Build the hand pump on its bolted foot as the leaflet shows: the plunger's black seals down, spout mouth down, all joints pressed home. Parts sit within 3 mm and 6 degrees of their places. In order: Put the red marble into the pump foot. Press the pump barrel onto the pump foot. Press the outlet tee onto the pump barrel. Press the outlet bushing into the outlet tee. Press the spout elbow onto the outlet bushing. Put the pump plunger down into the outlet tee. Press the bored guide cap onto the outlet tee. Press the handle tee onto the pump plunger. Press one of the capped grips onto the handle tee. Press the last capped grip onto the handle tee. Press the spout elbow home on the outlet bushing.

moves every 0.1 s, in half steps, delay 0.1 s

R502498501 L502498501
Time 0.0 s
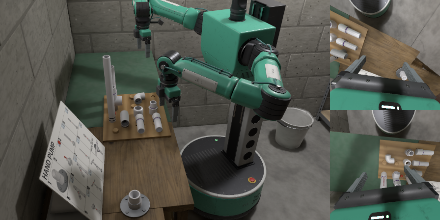C535 R476664619499600500540500408110e471623710 L507674499500600500540500408110e590633458

R502494501 L502494501
R502484501e498488499 L502484501e497486501
R502472501e498472499 L502470501e497472501
R501460503e498462499 L504460502e497462501
R503450504e499456497 L504452502e496456500
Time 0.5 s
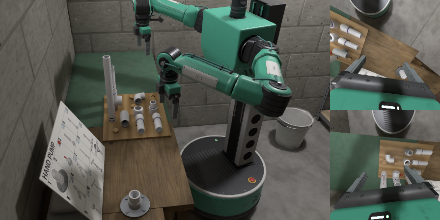C535 R476659619500600500540500408110e471620710 L507669499500600500540500408110e590630458

R502442501e499452497 L501442503e495452502
R502448501e499456497 L501448503e495456502
R502458501e499462497 L502456501e496460500
R502462501e499464497 L502460501e496462500
R502464501e499464497 L502462501e496464500
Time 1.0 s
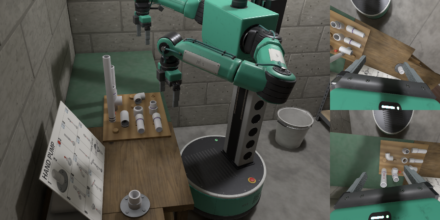C535 R476646619499600500540500408110e471608710 L507656499500600500540500408110e590618458

R504462502e498464499 L502462501e496464500
R504460502e498462499 L502460501e496460500
R501456503e498458499 L502456501e496458500
R501454503e499458497 L501454503e496456500
R502458501e499458497 L501456503e496458500
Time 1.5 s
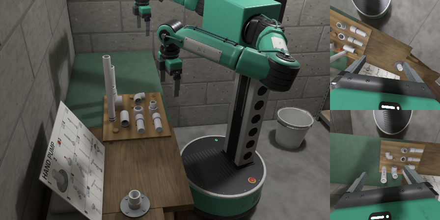C535 R476635619500600500540500408110e471596710 L507645499500600500540500408110e590607458

R502468501e498462499 L502466501e497462501
R502480501e498476499 L502480501e497474501
hold
hold
hold
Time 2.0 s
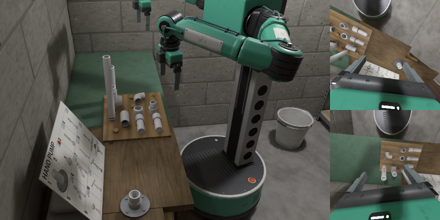C535 R476629619500600500540500408110e471588710 L507639499500600500540500408110e590598458

hold
hold
B500501500
B501505499
B502513497
B503521494
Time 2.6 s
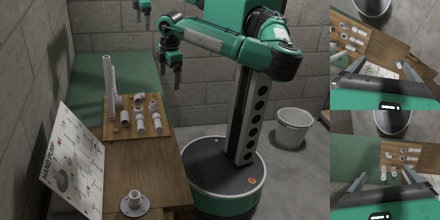C535 R476629618500600500540500408110e471588710 L507639499500600500540500408110e590598457

B503528492
B504534491
B506540490
B507546488
B507551487
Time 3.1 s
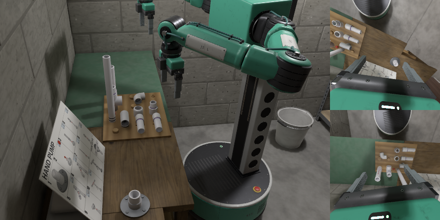C535 R482629604499600500536500407110e479588697 L508639484500600500537500407110e589598442

B508556485
B508561484
B509564484
B509566483
B510568482
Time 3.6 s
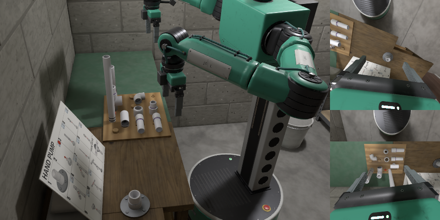C535 R490629579499600500531500405110e492588673 L509639457500600500531500405110e587598411

B510569482
B510569482
B510569482
B510568482
B509565483
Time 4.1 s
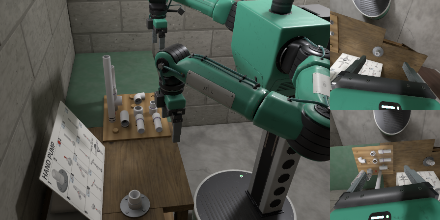C535 R497629549500600500524500403110e505588643 L507639426500600500524500403110e582598375

B508562484
B508558485
B508554486
B507549487
B506544488
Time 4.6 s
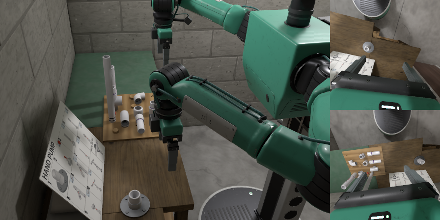C535 R501629523499600500518500402110e516588616 L504639400500600500518500402110e576598344

B505538490
R504498506 B504531492
B503524494
B502517496
B501509498
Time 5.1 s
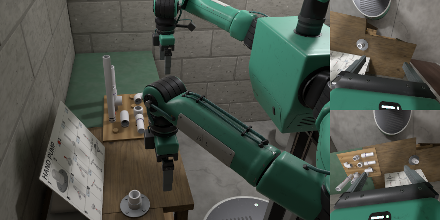C535 R503629509500600500515500401110e521588600 L502639386500600500515500401110e572598326

hold
hold
hold
hold
hold
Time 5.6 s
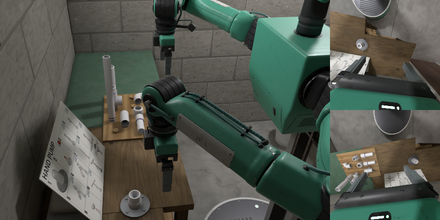C535 R503629509500600500515500401110e522588598 L502639386500600500515500401110e571598324

hold
hold
hold
R492518516494522499460 L518486491502510510500
R480540533487544500460 L534472476508524521500
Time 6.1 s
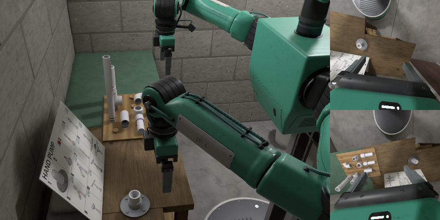C535 R503629509500600499512500401108e522588598 L502639385499600500514501401110e571598324

R476550542480556499460 L550456464511534532500
R471556546478564500460 L563446457511542541500
R468560549478568500476 L566444454512546544500
R465560550479568499500e558534550 L565444453513546542500
R463560549479568499500e558530546 L563444452513544542500
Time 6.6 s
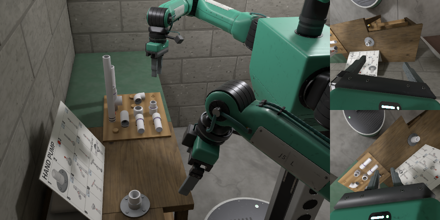C535 R494645521495598481455481413034e535600613 L517626373468593517475509404110e603602313

R463560549479568501500e556530540 L563444457511544541500
R464560552479568501500e554526535 L558448461511540536500
R464560552478568500500e551518529 L551456467509534531500
R462560553478568500500 L539466474506526525500
R462558553479568499500 L527476482505518518500
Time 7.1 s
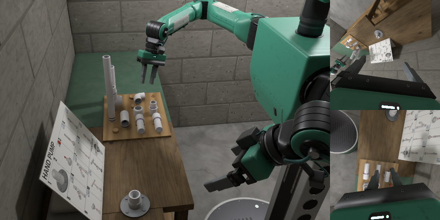C535 R483662535478593469413468464034e550607624 L533612362449575541440503420110e641608315

R462560553479568499500 L516486490504512511500
R462560555478568500500 L511492496
R464558556478568500500 L505496498500502500500
R464558556479568501500
R464560556480568499500
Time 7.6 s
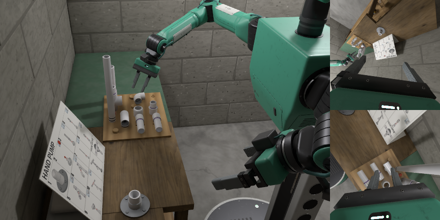C535 R472679550459586470411468532034e560611629 L536610360447571547433500425110e648610318

R464560556479568499500
R464558556478568500500
R464558556478570500500
R466560557479570499500e478516490
R467560555480566499500
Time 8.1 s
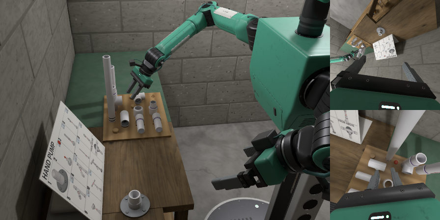C535 R461696565445582485450482585034e559616628 L536610360447571547433500425110e648610318

R466556544482554500500
R468554534487540500500
R472544517494522499500
R480534506498508499500
R488520503
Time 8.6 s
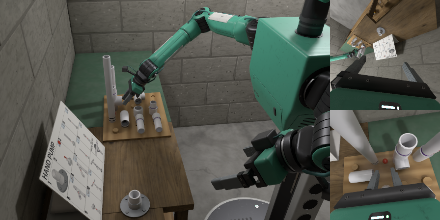C535 R452711574442581496485494599034e552622624 L536610360448571547433500425110e648609318

R496508500
R498500499 L504498502
hold
R502498501
hold
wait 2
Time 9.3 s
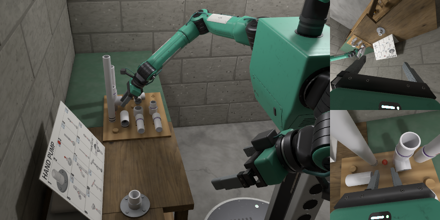C535 R450713575442581497486494599034e550624622 L536610360448571547433500425110e648609318

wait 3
L504498500
L506498501
hold
hold
L502498501
R500500500
R489514499501502503500
R479530499
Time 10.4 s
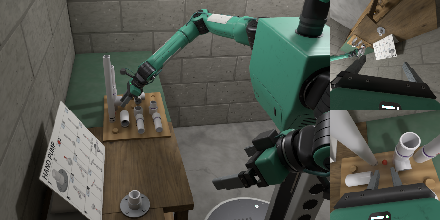C535 R450713575442581497486494599034e550624622 L536610360448571547433500425110e649610318

R477532498
R480528499
R482524500e477512482
R485522499e477510482
R485522499e479512483
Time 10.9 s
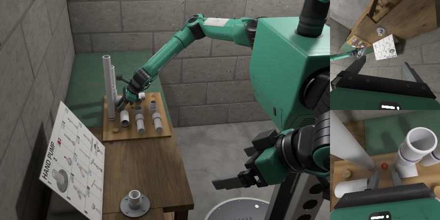C535 R444721574441581497486493599034e544629618 L536610360448571547433500425110e649609318

R485522499
R487518500
R489516499
R493510501
R497504501
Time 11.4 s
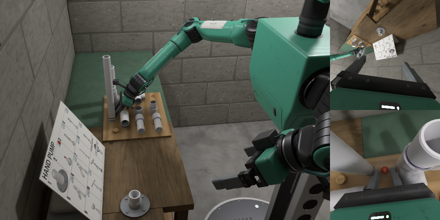C535 R440727574441581497487493599034e540632614 L536610360448571547433500425110e649610318

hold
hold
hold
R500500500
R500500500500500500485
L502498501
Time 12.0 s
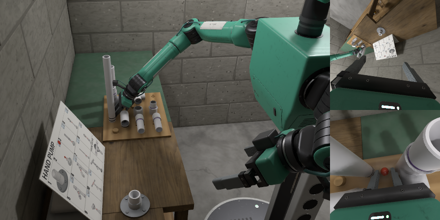C535 R439728574441581498487493599034e539633613 L536610360447571547433500425110e649610318

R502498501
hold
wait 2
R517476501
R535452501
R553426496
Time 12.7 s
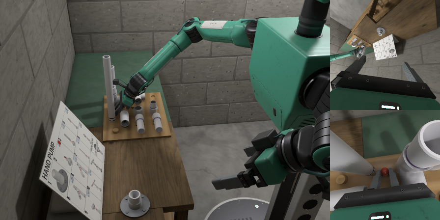C535 R441725574441581498487493599023e540632614 L536610360448571547433500425110e649610318

R561412485501496498500
R554418453503490495500e523460522
R540432417505482489500e491472500
R527448393509478486500e465490481
R521462382509476486500e448498469
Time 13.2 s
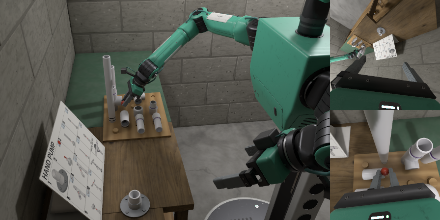C535 R455705561445584495477491597023e548622622 L536610361447571547433500425110e649610318

R521470377509474486500e437502456
R522476375509474486500e433504450
R523484373509474486500e426506438
R523490373509474486500e425506431
R525494374510472485500e424506422
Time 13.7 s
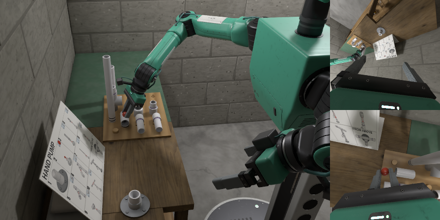C535 R460699526459591491452487587023e531623609 L536610360448571547433500425110e649610318

R525498374508472484500e428508414
R522498375507474486500e430508405
R524500376509474486500e434506397
R526502377509474486500e440510389
R524504376509474486500e448510386
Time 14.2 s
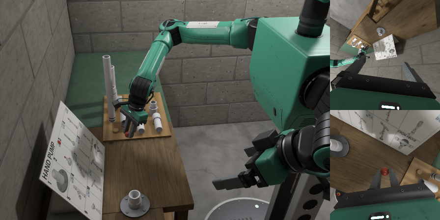C535 R467699491475596491430488570023e512624584 L536610360448571547433500425110e649609318

R523504378509474486500e455506381
R523506378509474486500
R522508380506474487500
R522510384506474487500
R521510395508476488500
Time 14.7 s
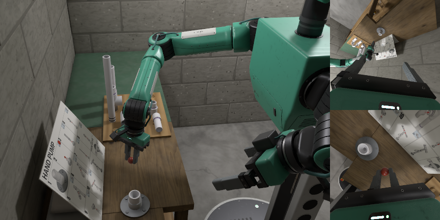C535 R473702457490599495413494549023e501627551 L536610360448571547434500425110e649610318

R519512405507480490500
R516518425503484493500
R512526448503488495500
R506530474
R503528493500498500500
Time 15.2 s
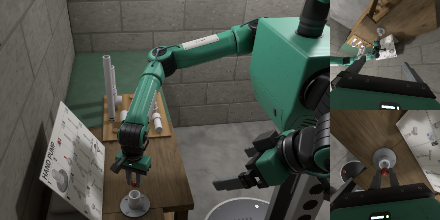C535 R477707435499600500406499535023e501631524 L536610360448571547433500425110e649610318

R502520501
R502510501
R502504501
hold
hold
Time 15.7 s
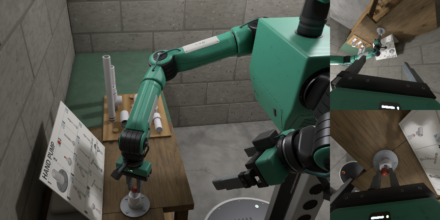C535 R477712434499600500406499534023e502634521 L536610360447571547433500425110e649610318

hold
hold
R501496503
hold
R500496504
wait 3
R502512505
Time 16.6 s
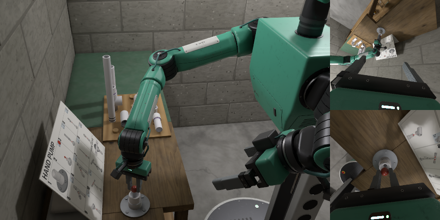C535 R477712435499600500406499534023e502634522 L536610360448571547433500425110e649610318

R500524509
R500524509
R502518505
R504510502
R502502501
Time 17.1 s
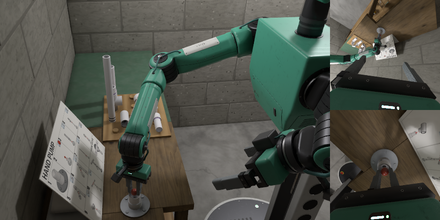C535 R477717436499600500406499534023e503637522 L536610360448571547433500425110e649610318

hold
hold
R501498503500500500514
hold
hold
hold
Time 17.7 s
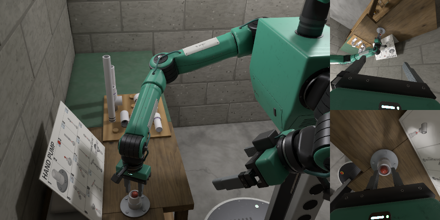C535 R476717436499600500406499534037e503637521 L536610360447571547433500425110e649610318

hold
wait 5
R504472502
R504442506500500500533
R509426533
R516424563
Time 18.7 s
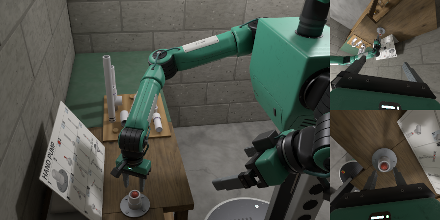C535 R477709437499600500406499534058e502634523 L536610360448571547433500425110e649610318

R519428589503500499500
R521434603504500497500
R522438612504500497500
R520440616504500497500
R517442617504500497500
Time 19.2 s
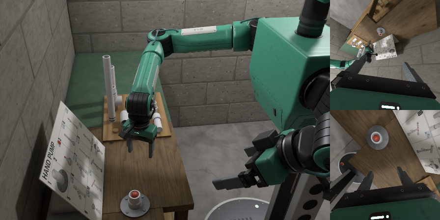C535 R482691463499600502406499534070e500622549 L536610360447571547433500425110e649610318

R512444619504502497500e524462602
R508446622504502497500e532460604 Le495504497
R505448624504500497500
R500454624504500497500
R493456625505500498500
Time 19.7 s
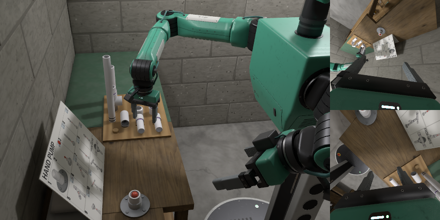C535 R484676495501600504406499535070e507612579 L536610360447571547433500425110e648610318

R489460625
R486464626504500497500
R482468626504500497500e558480568
R475472626505500498500e558482563
R467476624e555488553
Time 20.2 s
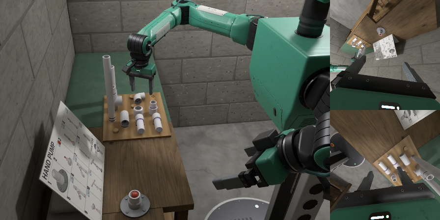C535 R479666530502600508406500535070e524607603 L536610360447571547433500425110e648610318

R464482622504502500500
R459486622505502498500
R454490620
R448496617504500500500
R445502615504500500500
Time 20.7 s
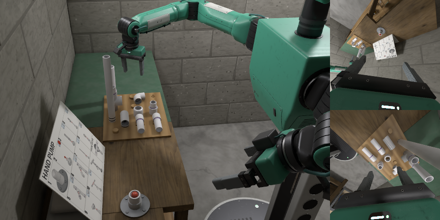C535 R467662563504599510407500536070e537605615 L536610360448571547433500425110e648611317

R439506613504500500500e500498500
R436510611504500500500e485494489
R432514605504500500500 Le498500499
R430516600504500500500
R430518591504500500500
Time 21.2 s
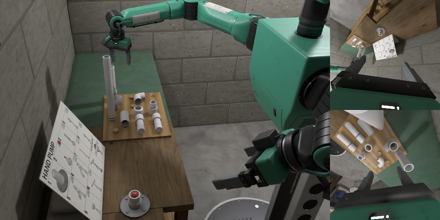C535 R449665594506599513407500536070e536605615 L536609360447571547434500425110e648611318

R436522582504500500500
R447522565504500502500
R459526549
R476528526
R489530508
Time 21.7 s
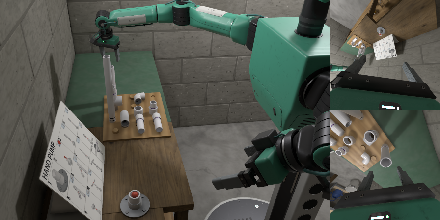C535 R435672613506599515407501536070e525608605 L536610361448571547433500425110e648610318

R497522501
R501512498502500501500
hold
hold
R501498498
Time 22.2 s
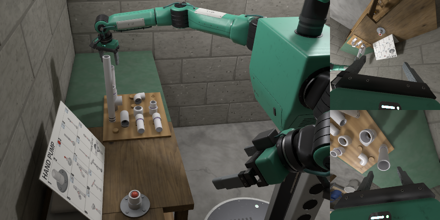C535 R434676614506599516407500536070e523610603 L536610361447571547433500425110e649610318

hold
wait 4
R504498500
hold
R503498499
hold
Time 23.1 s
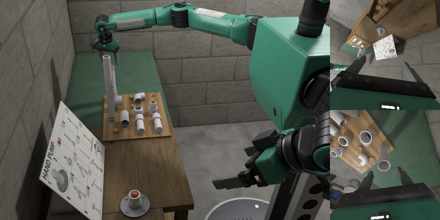C535 R434676613506599516407500536070e523610603 L536610361448571547433500425110e648610318

hold
R504526497
R504552497
R503562499
R503558499
R504548497
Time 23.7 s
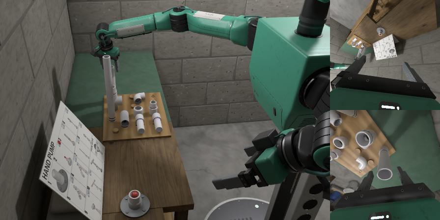C535 R434687613506599516407500536070e522614602 L536610360448571547433500425110e648610318

R504534497
R502516501
hold
hold
R504498500
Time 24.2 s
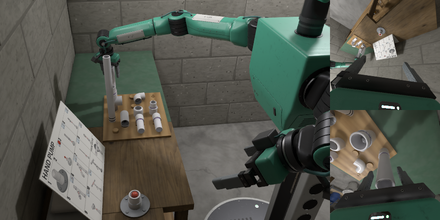C535 R434694613506599516407500536070e521618600 L536610360448571547433500425110e648610318

hold
hold
R502498501502500501460
hold
hold
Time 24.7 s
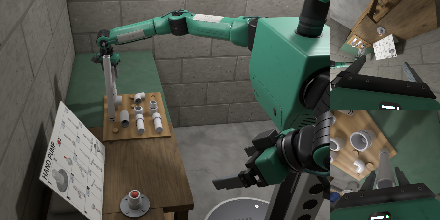C535 R434694613506598517407499536047e522618600 L536610360447571547433500425110e648610318

hold
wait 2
R503470499
R506442496
R527428484
R554426470
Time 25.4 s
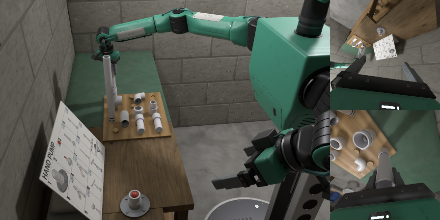C535 R434688613506598517407499536042e523615602 L536610361448571547433500425110e648610318

R577430459
R593438449498500499500
R598444443
R596446438
R593448427
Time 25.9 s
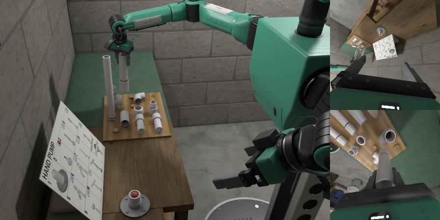C535 R455671601505598517407498536042e541607619 L536610361447571547433500425110e649610318

R588450418
R581456410
R572462401498502499500
R561470392e483486490
R549478384
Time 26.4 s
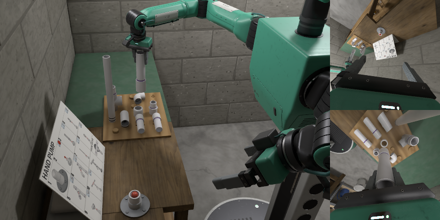C535 R478659578505598517407499536042e550605624 L536610361448571547433500425110e648610318

R537484376
R527490373
R523496373e423492443
R518498374e419490433
R514500374e417494423
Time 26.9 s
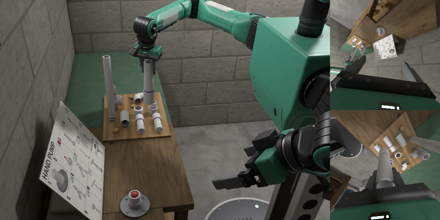C535 R487655545506598517407499537042e534603614 L536610360448571547433500425110e648610318

R509502374e419496415
R505506374e421496405
R501508377e427502398
R499508377e436502394 Le497502501
R494510378e443504393
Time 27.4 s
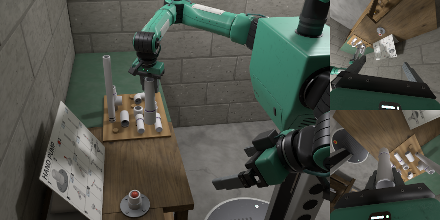C535 R489657509506598517407499537042e513601589 L536610360448571547433500425110e649609318

R490514378e449506385
R487514379
R485518379
R482520380
R477520385
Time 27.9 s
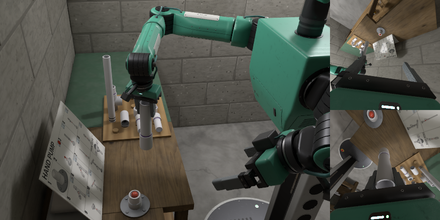C535 R486661474506598517407499537042e500603556 L536610360448571547434500425110e648610318

R476522389
R474522397
R475520408
R481526429
R486532451
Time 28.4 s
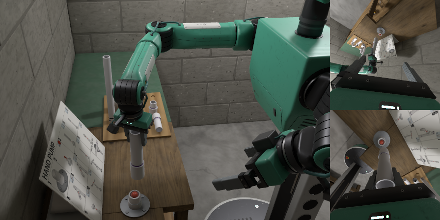C535 R479668443506598517407500537042e498608525 L536610360448571547434500425110e648610318

R492532476
R495528496
R498520504
R501510503
R503504504
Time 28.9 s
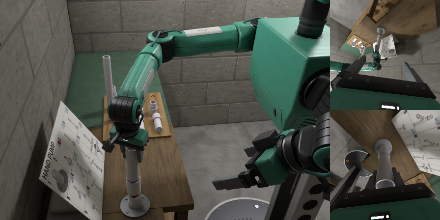C535 R477676436506598516407499537042e500612516 L536610360448571547433500425110e648610318

hold
R501496503
R501496503
hold
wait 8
R502496505
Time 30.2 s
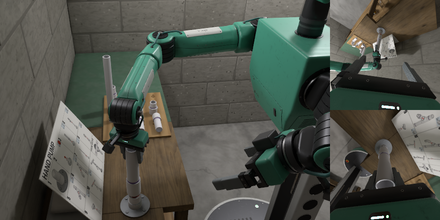C535 R477677436506598516407499537042e500613516 L536610360448571547433500425110e648610318

hold
hold
hold
R503504504
R505512504
R505514504
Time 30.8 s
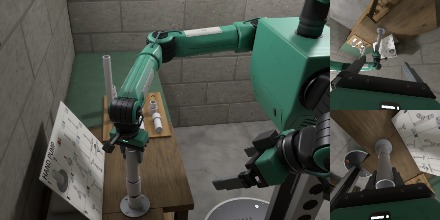C535 R477677436506598516407499537042e500613517 L536610360448571547433500425110e648610318

R504512502
R502510501
R502510501
R501510503
R501508503501500498500
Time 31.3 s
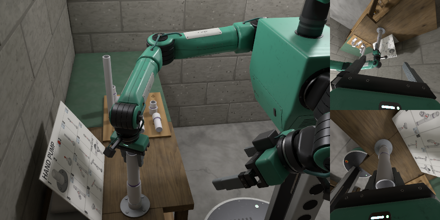C535 R477681437506598517407499537042e500615516 L536610360448571547433500425110e648610318

R501504503
hold
hold
hold
R503510504
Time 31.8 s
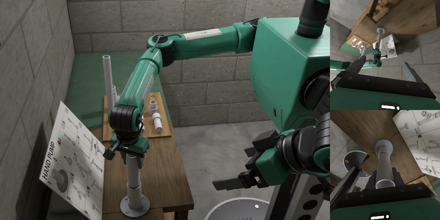C535 R477683436506598517407500537042e500616516 L536610360448571547433500425110e648610318

R503524504
R503530504
R503534504
R501538503
R500540504
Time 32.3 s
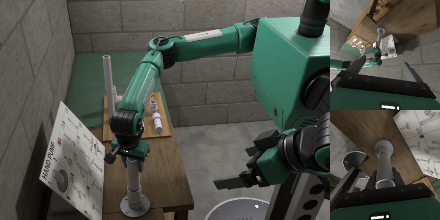C535 R477688436506598517407499537042e500618515 L537610360447571547433500425110e648610318

R500530504
R502530505
hold
hold
hold
R502516505
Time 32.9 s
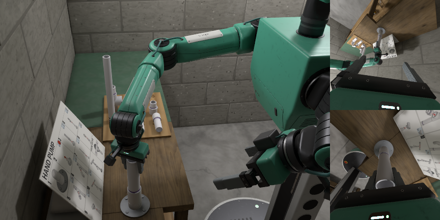C535 R477688436506598517407500537042e501619514 L537610360447571547433500425110e648610317

R502504505498500499527
R502500505
hold
R505494503500500500500
hold
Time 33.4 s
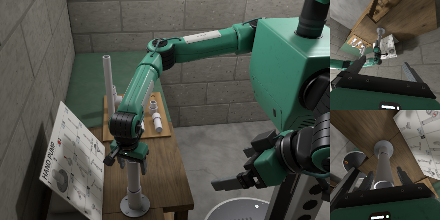C535 R477689436507598516407500537069e500619515 L536610360448571547433500425110e648610317

hold
hold
R501498503
hold
R506484512
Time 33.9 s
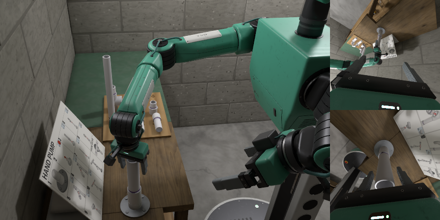C535 R477689436507598517407500537069e500619515 L536610360448571547433500425110e648610318

R510464525
R523448549500502500500
R542444575500506500500
R556454596500510500500
R567474605500514500500
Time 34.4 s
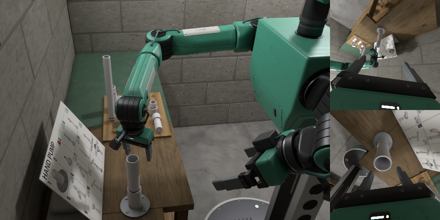C535 R482679446506598516408500539069e498614528 L536610360448571547433500425110e648610318

R572486610501518498500
R571488612501518498500
R569490615501518498500
R566490618501518498500e531492617
R562490621501520498500e540486617
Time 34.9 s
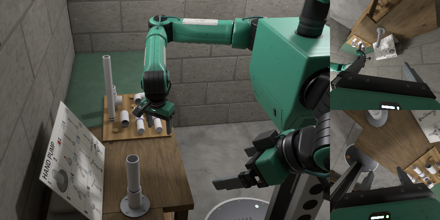C535 R501674476508599515415499552069e501611560 L536610360447571547433500425110e648610318

R558492623501520498500
R553494625501520498500
R546494626501522498500
R539494627501522498500
R533494631503522499500
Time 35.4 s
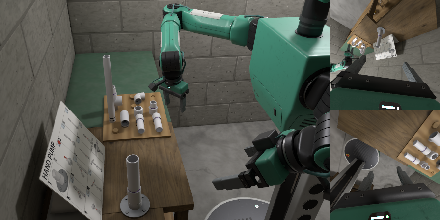C535 R515672510511599512426500568069e517609595 L536610360447571547433500425110e648610318

R524496631503524499500
R515498631500524500500e628492599
R503500632500526500500
R492502632503526499500
R477506627503524499500
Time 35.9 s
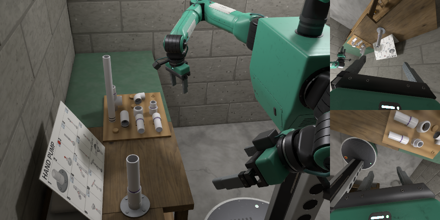C535 R520672545514599509444500583069e550608624 L536610360447571547433500425110e648610318

R458508620500524500500
R434510606500524500500
R407514584502522501500
R388516562502518501500
R379518549502516501500e428500474
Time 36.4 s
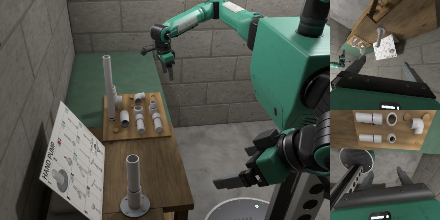C535 R505674576516598506464500593069e566608631 L536610361447571547433500425110e648610317

R375520538502514501500e416496467
R373518528501512503500
R373516519501510503500
R372518512503508504500
R376518509503508504500
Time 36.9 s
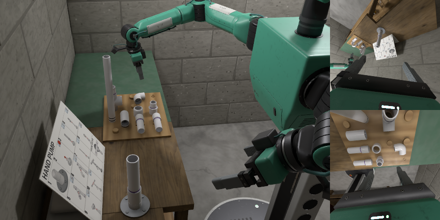C535 R471679586517598503477501597069e545609621 L536610361447571547433500425110e648610318

R384518506502508501500
R400518505502508501500
R420520501501506503500
R446522501
R474528499
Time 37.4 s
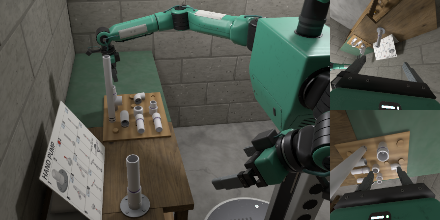C535 R442685589518598503485500599069e523614602 L536610360448571547433500425110e648610318

R490528497
R497518496
R501508498
hold
hold
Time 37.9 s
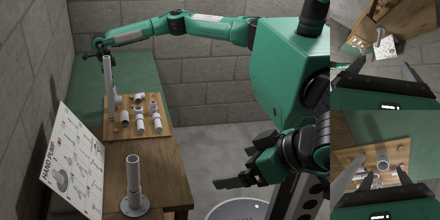C535 R438691589517599503485500599069e519617597 L536610360447571547433500425110e648610318

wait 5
R501498498
hold
R503498499
hold
hold
R504520497500502500500
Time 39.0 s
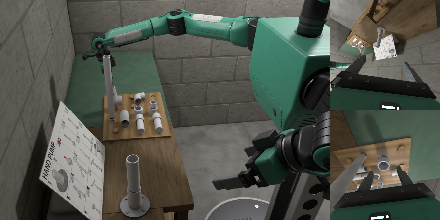C535 R438691589517599503485499599069e519617597 L536610360448571547433500425110e648610318

R504542495
R504548495
R504544497
R504536500
R504528502
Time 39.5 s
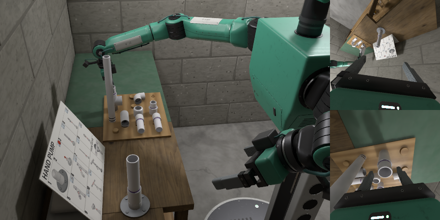C535 R438701588517599503485499599069e518622595 L536610360448571547433500425110e648610318

R502512501
R503502499
hold
hold
R502498501500500500462
hold
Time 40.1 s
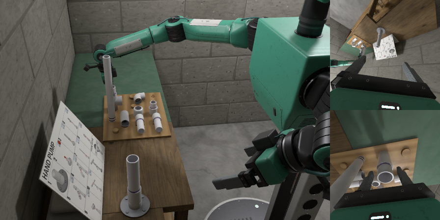C535 R438704588517599503485499599069e518624594 L536610360447571547433500425110e648610318

hold
hold
hold
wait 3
R503472499
R507444499e507466514
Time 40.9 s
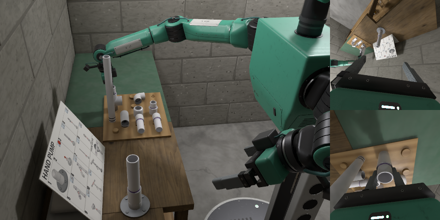C535 R438704588517599503485499599041e518624594 L536610360448571547433500425110e648610318

R532432493
R562434486
R587444480
R603452474
R613456468
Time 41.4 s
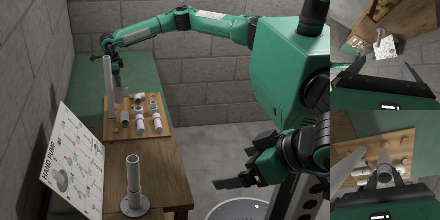C535 R450689585516599504485499599041e528614608 L536610360447571547433500425110e649610318

R615456464
R612454456
R608452450
R604452441
R597450431
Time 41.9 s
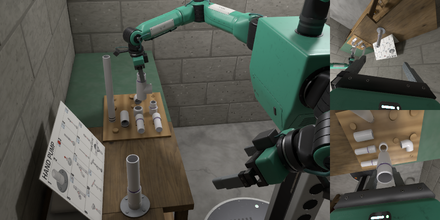C535 R480677574516599504485499599041e548609623 L536610361448571547433500425110e649610318

R582450417
R568452404e480486490 Le499500497
R549454393e451482472
R533454385e432486461
R522456380498500499500e418486445
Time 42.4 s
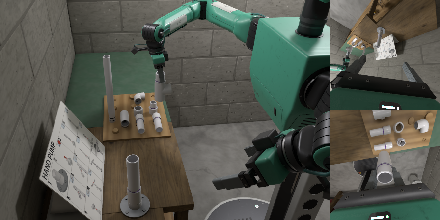C535 R501665550516599504485499599041e547606623 L536610361448571547433500425110e648610318

R514458378e413482436
R508460377498500499500e407480420
R501462378e410476410
R492466378
R487468379
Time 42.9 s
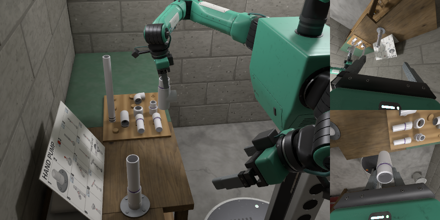C535 R504654517517599503485499599041e524600603 L536610360448571547433500425110e648610318

R482466380
R478468383
R472472382
R467474384e456482384
R461474386e466482386
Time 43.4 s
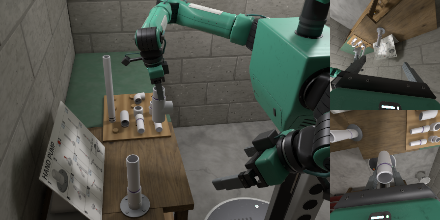C535 R498646483517598503485499599041e505596572 L536610360448571547433500425110e648610318

R458476389e474486383
R456478393e482488380
R454478398e490492387
R455482408e496494392
R458488420e503494402
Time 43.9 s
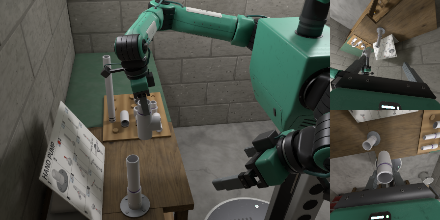C535 R486639451517598503485499599041e499592540 L536610360448571547434500425110e649610318

R465500439
R474512457
R485522480
R495526497
R500518504
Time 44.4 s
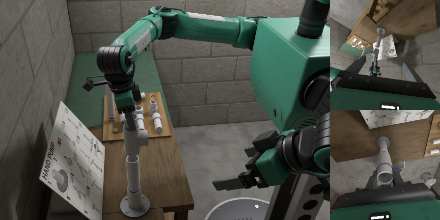C535 R478641435517598503485500599041e500592521 L536610360447571547433500425110e648610318

R500508504
R501502503
hold
hold
R503498504
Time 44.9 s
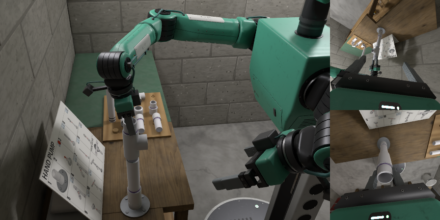C535 R478644435517599503485500599041e500594521 L536610360447571547433500425110e649610318

hold
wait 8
R502496505
hold
hold
hold
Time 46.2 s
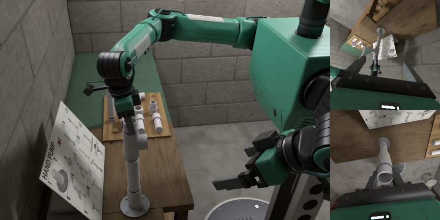C535 R478644435517599503485500599041e500594521 L536610360448571547433500425110e648610318

R505506503
R507514503
R505514503
R503512504
R503510504
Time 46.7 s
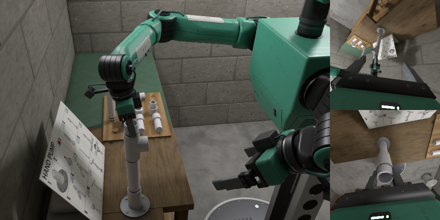C535 R479647435517599503485500599041e499595522 L536610360448571547433500425110e648610318

R501508503
R502510501
R502514501
R501516503500498500500
hold
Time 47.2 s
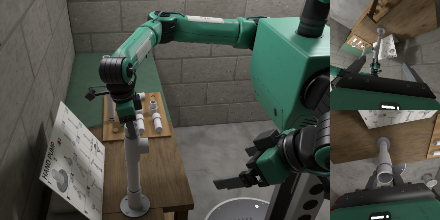C535 R479648435517599502485500599041e499596522 L537610360447571547433500425110e648610318

R502516501500500500500
hold
R502514501
R502506501
R502498501
R503496499
hold
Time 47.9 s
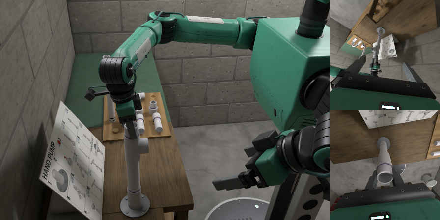C535 R479648435517599503485500599041e499596522 L536610360448571547433500425110e648610318

R504498502
R503504504
R503510504
R501510503
R501504503
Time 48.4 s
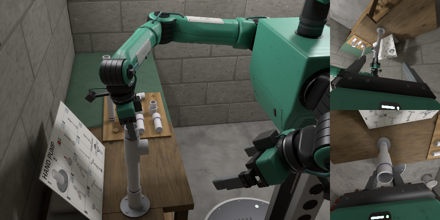C535 R479650435516599502485500599041e499597522 L536610360447571547433500425110e648610318

hold
hold
R503510504
R503524504
R503530504
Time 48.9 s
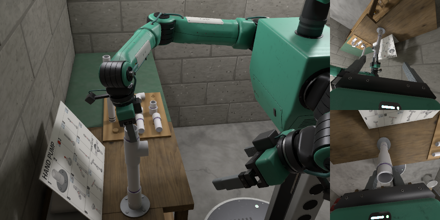C535 R479652435517599502485500599041e499598522 L536610360447571547433500425110e648610318

R503530504
R503526504
R503536504
R501538503
hold
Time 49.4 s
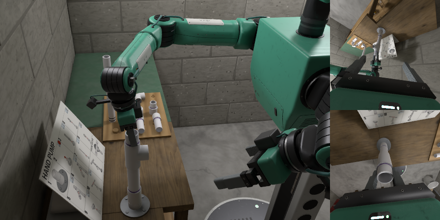C535 R479656435516599502485500599041e499600522 L537610360447571547433500425110e648610318

hold
hold
hold
R503526504
R503514504
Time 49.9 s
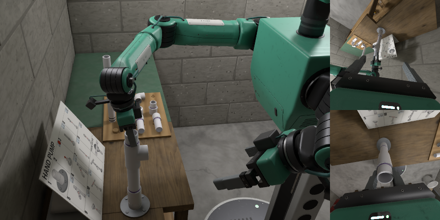C535 R478656435516599502485500599041e499600521 L537610360447571547433500425110e648610317

R503506504
R503502504498498499527
R503500504
R505498503500500500500
R505496503
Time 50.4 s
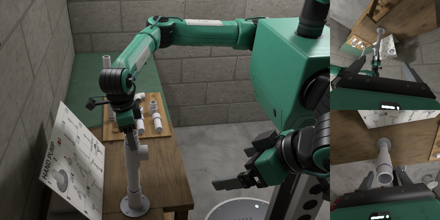C535 R478656435517599502484501599068e499601522 L536610360448571547433500425110e648610318

hold
hold
hold
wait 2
R496472503
R495444506500500500493
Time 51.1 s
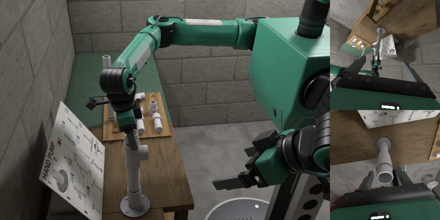C535 R478655435517599503484500599068e499600522 L536610360448571547433500425110e648610318

R509432527499502497500
R525436554498506495500
R539446581500508491500
R550460599499510488500
R551476611499512488500
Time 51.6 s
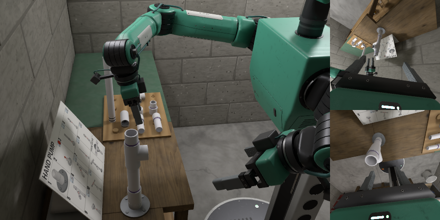C535 R484639448521598501489502599061e499593533 L536610360448571547433500425110e648610318

R546490617500512487500
R537508622498512486500
R530522623498512486500
R522534621500512487500
R515544621501512485500
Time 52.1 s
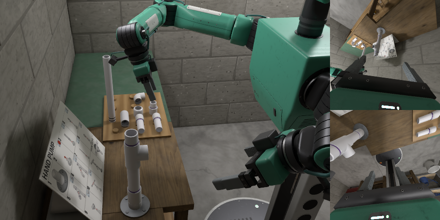C535 R494640480532595496501504600061e503596567 L536610360447571547433500425110e649610318

R512550619500510487500
R511552616500510487500e554530597
R509554615500512487500
R506556614499512488500
R505560611499510488500
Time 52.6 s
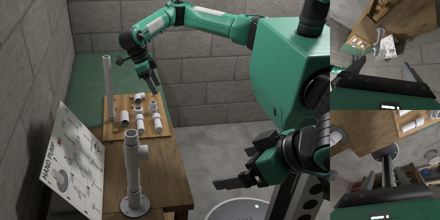C535 R496655512543590491513504599061e517605595 L536610360448571547433500425110e649610318

R503560610501510489500
R499562608501510489500
R498564606498510490500
R498566606498510490500e546516538
R496568605501510489500e537510529
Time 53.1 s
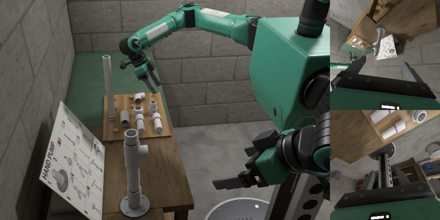C535 R496673542551584484523504597061e533613612 L536610360448571547433500425110e649610318

R494568601501510489500
R493568599500510491500
R493568594499508493500
R493566590499508493500
R495560575501508494500
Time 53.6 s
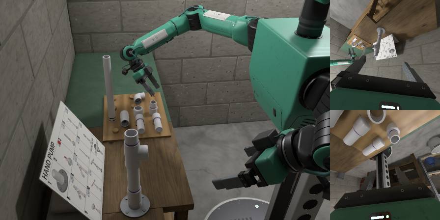C535 R493692569558579478533502595061e541618618 L536610360448571547433500425110e648610317

R497554556503506495500
R499546530
R499536511500500500500
R501524503
R502512501
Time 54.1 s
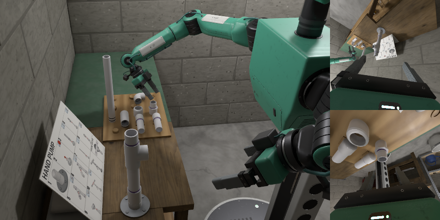C535 R492705580560576476536501593061e540623616 L536610361448571547433500425110e648610318

R502504501
hold
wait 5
R501498498
hold
R501498498
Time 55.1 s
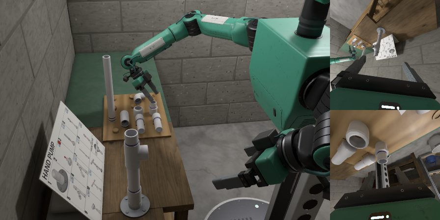C535 R492706580560577477536501593061e539624616 L536610361448571547433500425110e648610318

hold
hold
R503518499
R502538496
R502544496
R501540498e484514483
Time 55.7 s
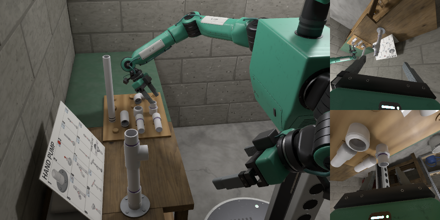C535 R492710579560577477536501593061e538626615 L536610360447571547433500425110e648610318

R502532501
R502526501
R503514499
R502502501
hold
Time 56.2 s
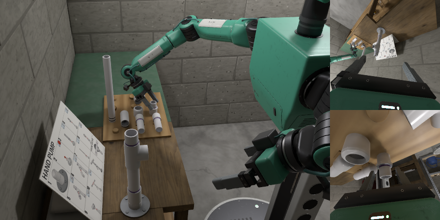C535 R492719579560577477536501593061e536629612 L536610360448571547433500425110e649610318

hold
R502498501500500500460
hold
hold
hold
hold
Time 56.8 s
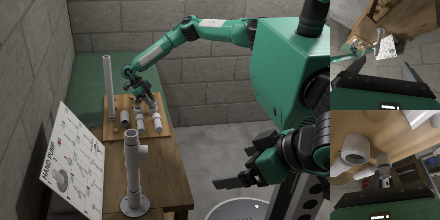C535 R492719579560577477536500593032e536629612 L536610360448571547433500425110e649610318

hold
R503470499
R503440495499502502500
R506420469493508505500
R511408441484514510500
R511406421480518515500
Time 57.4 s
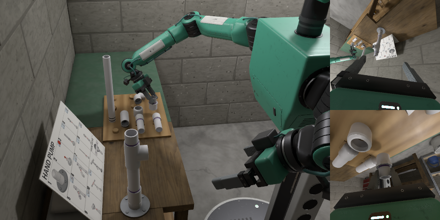C535 R492708576557577473538503592032e540624616 L536610361448571547433500425110e649610318

R512408410476520517500
R514416400472524517500
R516422392468526520500
R515432385467528522500e537482520
R516440379466530524500
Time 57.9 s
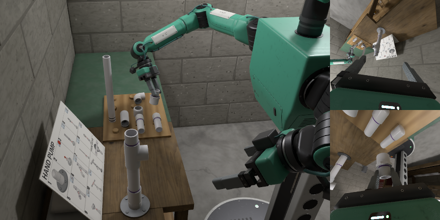C535 R496684551536576446552531579032e553617625 L536610360448571547433500425110e648610318

R518450375464530525500
R518462374464530525500
R517468373464532525500
R516472374464532525500
R514478387468530525500
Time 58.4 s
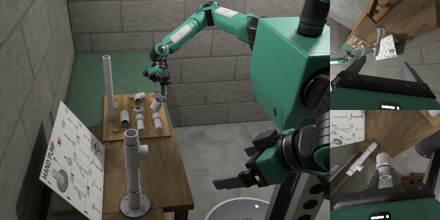C535 R500672516501558419559565547032e559616628 L536610360448571547433500425110e648610318

R514486402472526522500e460514481
R514488416473522518500
R511490441481514513500
R508492464489508508500e440454469
R506494474493508505500e438446463
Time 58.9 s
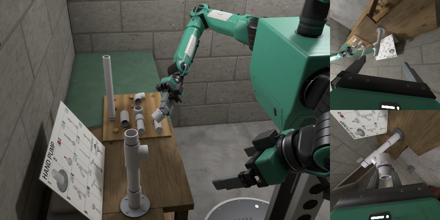C535 R503668491474534410553584516032e548618623 L536610360448571547433500425110e648610318

R505496476493508505500
R508498475493506505500
R506496474492506507500
R506496474492508507500e470512479
R506498474493508505500
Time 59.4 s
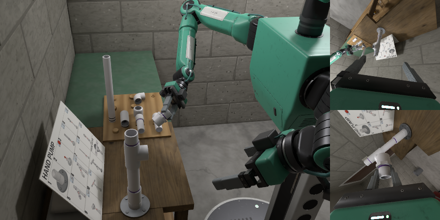C535 R505667483466525409549587506032e536611615 L536610360448571547433500425110e649610318

R508496460489510510500
R514494420476520517500
R519496391466528524500e403604369
R522500384466532526500e418630348
R523500391468530525500e452638346
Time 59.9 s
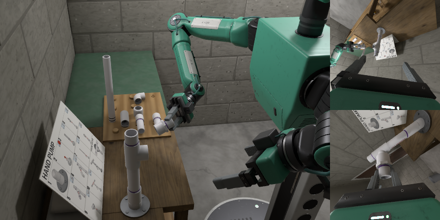C535 R507666466450504413536592483032e519626595 L536610360447571547434500425110e648610318

R523502405469528523500e479628359
R517504419473522520500e497604377
R501504438480518515500e506572405
R485502457487512509500e503540437
R477500478493506505500e498512468
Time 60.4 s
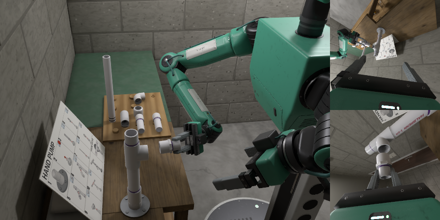C535 R511668440434472431511588454032e513656560 L536610360447571547433500425110e648610318

R477500493
R483498499
R493498501
R499498502
hold
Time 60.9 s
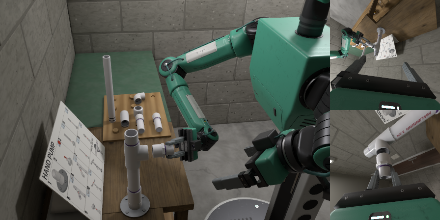C535 R505668437432468434507587451032e513657556 L536610360448571547433500425110e648610318

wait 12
R503498504
hold
hold
R496498500
R487500498
R486500498
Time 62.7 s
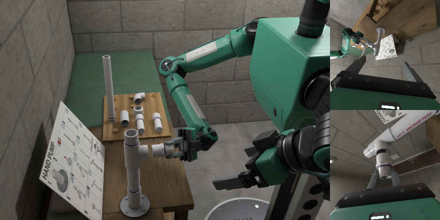C535 R504668437433468433507587451032e513657556 L536610360447571547433500425110e648610318

R487498500
R488498501
R490498502
R487496500501500498500
R480494499e492486498
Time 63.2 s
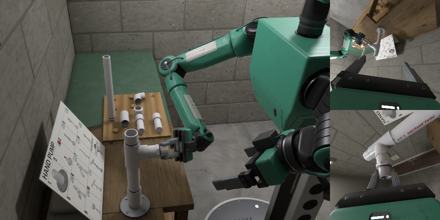C535 R500668436432468433508587451032e512656556 L536610360448571547433500425110e648610318

R479496499499500497500e490484497
R480494499
R490494502500500500500
hold
R501496503
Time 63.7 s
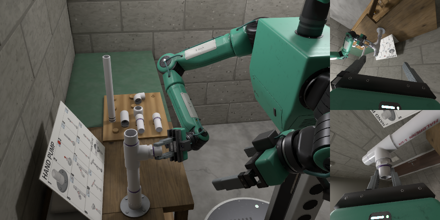C535 R496668435432471433510587452032e511653556 L536610360448571547433500425110e648610318

hold
R499496502
R483496499
R468496498
R464496496
R461498497498502499500
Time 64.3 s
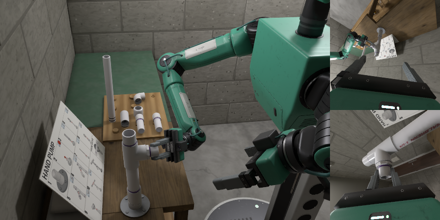C535 R493668435432470433509587451032e511653556 L537610360447571547433500425110e648610318

R459498498e493488492
L491502500500500500500
hold
hold
hold
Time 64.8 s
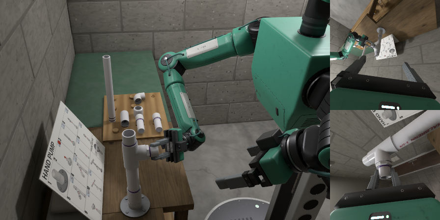C535 R493668435433469432509587451032e511652556 L538609360447571547433500425110e648609318

R476500500500504500500
R492500503498504504500
R501502503
R509502504498504504500
R511502505
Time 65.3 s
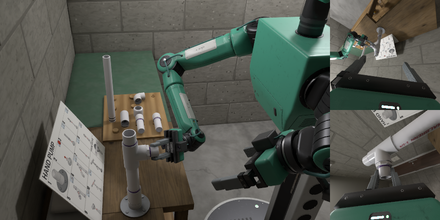C535 R493668435433469433509587451032e511653556 L536610360447571547433500425110e648609317

R511500505
hold
R505500503500500500527
R505498503
hold
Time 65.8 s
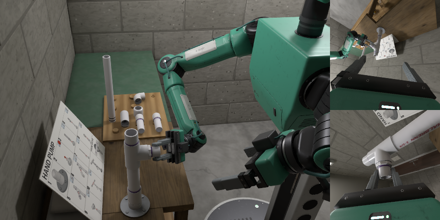C535 R494668435433467433507586450047e511654556 L536610360447571547433500425110e649610318

hold
hold
hold
R521508521e502500510
R537518544501502498509e511506528
R528524576499506488500e522510555
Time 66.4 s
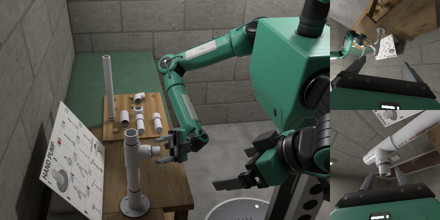C535 R498670438433468433507587451059e512654557 L536610360447571547433500425110e649610318

R512524601495512478500e529504578
R493526616494516471500e534494592
R479526623495518464500e537484598
R474526627494520462500e541474599
R474526629492522461500e546466599
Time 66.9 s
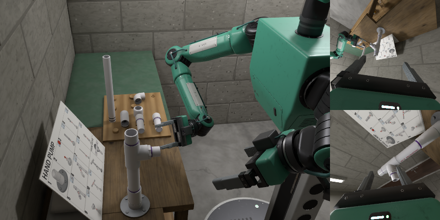C535 R497677467418485444523581445068e520654579 L536610360447571547433500425110e649610318

R475528630493522459500e549456597
R477528631495520460500e554446595
R475526630494520462500e560440593
R475528630495522460500e563436586
R477528631495522460500e568432579
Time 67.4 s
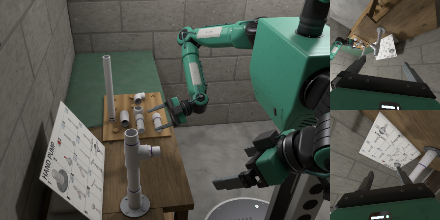C535 R489685503409517462539565435068e535640606 L536610360447571547433500425110e649610318

R480528630495520460500e573430570
R480528630495520460500e574430562
R483528629495522460500
R483528629493522459500
R483526629493520459500
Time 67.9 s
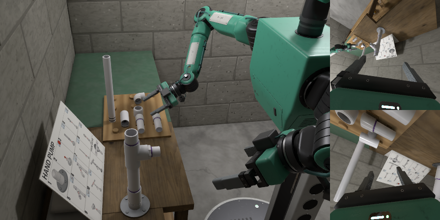C535 R483693539416550478546544423068e555622626 L536610360447571547433500425110e649610318

R483526627495520460500
R485526628495522460500
R486526626495522460500
R488526623495520460500
R489526621495520460500
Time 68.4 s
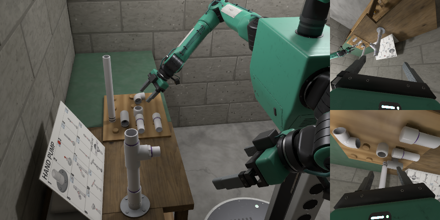C535 R478701575438577489543522412068e572612633 L536610360447571547433500425110e649610318

R490524619495520460500
R490522613494518462500
R492520600495516464500
R494520582496514471500
R497522563497512479500e466502493
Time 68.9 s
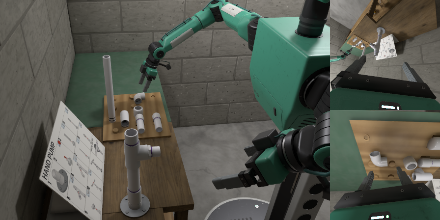C535 R474707606467594493531504405068e572611633 L536610361447571547433500425110e649610318

R499526539500508487500e467500491
R501528516
R505522504501500498500
R503510499
R502504501
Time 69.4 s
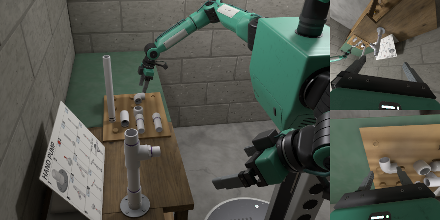C535 R474714613475596493527500404068e565612631 L536610361447571547433500425110e649610318

R502500501
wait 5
R501498498
hold
hold
R503498499
hold
R503500499
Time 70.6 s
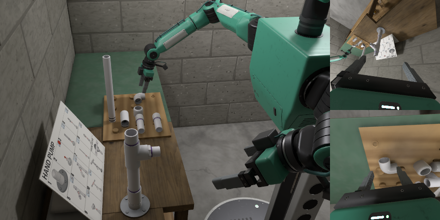C535 R473715613475596493527500404068e565612631 L536610361447571547433500425110e649610318

R501518498499502502500
R498540499
R498548499
R498546499
R501538498500502500500
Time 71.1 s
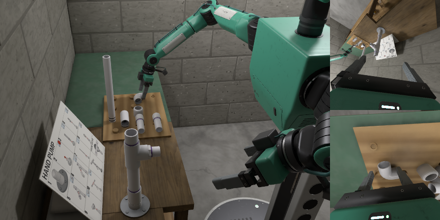C535 R473723613474596493527500404068e561615629 L536610361447571547433500425110e649610318

R503528499
R503514499
R503504499
hold
R502498501
R502498501500500500460
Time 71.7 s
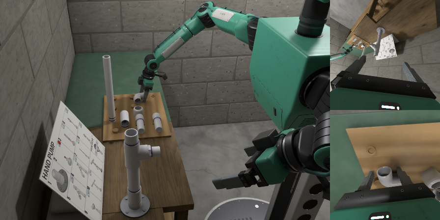C535 R473729612474596493526500403068e558617627 L536610361447571547433500425110e649610318

hold
hold
hold
hold
hold
R501470498499500502500
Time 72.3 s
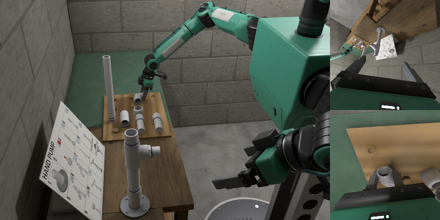C535 R473729612474596493526500403039e558617627 L536610361447571547433500425110e649610318

R499444493498496504500
R491440463497488512500
R481448429496478522500
R476458402494468531500
R473464385492462536500
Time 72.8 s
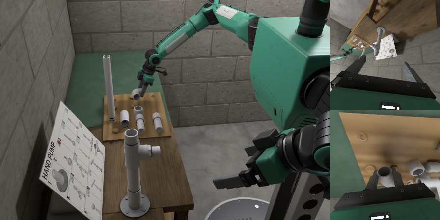C535 R470716602464592487537502407039e563614630 L536610361447571547433500425110e649610318

R478466374492460540500e492496498
R485464369491458542500
R495462367490456544500
R506464372491456542500
R512468391492462536500
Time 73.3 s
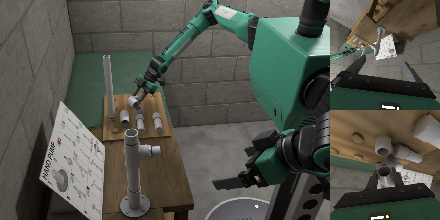C535 R466707566441571461568517428039e562615629 L536610360447571547433500425110e649610318

R515474412492470530500
R516476421492474527500
R518476420492472527500
R520474416493472528500
R521472415494472531500
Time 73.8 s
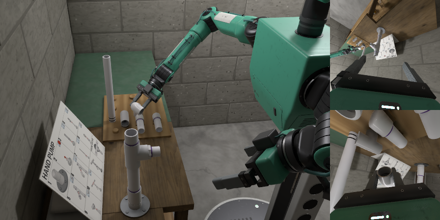C535 R470699541439551439579534449039e562623628 L536610360447571547433500425110e649610318

R526468404493466534500
R535462386492460540500e488558479
R540460375490456544500e481566471
R544462375490454544500e468560465
R546460376490454544500e455550459
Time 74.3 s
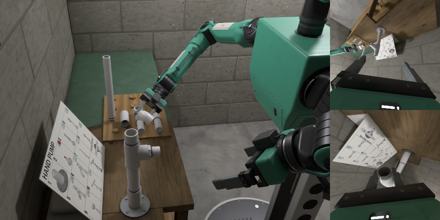C535 R479690511452525416576560475039e561639624 L536610360447571547433500425110e649610318

R548460377490456544500e446542454
R551462380490456544500
R555462380492456545500
R557462381492456545500
R560464384491454542500
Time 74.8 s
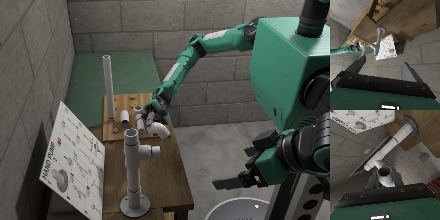C535 R493680476487503401550587496039e546651610 L536610360447571547433500425110e649610318

R560466389491456542500
R557468394494458541500
R555472404493462537500
R551474416493466534500
R535480432495472529500
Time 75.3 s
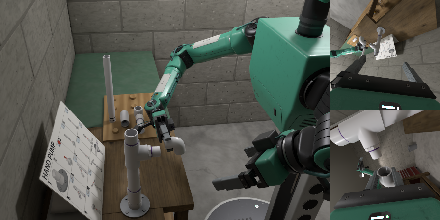C535 R508672447527498404513599502039e527655587 L536610360447571547433500425110e649610318

R512484446497478521500
R493490468497488512500
R480494486497496505500
R479496497
R487496500500500500500
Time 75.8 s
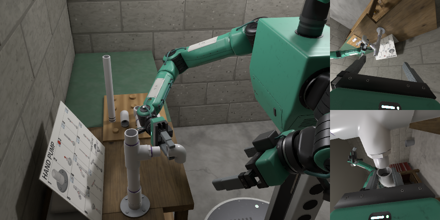C535 R508669436541500409499600500039e517655573 L536610360447571547433500425110e649610318

R495498502
hold
hold
R501498503
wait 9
R502498505
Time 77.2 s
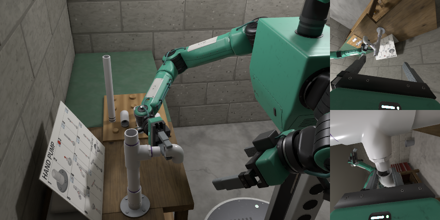C535 R507669435541500409499600500039e517654572 L536610360447571547433500425110e649610318

hold
hold
hold
R495500502500504500500
R488500503502510501500
R486500502e496492503
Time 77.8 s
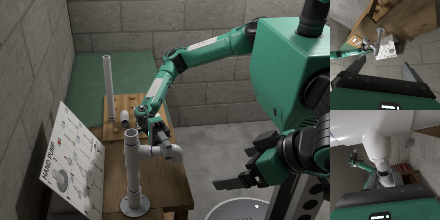C535 R506670436539500408499600500039e517654572 L536610360447571547433500425110e649610318

R487498500
R489498499
R488496501
R485496499499500497500
R479494499
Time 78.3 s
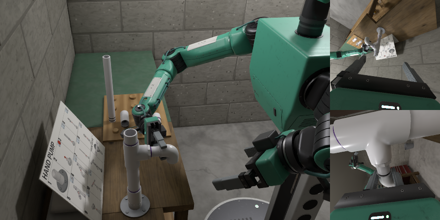C535 R502669435537501407499600501039e516653572 L536610360447571547433500425110e649610318

R474496499502502496500
R468496498
R468496498502506496500
hold
hold
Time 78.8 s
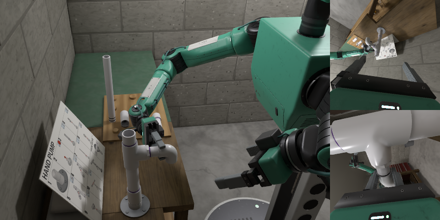C535 R501669435540501409501600502039e515652569 L537609360447571547433500425110e648610318

R469496501499510497500
hold
hold
R490496502500510500500
R507498503498510504500
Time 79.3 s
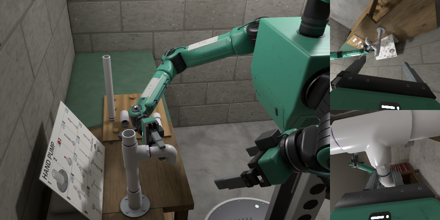C535 R501669435540501408500600501039e515653569 L537609360447571547433500425110e648610318

R507496503
R505494503
R500494500
R496496500
R488498501501500498500
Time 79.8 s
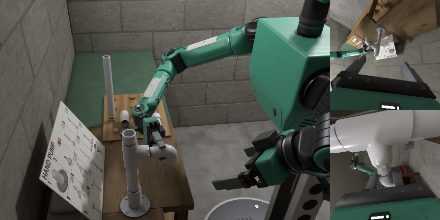C535 R501669434536501407499600500039e516653571 L536610360447571547433500425110e649610318

R482498500
R484498501502500496500
R488498501
R495496502
hold
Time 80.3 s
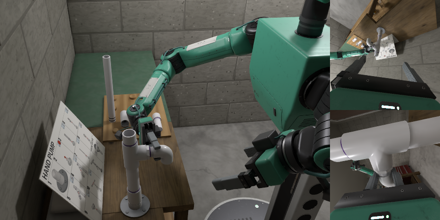C535 R497669434536501407501600502039e515652569 L536610360447571547433500425110e649610318

hold
R484498501
R470498499
R468498498
R457498497
R456498499
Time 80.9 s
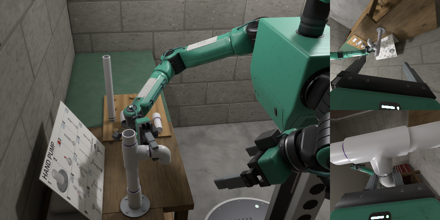C535 R496669434539501408502600502039e514652566 L537609360447571547433500425110e649610318

hold
hold
hold
hold
R475500501501508503500
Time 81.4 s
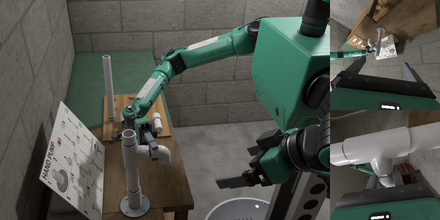C535 R496669434540501408502600502039e513652565 L538609361447570547433500425110e648610318

R489502504500508504500
R499502506501506507500
R507502508
R510502507
R510502507
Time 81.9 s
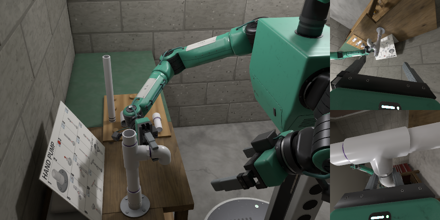C535 R496669434539501408501600502039e514652567 L535610360447571547433500425110e648610317

hold
R505500504504504502527
hold
R502500505504502502500
hold
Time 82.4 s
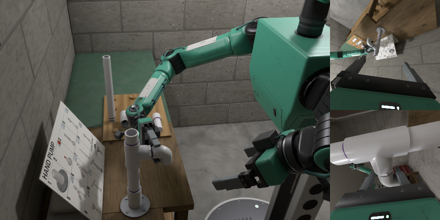C535 R497669434537502407499600502066e515653569 L536610360447571547433500425110e649610318

hold
hold
R504498502
hold
hold
R491496529
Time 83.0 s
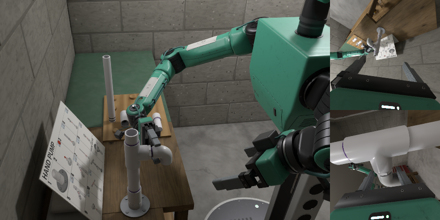C535 R497670434537503407498600503066e514652569 L536610360447571547433500425110e649610318

R474494559501502498495e505480536
R450486580511508492500e504458553
R427476592523514484500e498432559
R414470592532520480500
R410466590537524478500
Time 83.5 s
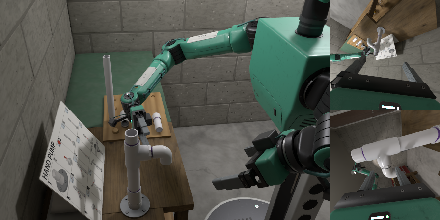C535 R486667450532509406505599512061e515643581 L536610360447571547433500425110e649610318

R413464594538526476500
R417462600538528476500
R423462605541528475500
R430462609541526475500
R437462614539526474500e513406519
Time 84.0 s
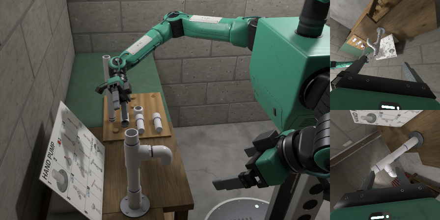C535 R462657477513539409534585541061e516615594 L536610360447571547433500425110e649610318

R442464616542528473500e514412513
R449462620542528473500e513418506
R456462623541526475500e514426502
R465460625541526475500
R473462627541526475500
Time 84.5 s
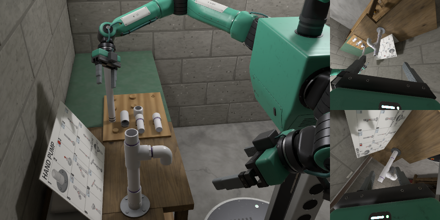C535 R446647509505569427565553555061e521591598 L536610360447571547433500425110e649610318

R479462627541526475500
R486464626538524476500
R493466616535522477500e500480491
R497470603532520480500e497492492
R501482585526516483500e495500493
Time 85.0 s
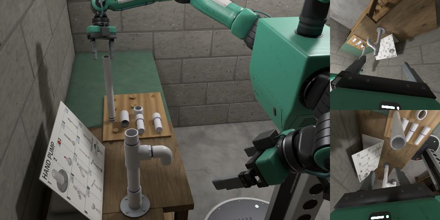C535 R440636544508589455586517548061e524580598 L536610360447571547433500425110e649610318

R504494566519512487500e492506494
R503512539512506493500e490508493
R502524514
R501522503
R502512501
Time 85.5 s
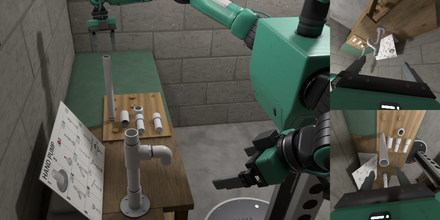C535 R440637559513594468591501540061e524581598 L536610360447571547433500425110e649610318

R504504500500500500500
hold
hold
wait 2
R502498501
R502502501
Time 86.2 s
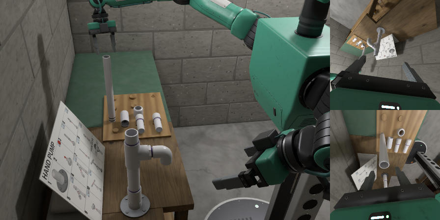C535 R440639559513594468591501541061e524581598 L536610360447571547433500425110e649610318

R503526499
R503550499501500498500
R503560499
R503558499
R504548500
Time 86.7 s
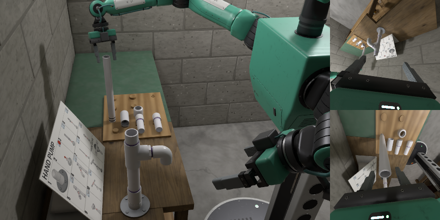C535 R440650559514594468591500541061e522585598 L536610360447571547433500425110e649610318

R504532500
R504516502
hold
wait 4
R503498499
hold
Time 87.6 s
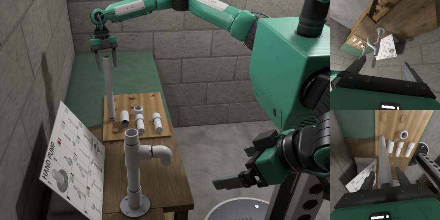C535 R440656559514594468591500541061e522589599 L536610360447571547433500425110e649610318

R503498499
hold
hold
R502498501500500500460
hold
hold
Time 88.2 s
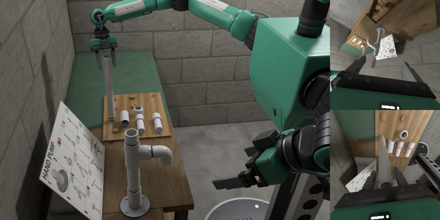C535 R440656559514594468591500541042e522589598 L536610360447571547433500425110e649610318

hold
hold
hold
R502470501
R503436499e503468493
R506402487e504458491
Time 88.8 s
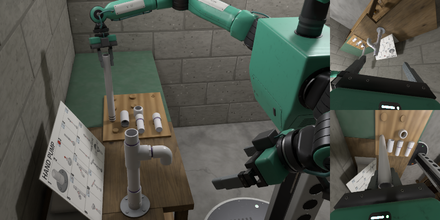C535 R440652559514594468591500541033e522588598 L536610361447571547433500425110e649610318

R511384472e506452487
R518388444
R525400419
R530410406
R530416401499502502500
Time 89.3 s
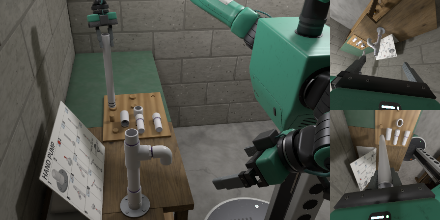C535 R445624544514594469591500540033e524575595 L536610360447571547433500425110e649610318

R532418400
R532420400
R533422398e491454449
R534426397e492452443
R533426394e491456440
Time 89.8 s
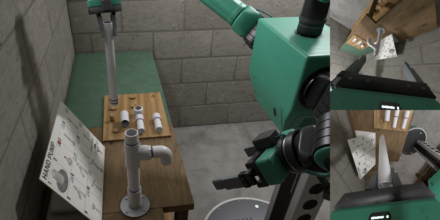C535 R453602516513594468592500540033e523562586 L536610360447571547433500425110e649610318

R533428394e491460436
R535432395e491460431
R536434393498502499500e493462428
R535436390e494464420
R535440390
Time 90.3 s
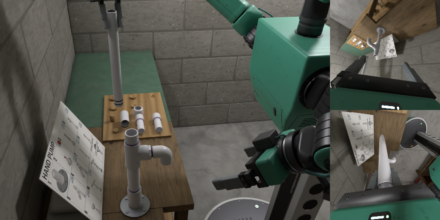C535 R463583485514594468592500539033e522550568 L536610360447571547433500425110e649610318

R536442388499500502500
R536446388
R537450389
R536454393499502502500
R532460400
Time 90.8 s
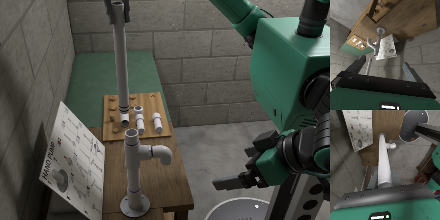C535 R472569453513594468592500539033e522542543 L536610360447571547433500425110e649610318

R529468412
R524484432
R520500450
R512516475
R505524494
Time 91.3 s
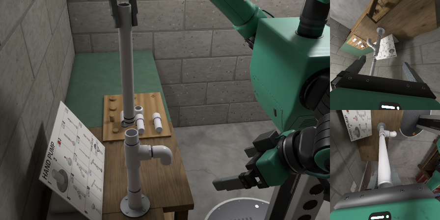C535 R479565432512594468592501538033e524541523 L536610360447571547433500425110e649610318

R503520504
R502512505
hold
hold
hold
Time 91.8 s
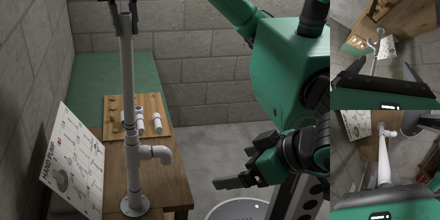C535 R479569432512594468592501538033e523542524 L536610360447571547433500425110e649610318

hold
hold
hold
hold
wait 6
R504498506
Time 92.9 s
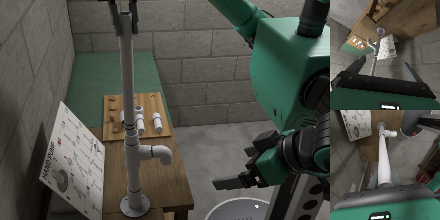C535 R479569432512594468592501538033e523542524 L536610360447571547433500425110e649610318

hold
hold
hold
R506504505e503496499
R510510507
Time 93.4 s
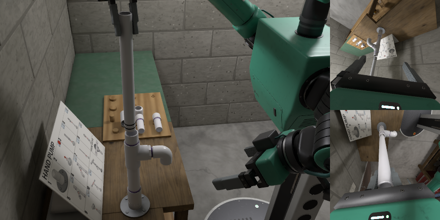C535 R479569432512594468592501538033e523542524 L536610360447571547433500425110e649610318

R510510507
R505510504
R503510504
R503510504
R500510504
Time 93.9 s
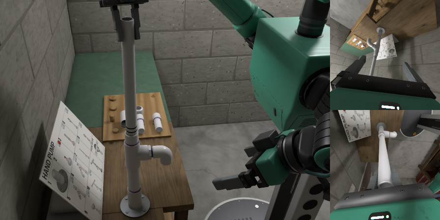C535 R480573433512594468592501538033e523541527 L536610360447571547433500425110e649610318

R500508504498500499500
R502504505
hold
hold
hold
R503524504
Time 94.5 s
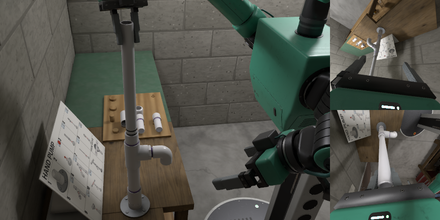C535 R479575433513594467592501538033e522542528 L536610360447571547433500425110e649610318

R501556503
R501578503501500498500
R501590503
R504596502
R504596502500498500500
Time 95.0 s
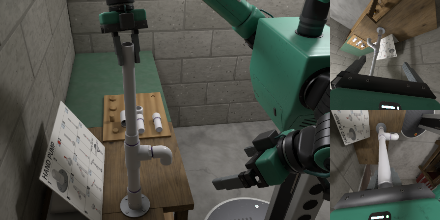C535 R479592432513594467592500538033e518547531 L536610360447571547433500425110e649610318

R504596502
R503596504
R503596504
R504594502e480534490
R504590502
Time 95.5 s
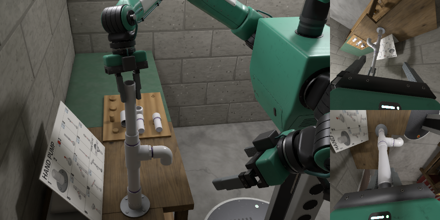C535 R479620432513594467592501539033e512556533 L536610360447571547433500425110e649610318

R504580502500498500500
R503562504
R501540503
R503526504501500498500
R504518502
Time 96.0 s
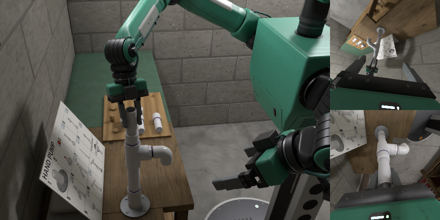C535 R479640432513594468592501540033e508563532 L536610360447571547433500425110e649610318

R504510502
hold
hold
R503502504
R501498503500500500500
hold
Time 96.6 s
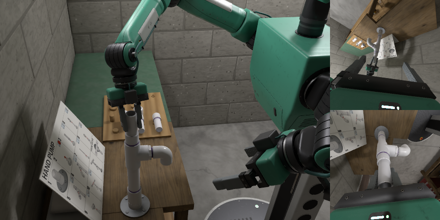C535 R479642432513594468592501540033e507565531 L536610360447571547433500425110e649610318

hold
hold
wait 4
R503498504500500500527
hold
hold
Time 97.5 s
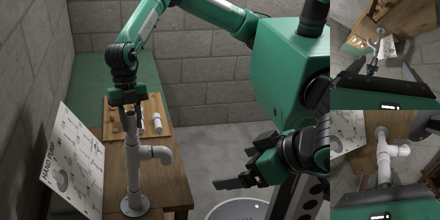C535 R479642432514594468592500540041e507565531 L536610360447571547433500425110e649610318

hold
hold
hold
R493490523
R483482549500500500513
R471486579502498501500
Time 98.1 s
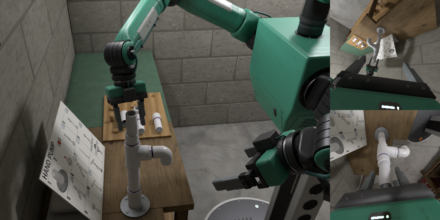C535 R478641435513594468592500540060e507564533 L536610360447571547433500425110e649610318

R463500600504494502500
R460524607503492504500
R461546605505490504500
R465556605506488505500
R469556607508488506500
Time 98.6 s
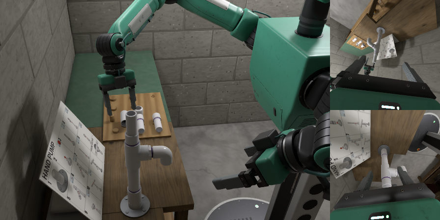C535 R467647462513595472589501546073e507567551 L536610360447571547433500425110e649610318

R473556611508488506500
R477556613508486506500
R481556613506486505500e506542563
R486558613506488505500e508546566
R490558613508488506500e513546566
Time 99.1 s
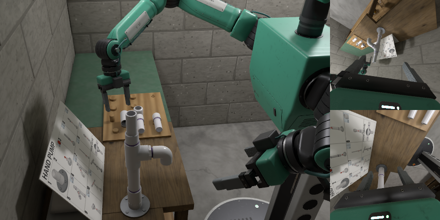C535 R459663492511597480582503557073e508576569 L536610360447571547433500425110e649610318

R497558612508488506500e518550569
R501558614506488505500e522548566
R504556613506488505500e525546563
R509558611508488506500e530548563
R514558611508486506500
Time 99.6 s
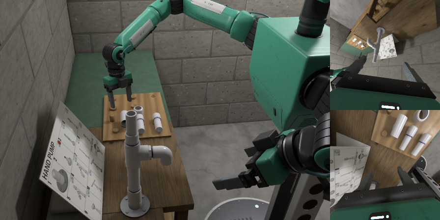C535 R458680523508599488575503567073e514589588 L536610360447571547433500425110e649610318

R520558611506486505500e541542562
R522556611506488505500e546546562
R527556610508488506500e547536556
R530554605506488505500e550532553
R533550598506490505500e550534548
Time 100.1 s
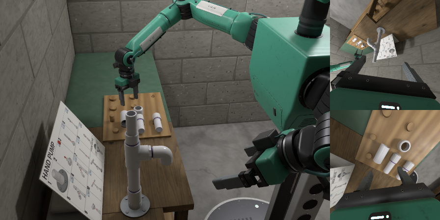C535 R464696554503600495566501576073e527600606 L536610360447571547433500425110e649610318

R534548592506490505500e550528544
R528544576505492504500
R522542557504494502500
R513538533504496502500
R506532512
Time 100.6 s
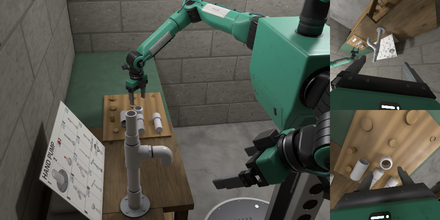C535 R471710574500600500559500580073e538607617 L536610361447571547433500425110e649609318

R504520502
R503510499
hold
R502500501
hold
hold
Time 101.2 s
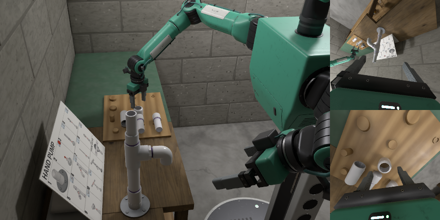C535 R471714575500600500559500581073e538609616 L536610360447571547433500425110e649609318

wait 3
R501498498
hold
R501498498
hold
hold
R502514501
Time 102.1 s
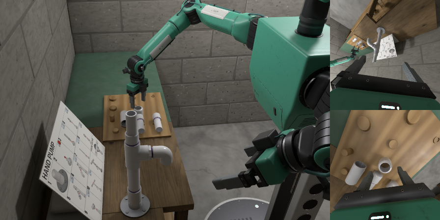C535 R471714575500600500559500581073e538609616 L536610360447571547433500425110e649609318

R503532499498500499500
R503538499
R500534500
R500528500
R503520499
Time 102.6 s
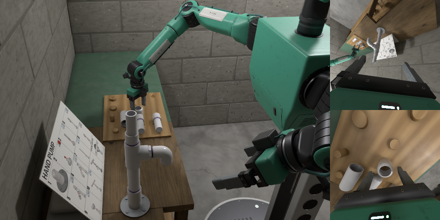C535 R471722575500600499559500581073e535613614 L536610360447571547433500425110e649609318

R504510502
R502502501
hold
hold
R502498501500498500464
hold
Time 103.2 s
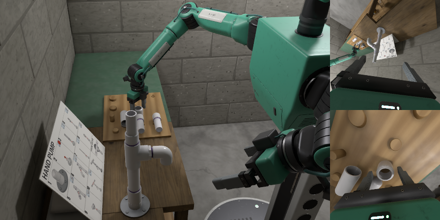C535 R471725574500600499559500581073e534614613 L536610360447571547433500425110e649609318

hold
hold
hold
hold
R500470500e503482504
R501436494
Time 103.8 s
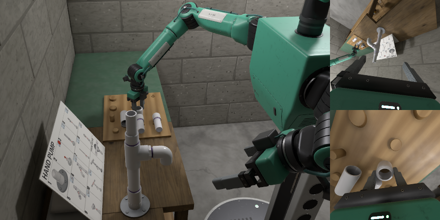C535 R471725574500600499559500581048e534614613 L536610360447571547433500425110e649609318

R503410470500492500500
R506396445500482500500
R503390428500476500500
R504394422501476498500e483462485
R505396416501474498500e478458481
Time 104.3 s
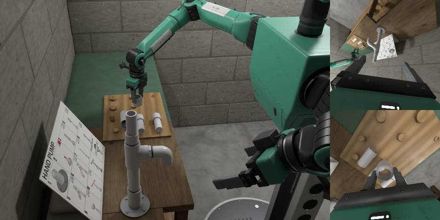C535 R472698562500600500547500588048e537605616 L536610360447571547433500425110e649610318

R504398413500472500500e473458474
R506400414500472500500
R507400412498472499500
R506402410498472499500
R505404407500470500500
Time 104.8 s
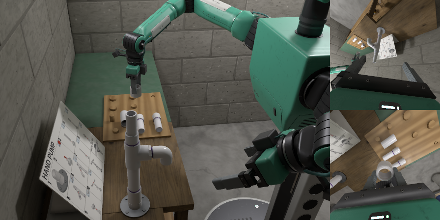C535 R473670537500600500522500598048e530594609 L536610360447571547433500425110e649610318

R504408404500468500500e459452443
R505410402500470500500e458452435
R505412401500470500500e459454432
R506416399500468500500e460456426
R507422397498466499500e463460420
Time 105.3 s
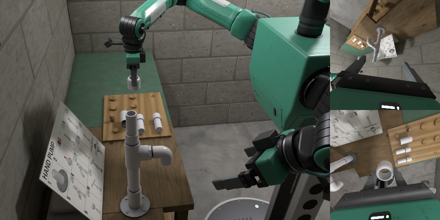C535 R474645510500600501492499600048e519581593 L536610360447571547433500425110e649610318

R506424394497466501500
R506428390499464502500
R505432387499464502500
R507438384500464500500
R507444384500462500500e478474388
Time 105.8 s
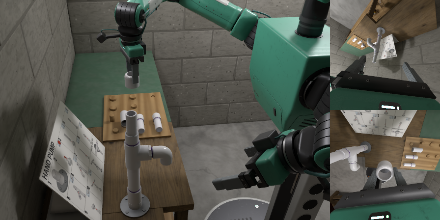C535 R476625479500600501459499591048e510571568 L536610360447571547433500425110e649610318

R508452382499462502500e484480386
R509458384497462501500e488490386
R507468393498464499500e495496391
R506478405499468502500
R506494423499474502500
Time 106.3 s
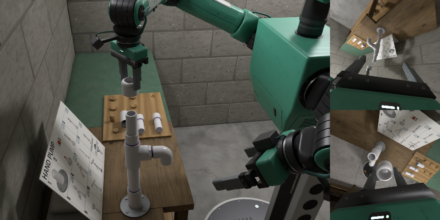C535 R477614446500600501429500571048e507566537 L536610360447571547434500425110e649610318

R505508443499480502500
R504520469
R503526490498496499500
R501520503
R502512505
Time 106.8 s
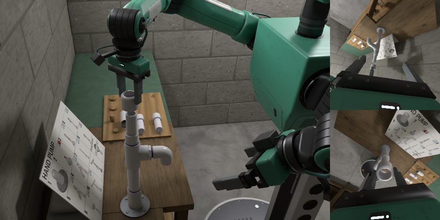C535 R478618435500600500421500561048e506569523 L536610360447571547433500425110e649610318

hold
hold
hold
hold
hold
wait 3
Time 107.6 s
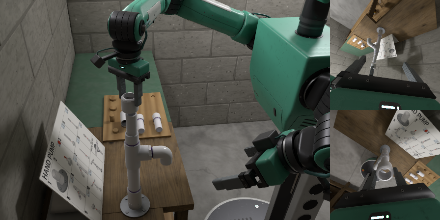C535 R478619435500600500421500561048e506570524 L536610360447571547433500425110e649610318

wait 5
R503498504
hold
hold
R505504504
R505512504
R504514506
R502512505
R501512503
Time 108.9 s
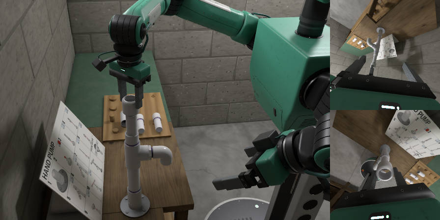C535 R478622435500600500421500561048e505571525 L536610360447571547433500425110e649610318

R504512502
R504524502
R503536504
R502544505
R500546504499500502500
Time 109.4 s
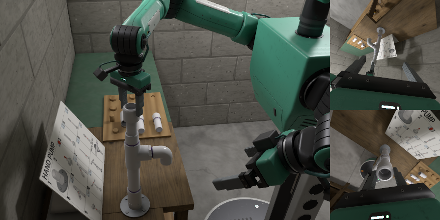C535 R478630435500600500421500561048e504574525 L536610360447571547433500425110e649610318

R501544503
R504540502
R504532502
R503522504
R503518504
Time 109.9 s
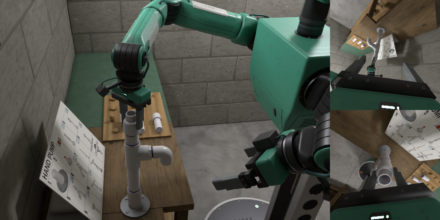C535 R478641435499600500421499561048e502579525 L536610360447571547433500425110e649610318

R503514504
R503508504
hold
hold
hold
R503512504
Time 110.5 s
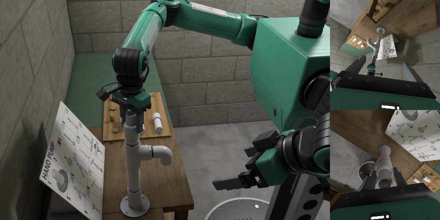C535 R478644435499600500421499561048e502581525 L536610360447571547433500425110e649610318

R501526503
R501532503500498500500
R501530503
R501528503500498500500
R501536503
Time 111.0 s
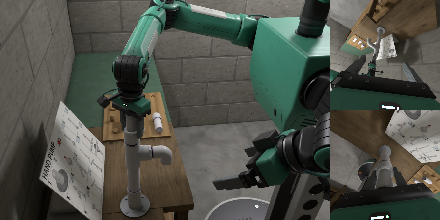C535 R478649435499600500420499560048e501584525 L536610360447571547433500425110e649610318

R500538504
hold
R500534504504498497500
hold
hold
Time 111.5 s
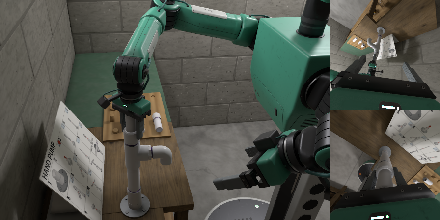C535 R478650435498600499420499560048e501585525 L537610360447571547433500425110e648610318

R504530506
R504528506
R504514506
R504502506503498499527
R504498506
hold
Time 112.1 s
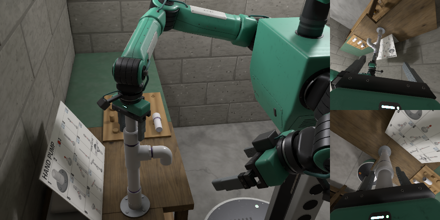C535 R477651435499600500420499560073e501585525 L536610360447571547433500425110e648610318

hold
hold
hold
hold
hold
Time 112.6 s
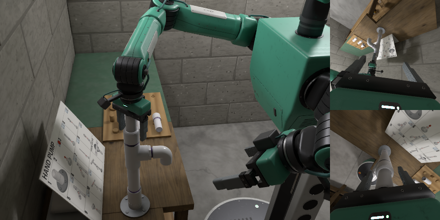C535 R478650435499600501420499559075e501584525 L536610360447571547433500425110e649610318

hold
R504472502
R504448506500500500493e507472499
R511458528498496499500e505472522
R521484554500490500500e500488551
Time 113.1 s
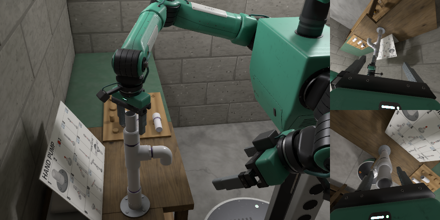C535 R478643436499600501419499559068e502581525 L536610360447571547433500425110e649610318

R525514578500488500500e497504572
R524536594500486500500
R519550604501482498500
R514556609501480498500
R504558613499480497500
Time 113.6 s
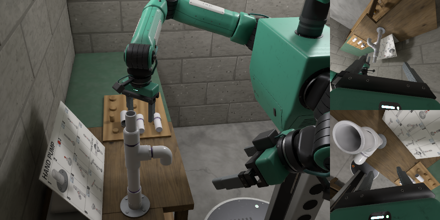C535 R483651460499600501412499547068e502582547 L536610360447571547433500425110e649610318

R492558614500478500500
R486560613500478500500e521532590
R480560610500480500500e526530585
R476560610500480500500e528536580
R473560611501478498500e531536575
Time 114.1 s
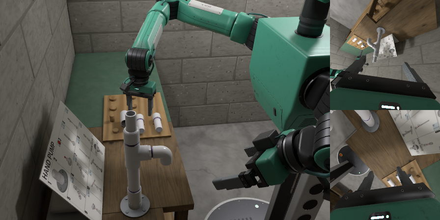C535 R479668491499600500404499528068e507591574 L536610360447571547433500425110e649610318

R471560611501478498500e532534567
R468558609500480500500e533530560
R466558608499480502500
R463558609501480503500
R462560606502480501500
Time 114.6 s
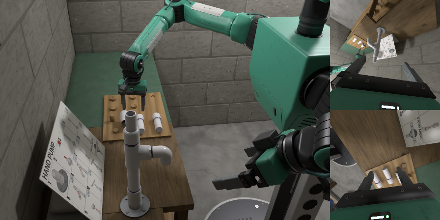C535 R470685521500600500400500508068e516600594 L536610360447571547433500425110e649609318

R460558603500480500500
R461554599500480500500
R463550591500482500500e513520515
R469546574500486500500e505516504
R475544557501488503500
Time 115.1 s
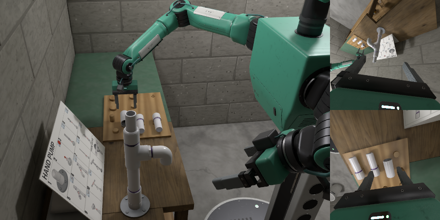C535 R459701548500600500401500490068e523608603 L536610360447571547433500425110e649610318

R484540532
R496534513500498500500
R500522504
R502510501
hold
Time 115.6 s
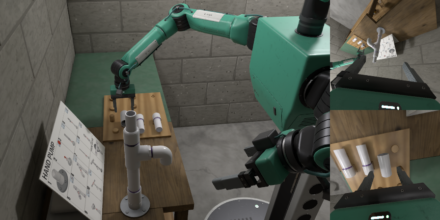C535 R456710554500600500401500485068e523613602 L536610360447571547433500425110e649609318

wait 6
R501500498
hold
hold
hold
R502520501
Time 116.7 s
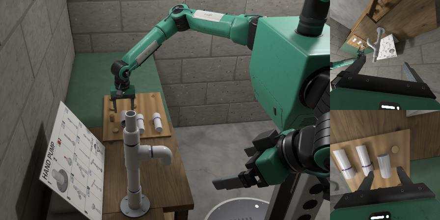C535 R456710553500600500401500485068e523613602 L536610360447571547433500425110e649609318

R500544500501500503500
R500550500
R502546501
R502538501
R502530501
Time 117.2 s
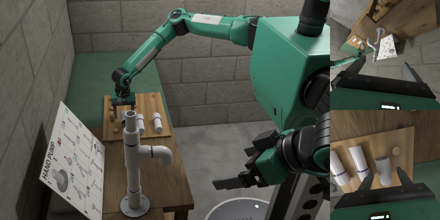C535 R455721553499600501401499486068e521618599 L536610360447571547433500425110e649609318

R502514501
hold
hold
hold
R502498501500500500460
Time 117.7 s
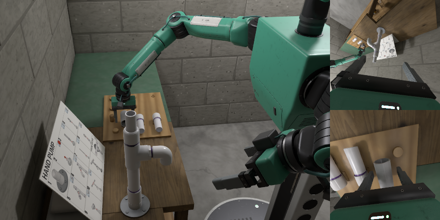C535 R455725553499600501401499485068e520620598 L536610360447571547433500425110e649609318

hold
hold
hold
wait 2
R502470501
R501438494e504466511
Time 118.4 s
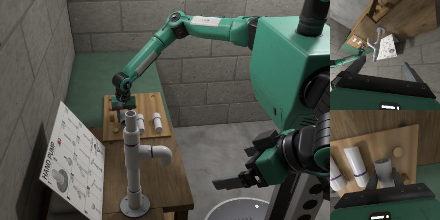C535 R455725553499600501401499485040e520620598 L536610360447571547433500425110e649609318

R496414467e494456499
R493402437500500500500
R491400418
R491404412
R493404408
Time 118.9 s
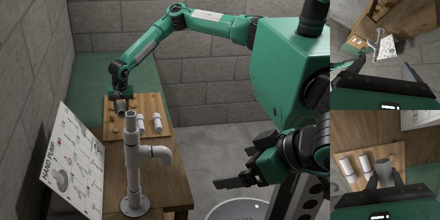C535 R454702541498600501401499485040e518610597 L536610360447571547433500425110e649610318

R494404406
R497406405e470454448
R498406406
R498406406
R501408405
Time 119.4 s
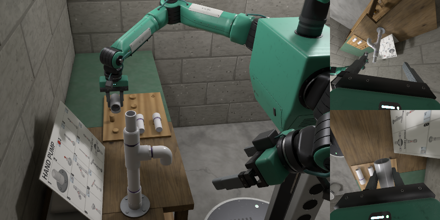C535 R452676515499600501401499485040e510598584 L536610360447571547433500425110e649610318

R506408405
R506406405
R508408404
R513410404e485454420
R515410403e490452415
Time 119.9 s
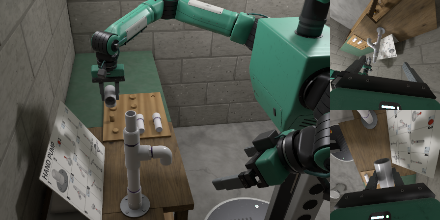C535 R453651488499600501401499485040e504587565 L536610360447571547433500425110e649610318

R517412404
R524414403
R531418404
R543426405
R555434409
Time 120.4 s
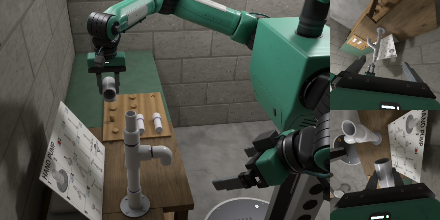C535 R459627460499600501401499485040e503575542 L536610360447571547433500425110e649610318

R561446418
R560460431
R552480447e513482455
R542498463
R526514479
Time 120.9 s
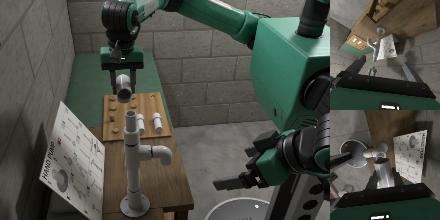C535 R474614438498600501401499485040e507567525 L536610360447571547433500425110e649610318

R510524494
R504522502
R502512505
hold
hold
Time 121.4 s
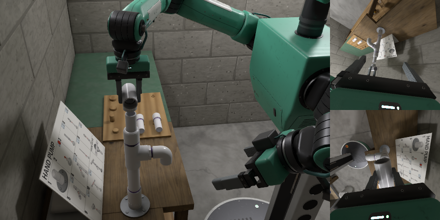C535 R477619435499600501401499485040e506569523 L536610360447571547433500425110e649610318

R504498502
hold
hold
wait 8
R502496505
hold
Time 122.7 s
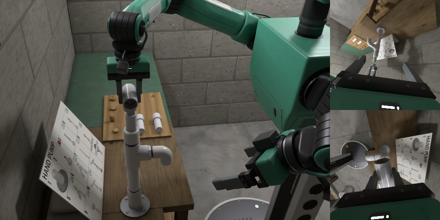C535 R477619435499600501401499485040e506569523 L536610360447571547433500425110e649610318

hold
hold
R503506504
R503512504
R503512504
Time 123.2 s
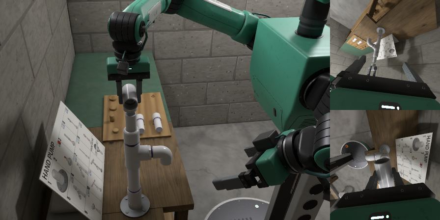C535 R477620435499600501401499485040e506569524 L536610360447571547433500425110e649610318

R503512504
R503510504
R501510503
R501510503
R503512504500502500500
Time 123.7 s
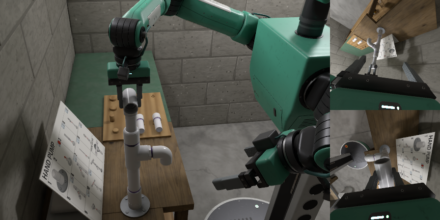C535 R477624435499600500401499485040e505571524 L536610360447571547433500425110e649610318

hold
R501512503
hold
hold
R504502502
R504494502502498501500
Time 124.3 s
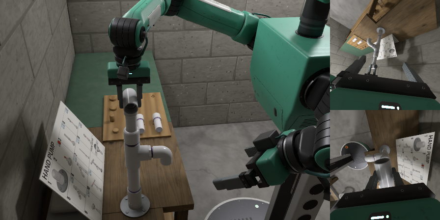C535 R478624435499600500401499486040e505571524 L536610360447571547433500425110e649610318

R504492500
hold
R505500503
R503506504
R501510503498502499500
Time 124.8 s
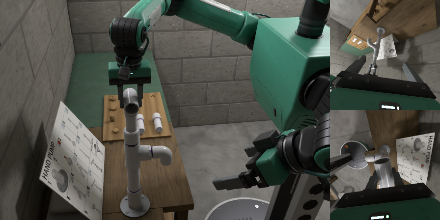C535 R478623435498600501401499485040e506571524 L536610360447571547433500425110e649610318

R501512503
R503514504
hold
hold
R501498503
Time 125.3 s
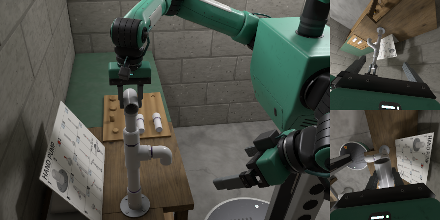C535 R478624435497600500401497486040e505571524 L536610360447571547433500425110e649610318

R501486503501498498500
R501482503
hold
hold
hold
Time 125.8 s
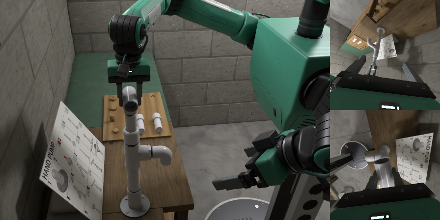C535 R478622435498600500401498485040e506570524 L536610360447571547433500425110e649610318

hold
hold
hold
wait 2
R501502503
R499506502
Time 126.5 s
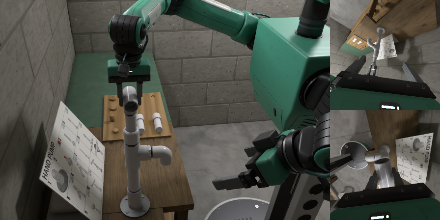C535 R478622435498600500401498485040e506570524 L536610360447571547433500425110e649610318

R501510503
R503510504
R503510504501502498500
R503510504
R501506503
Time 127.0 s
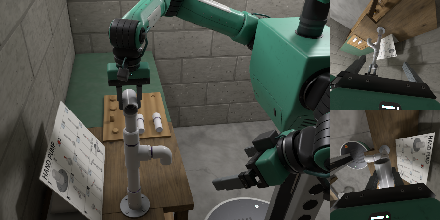C535 R477624435499600501401499486040e505572524 L536610360447571547433500425110e649610318

hold
hold
hold
R503510504
R503522504
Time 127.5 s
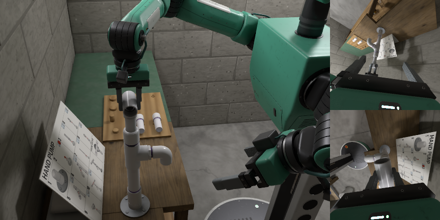C535 R477626435499600501401499486040e505572523 L536610360447571547433500425110e649610318

R501528503
R501526503
R503528504501500498500
R501536503
hold
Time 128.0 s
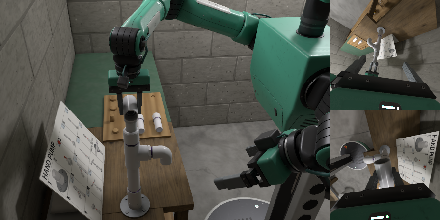C535 R477629435499600500401499487040e504574524 L537609360447571547433500425110e649610318

R499536502
hold
hold
R501524503
R501514503
R501506503
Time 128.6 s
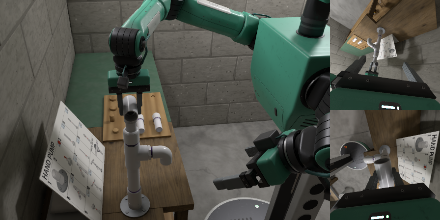C535 R477629435499600501401499487040e504575523 L536610360447571547433500425110e648610318

R501502503499500497527
R503500504
R505500504500500500500
hold
hold
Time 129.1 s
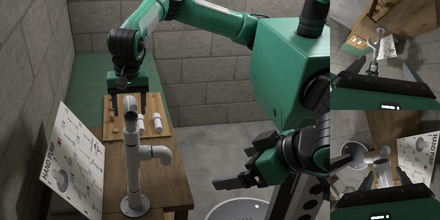C535 R477630435500600501401500487067e504575523 L536610360447571547433500425110e649610318

hold
R501498503
hold
hold
R503472504e505486494
R503444508500500500495e511470496
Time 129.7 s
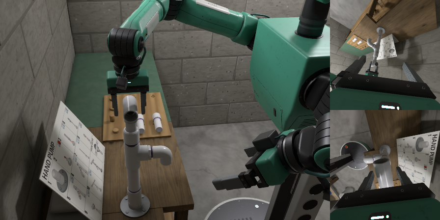C535 R477630435500600501401500487067e504575523 L536610360447571547433500425110e649610318

R509436533502500501500
R514446564504500500500
R516466596506500501500
R516492614508500502500
R520520620511500501500
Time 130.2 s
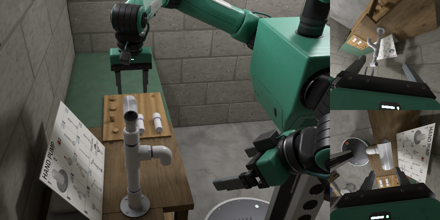C535 R479617447499600504401500486062e506566535 L536610360447571547433500425110e649609318

R521542619511500501500e509508593
R520560611511500501500e509516588
R520572607511500501500e508526581
R520578603509500500500e509532578
R519580600509500500500
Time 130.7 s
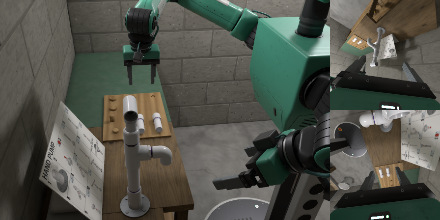C535 R484629478497599513401499486062e509569561 L536610360447571547433500425110e649610318

R517582599508500502500
R518584597506500501500
R519584595506500501500
R518586593508500502500e520534556
R517588590509500500500
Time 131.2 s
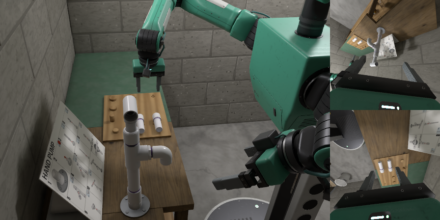C535 R488653505496598520401499486062e513580582 L536610360447571547433500425110e649610318

R516588587508500502500
R516590587508500502500
R516592587506500501500
R517592586506500501500
R516592583506500501500
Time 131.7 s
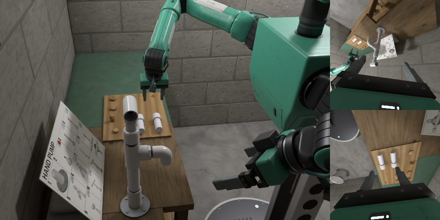C535 R492679529496596527401500486062e520592597 L536610360447571547433500425110e649610318

R515592580506500501500e529560541
R513588575505500503500
R514580564505500503500e524550529
R510570549e522552519
R506556529502500501500
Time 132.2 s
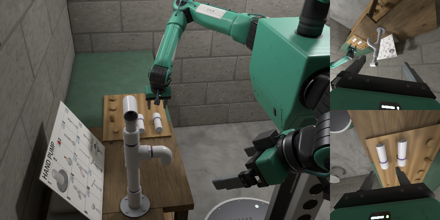C535 R495704550495594533401499486062e528607608 L536610360447571547433500425110e649610318

R503542512
R503526504
R502512501
hold
hold
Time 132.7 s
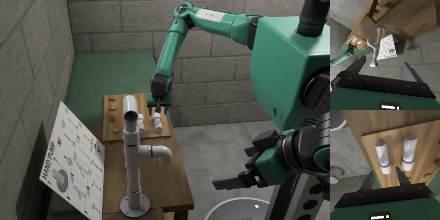C535 R496714554495594534401499486062e529613608 L536610360447571547433500425110e649609318

hold
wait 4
R501500498
hold
hold
hold
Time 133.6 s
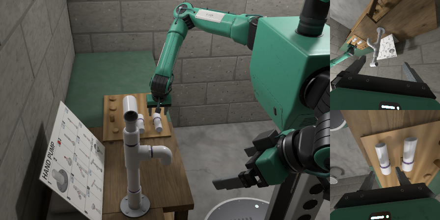C535 R496714554495594534401499486062e528613608 L536610360447571547433500425110e649609318

R501522503502498501500
R501544503
R502550501
R500546500
R502540501500500500500
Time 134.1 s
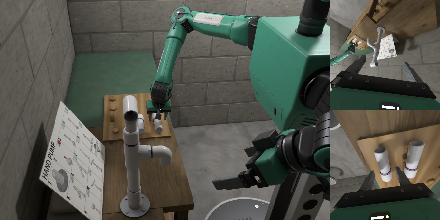C535 R495724554494594534401499485062e526617605 L536610360447571547433500425110e649609318

R502528501
R502514501
hold
hold
R502500501500500500460
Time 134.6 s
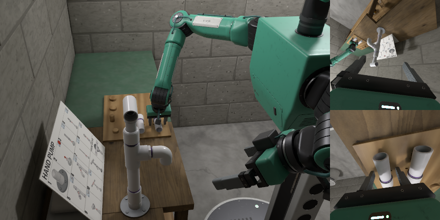C535 R495729554494594535401499486062e525621603 L536610360447571547433500425110e649609318

hold
hold
hold
hold
hold
R502470501e500480504
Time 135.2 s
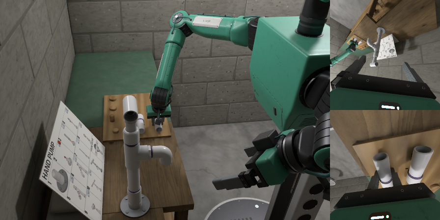C535 R495729554494594535401499486032e525621603 L536610360447571547433500425110e649609318

R504442495500504500500
R518432471502518501500
R535432441506534501500
R546434418507546499500
R551440407507552499500e451496441
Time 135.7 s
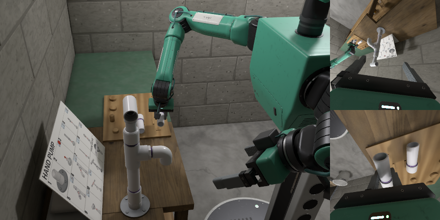C535 R501714545500593537400499504032e523616602 L536610360447571547433500425110e649610318

R552442401508556502500
R552440396508560502500
R551438394507560499500
R546438394507560499500e458498422
R543436392508562502500e461492424
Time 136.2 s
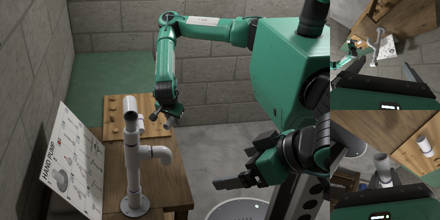C535 R514697516521590538417496556032e511616585 L536610360447571547433500425110e649610318

R537436389508562502500e466492424
R534436388506562501500e470490424
R529436388506564501500e475484428
R525434388508564502500
R520434388508564502500
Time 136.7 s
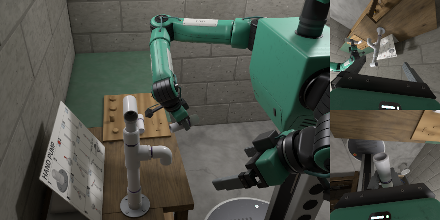C535 R524679485539588526463489592032e502613563 L536610360447571547433500425110e649610318

R515434385506566501500
R511434385506566501500
R503434386508566502500
R496434387508566502500
R487434388506564501500
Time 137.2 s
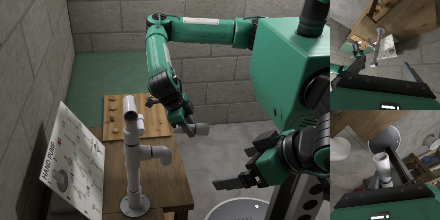C535 R527661453548587505524481595032e498605544 L536610360447571547433500425110e649610318

R478436389506564501500
R460436394507564503500
R444438400507562503500
R428442406505558503500
R416446416505554503500
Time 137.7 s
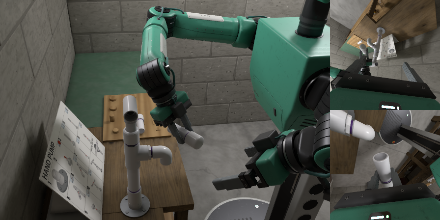C535 R517644422544588484573475564032e499593526 L536610360447571547433500425110e649610318

R407452425505550503500
R403456434505546504500
R409462445503540504500
R419466457503534504500
R433474479503526504500
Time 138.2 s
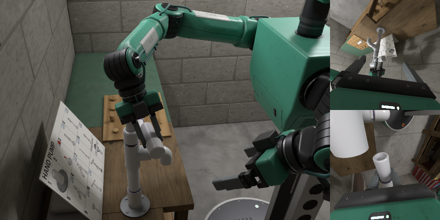C535 R493631402533590471593474526032e504586508 L536610360447571547433500425110e649610318

R447480499503520504500
R466488519
R484494530500504500500
R494498526
R499500515
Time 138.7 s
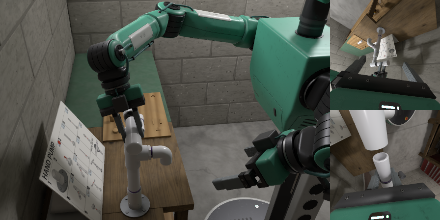C535 R483628404529590469596474514032e505584505 L536610360447571547433500425110e649610318

hold
R503498504
hold
hold
hold
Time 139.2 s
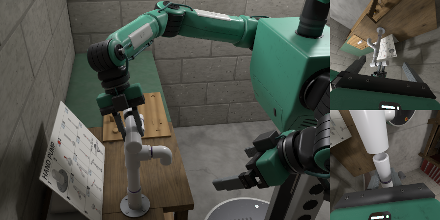C535 R482628405529591469596474514032e505584507 L536610360447571547433500425110e649610318

hold
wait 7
R505496504
hold
hold
hold
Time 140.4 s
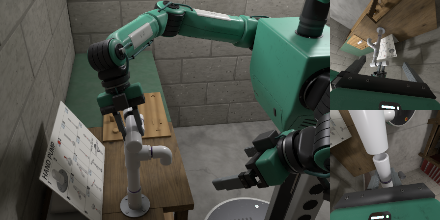C535 R483628405529591469596474514032e505584507 L536610360447571547433500425110e649610318

R501498512
R499500520
R499498521
R499498520
R501498516
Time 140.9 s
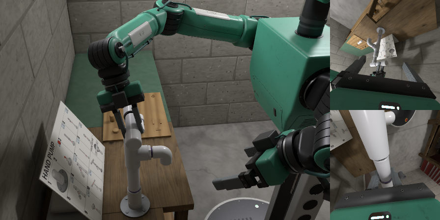C535 R482628408529591469596474514032e504583510 L536610360447571547433500425110e649610318

R502498514
R499496517497500501500
R498494523
R498494528496500498500
R498496528496500498500
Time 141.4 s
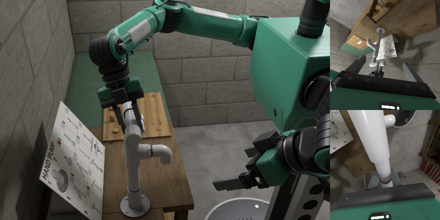C535 R481628412529590468596475514032e503583515 L536610360447571547433500425110e649610318

R498496523
R498496519497500501500
R502496510
hold
R503496504
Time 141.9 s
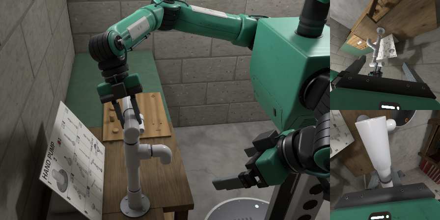C535 R481627417529589466596475515032e502583521 L536610360447571547433500425110e649610318

hold
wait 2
R500498518
R500498533
R499498539
R495500547
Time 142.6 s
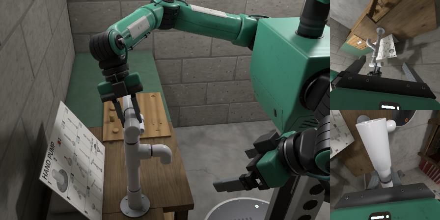C535 R481627418529589465596475515032e501583524 L536610359447571547434500425110e649610318

R494500544501500498500
hold
R494500541
hold
hold
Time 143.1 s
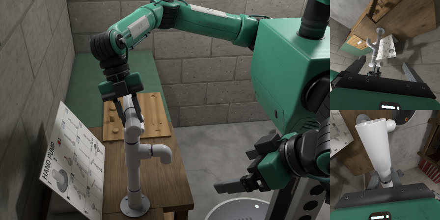C535 R481627418529588464595475516032e501584527 L537610359447570547434500425110e649610317

hold
R492500525507500499500
R495502506509502500500
R497502496510502503500
R501502489
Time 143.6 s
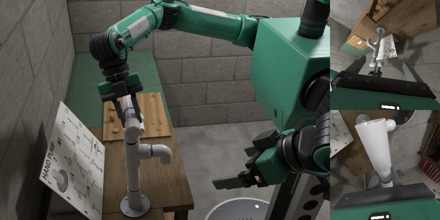C535 R481627418529589464595475515032e501584525 L536610361447571547433500426110e648610317

R502502487
R503500488506500501500
hold
R504498500502500501527
hold
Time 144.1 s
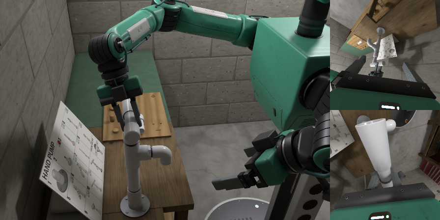C535 R481628415529590468596474514032e502583518 L536610360447571547433500425110e649610318

hold
hold
hold
hold
hold
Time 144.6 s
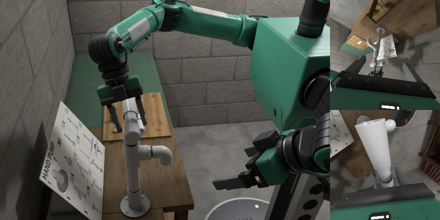C535 R481628415529590468596474514059e502583518 L536610360447571547433500425110e649610318

R495474511
R485448522499498502503
R481430540498492504500
R482426556497482507500
R487444578494462513500
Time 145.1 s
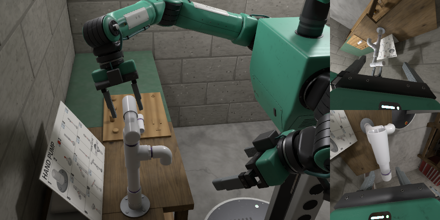C535 R477616420528590468595477518062e503579520 L536610360447571547433500425110e649610318

R494468595491446518500
R500492602490438522500
R503510601487434523500
R503526599487434523500
R503538599490436522500
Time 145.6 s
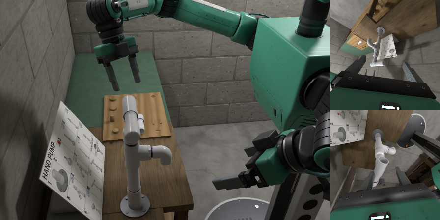C535 R476613446526593474574498567062e502578540 L536610360447571547433500425110e649610318

R503550597490436522500
R503560597490436522500
R503568597490438522500
R502572598490438522500
R500576598490436522500
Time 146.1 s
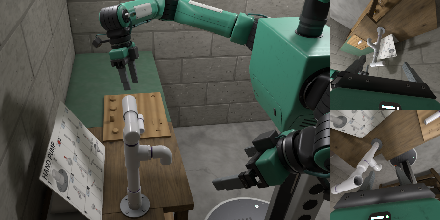C535 R476629473520596479521517596062e504589565 L536610360447571547433500425110e649610318

R501580596487436523500
R502582594487436523500e536546582
R502582594490438522500
R502584592490440522500
R503586590490440522500
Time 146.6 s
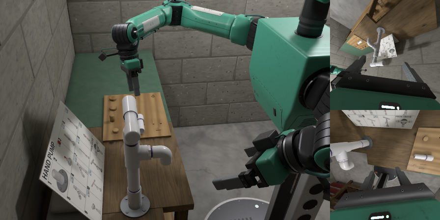C535 R475652499512597478458525587062e513603589 L536610360447571547433500425110e649610318

R502586589490440522500
R500588589490440522500
R501590587490440520500
R501590585490442520500
R502592583490444520500e551524542
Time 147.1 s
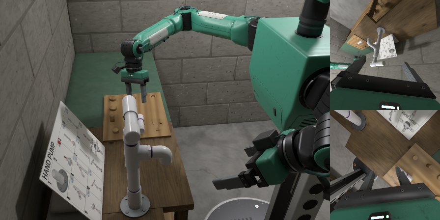C535 R475677523507596474414519547062e528616607 L536610360447571547433500425110e649610318

R503592581490444520500e547520536
R503588577489446519500e542522529
R503584572490450517500
R502576561492458516500
R502566547494468513500
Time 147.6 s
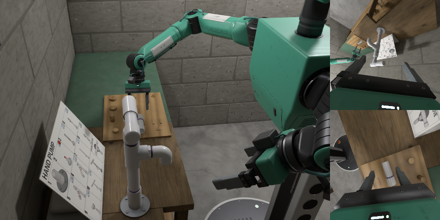C535 R475702544505595468400504498062e541622617 L536610360447571547433500425110e649610318

R502554528497482507500
R504540511500492504500
R501524503
R502510501
R502502501
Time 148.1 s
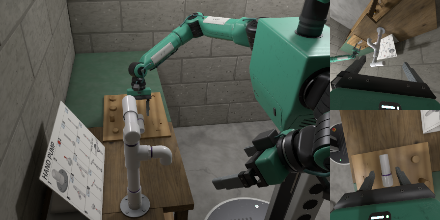C535 R475714549504594467401499485062e543627617 L536610360447571547433500425110e649610318

hold
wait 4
R501498498
hold
R501498498
hold
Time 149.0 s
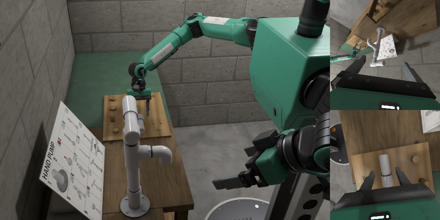C535 R475715549504594467401499486062e542627617 L536610360447571547433500425110e649610318

hold
hold
R502522501
R501544503
R502550501
R502546501500502500500
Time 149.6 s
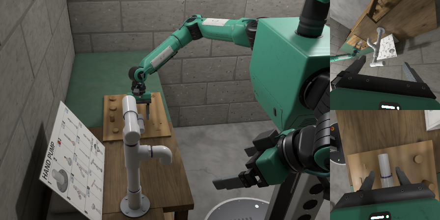C535 R475721549504594467401499485062e541629616 L536610360447571547433500425110e649610318

R504540502
R502528501500500500500
R502514501
hold
hold
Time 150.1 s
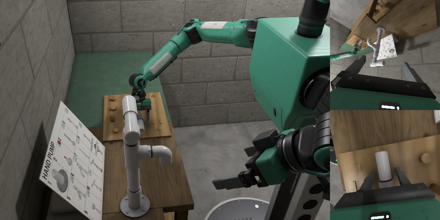C535 R475729549504594467401499486062e540633614 L536610360447571547433500425110e649610318

R502498501
R502498501500500500460
hold
hold
hold
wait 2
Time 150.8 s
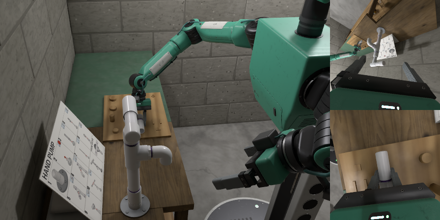C535 R475729549504594467401500486032e540633614 L536610360447571547433500425110e649610318

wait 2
R502470501e498484504
R500438496e502470510
R500410476500500496500
R501394452501500489500
R501388434502500487500
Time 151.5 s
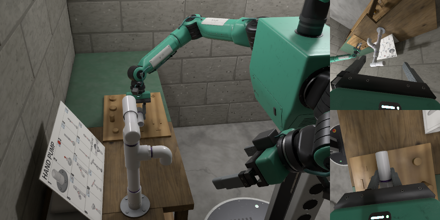C535 R475714545506594467401502486032e540628615 L536610361447571547433500425110e649609318

R498392426502500486500
R499394424502500486500
R499392424502498486500e451470463
R501392425501498485500e447466457
R500394422501500485500
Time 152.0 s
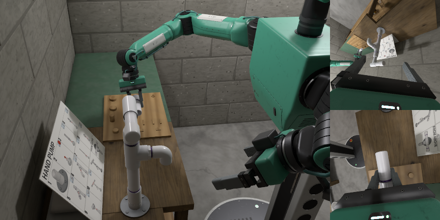C535 R474684525519593469402515486032e530621608 L536610360447571547433500425110e649610318

R500396420502500486500
R500396420502500486500
R499396420501500483500
R499398418501500483500
R500400416502500486500e449458420
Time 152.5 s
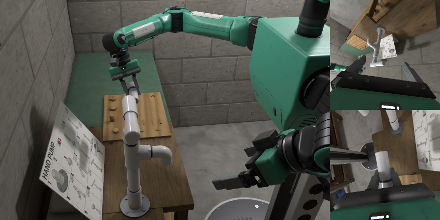C535 R474656502533590471406530486032e515612593 L536610360447571547433500425110e649610318

R499402413501500485500e453454413 Le501492498
R499410409501500483500 Le494504499
R500424407501500483500
R501440410501500485500
R504460418502500487500
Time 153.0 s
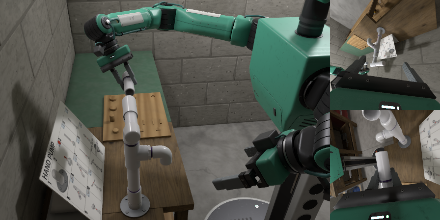C535 R473632476547584473412545487032e503601568 L536610360447571547434500425110e649610318

R506478436
R508490455499500497500
R505496476
R503500490
R503498499
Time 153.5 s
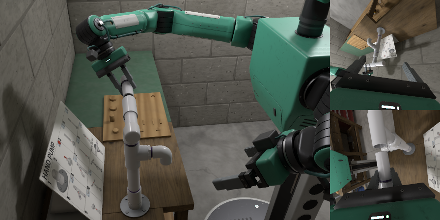C535 R474627462551582474414550487032e499599552 L536610360447571547433500425110e649610318

R504498502
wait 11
R502498505
hold
hold
hold
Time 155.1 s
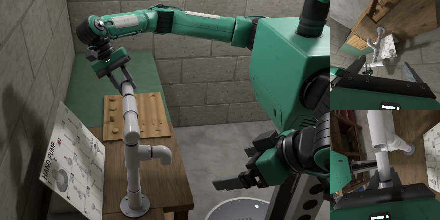C535 R474628462551582474414550487032e499599552 L536610360447571547433500425110e649610318

R504498497
R506500492
R505500489
R505498489
R505498489
R504498491
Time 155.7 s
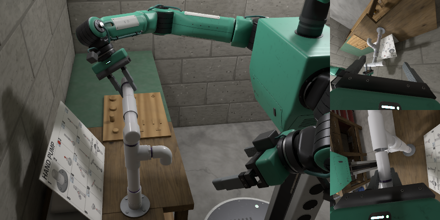C535 R475628460551582474414550487032e499599550 L536610360447571547433500425110e649610318

R504496487502500501500
R504496482
R505496480504500502500
R507496481
R506496483504502500500
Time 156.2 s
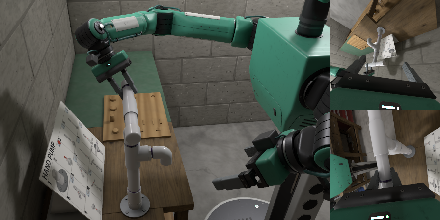C535 R476628455551582475414549488032e498598545 L536610360447571547433500425110e649610318

R504496487
hold
hold
R504498502
hold
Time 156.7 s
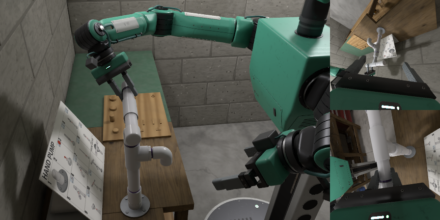C535 R476627451551583476414550490032e498597542 L536610360447571547433500425110e649610318

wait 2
R503498488
R506498474
R508500470
R510500465
R510502465
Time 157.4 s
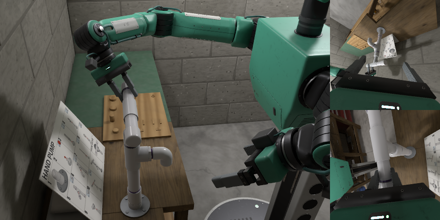C535 R476627450551583477414550490032e498597538 L536609362447571547433500426110e649610318

R510502465
hold
hold
hold
hold
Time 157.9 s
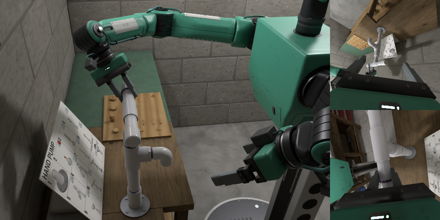C535 R476627449551583477414550489032e498597537 L536609362447571547433500425110e649610318

R510502485497502501500e502496510
R506502501493502501500e501502529
R504504511
R502504519494502499500
R500502518
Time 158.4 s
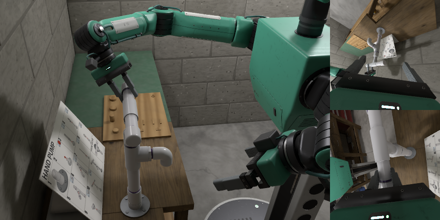C535 R477627450551583476414550489032e498597541 L537610359447571547434500425110e649610318

R499502517
R501500512
hold
hold
hold
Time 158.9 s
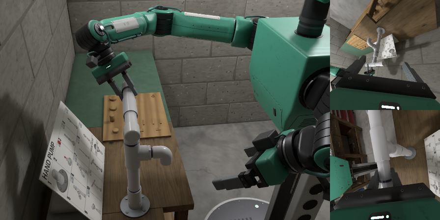C535 R476628453551582473414550488032e498598545 L536610360447571547433500425110e649610318

hold
hold
hold
R503498504500500500527
hold
hold
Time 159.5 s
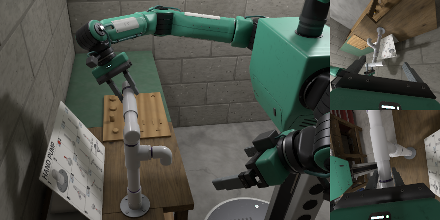C535 R476628453551582473414550488051e498598545 L536610360447571547433500425110e649610318

R501498503
hold
hold
hold
hold
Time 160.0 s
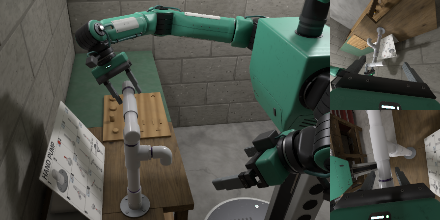C535 R476628453551582473414550488059e498598545 L536610360447571547433500425110e649610318

hold
hold
hold
hold
hold
hold
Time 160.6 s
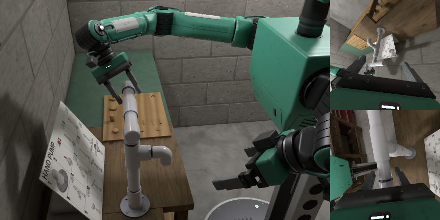C535 R476628453551582473414550488059e498598545 L536610360447571547433500425110e649610318

hold
R500496504
R489476510
R475454519500500500507
R468446534499502497500
R471450551498506495500
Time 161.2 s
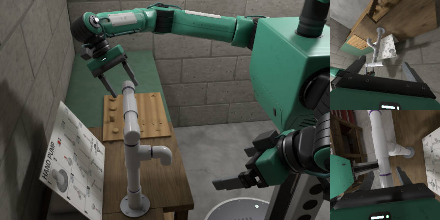C535 R472621456552581473414550488066e499596544 L536610360447571547433500425110e649610318

R490482573494512488500
R510518589492516480500
R522544588490522475500
R529554574490528471500
R537566544486532464500e530570590
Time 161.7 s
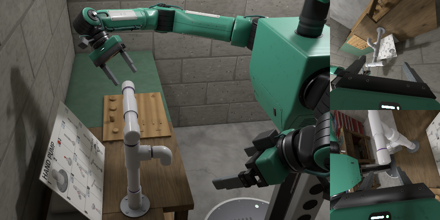C535 R472624476559570459423564498066e501601562 L536610361447571547433500425110e649610318

R540574515484536459500
R540582490483540456500
R538584472482542454500
R538586454482544454500
R536586439481544456500
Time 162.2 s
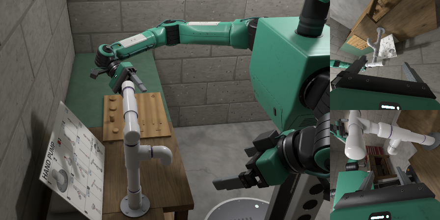C535 R482646475560536428456590509066e511624582 L536610360447571547433500425110e649610318

R534582430482540458500
R529574425485536462500e527582491
R524562427487532467500e518570480
R521546433490524475500e515562474
R519526447495514487500
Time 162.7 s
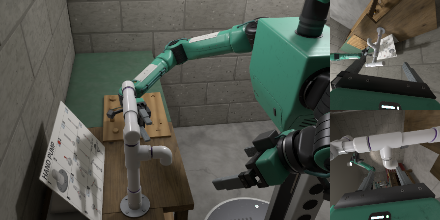C535 R490667455539506408494600504066e519647583 L536610360447571547433500425110e649610318

R516510461498506495500
R510502478
R505498489
R502498496
R502498501
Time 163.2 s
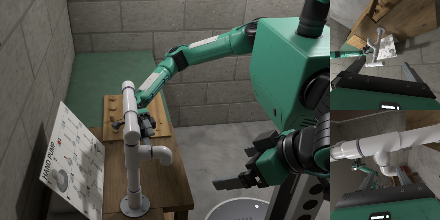C535 R492669447535503406499600502066e519653578 L536610360447571547433500425110e649610318

hold
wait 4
R507498486
R514500467
R518500458
R518500458499502502500
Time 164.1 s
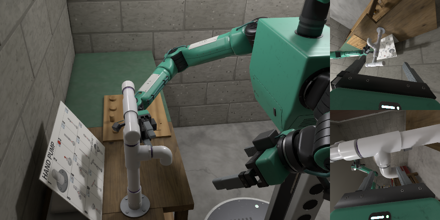C535 R494669443535503406499600503066e518654575 L536610360447571547433500425110e649610318

R516498466
R512498475
R507498486
R504500497
hold
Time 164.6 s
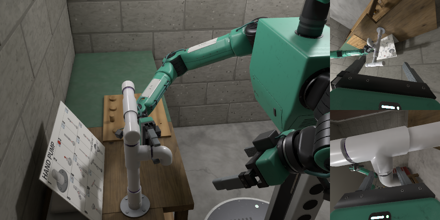C535 R497669434534503406498600502066e517656569 L536610360447571547433500425110e649610318

hold
R503498504500500500462
hold
hold
hold
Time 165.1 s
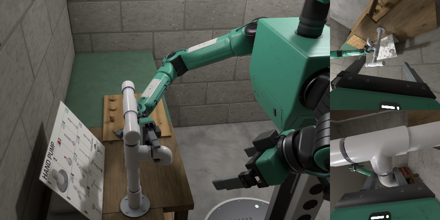C535 R497670434534503406498600502041e517656570 L536610360447571547433500425110e649610318

hold
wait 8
R501498503500498500500
R500498504500496500500
hold
hold
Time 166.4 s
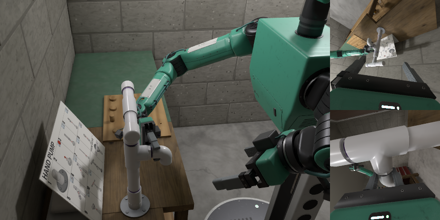C535 R497670434535503406499600502039e517656569 L536610360447571547433500425110e649610318

hold
hold
hold
R503498504500496500500
R502498505500494500500
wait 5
R504498502
R504498502499500502500
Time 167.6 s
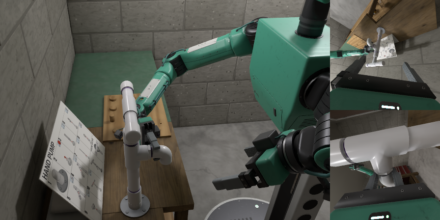C535 R497670435536503407499600502039e516656569 L536610360447571547433500425110e649610318

hold
hold
R502498501
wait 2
R502498501500500500527
hold
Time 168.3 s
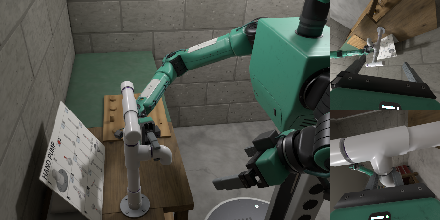C535 R497670434536503407498600502039e516656569 L536610360447571547433500425110e649610318

hold
hold
R503498504
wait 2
R492498527
R480496557
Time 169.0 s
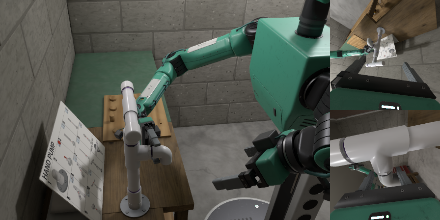C535 R497670434536503407498600502066e516656569 L536610360447571547433500425110e649610318

R466488586
R458480602
R466474603e516466559
R482472593
R510470576
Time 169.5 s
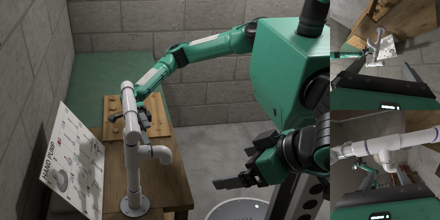C535 R488666457536503407498600502066e521650584 L536610360447571547433500425110e649610318

R538474556
R557480529
R564484506
R557490496
R544494497
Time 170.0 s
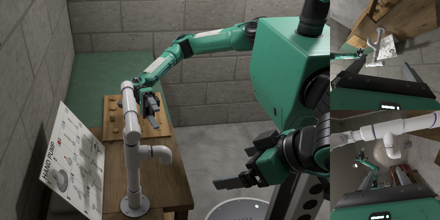C535 R498660469536503407498600502066e528646597 L536610360447571547433500425110e649610318

R528496498
R515496501
hold
hold
hold
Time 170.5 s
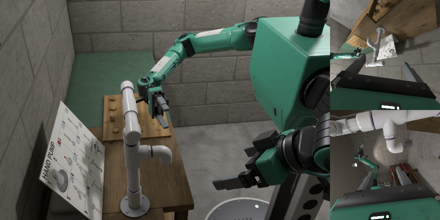C535 R505659468536503407498600502066e530646599 L536610360447571547433500425110e649610318

hold
R502498501
hold
R502500501
hold
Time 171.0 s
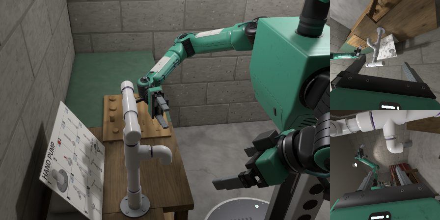C535 R505659468536503407498600502066e530646599 L536610360447571547433500425110e649610318

hold
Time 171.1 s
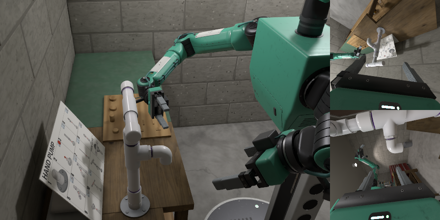C535 R505659468536503407498600502066e530646599 L536610360447571547433500425110e649610318

hold
hold
hold
hold
hold
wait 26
done
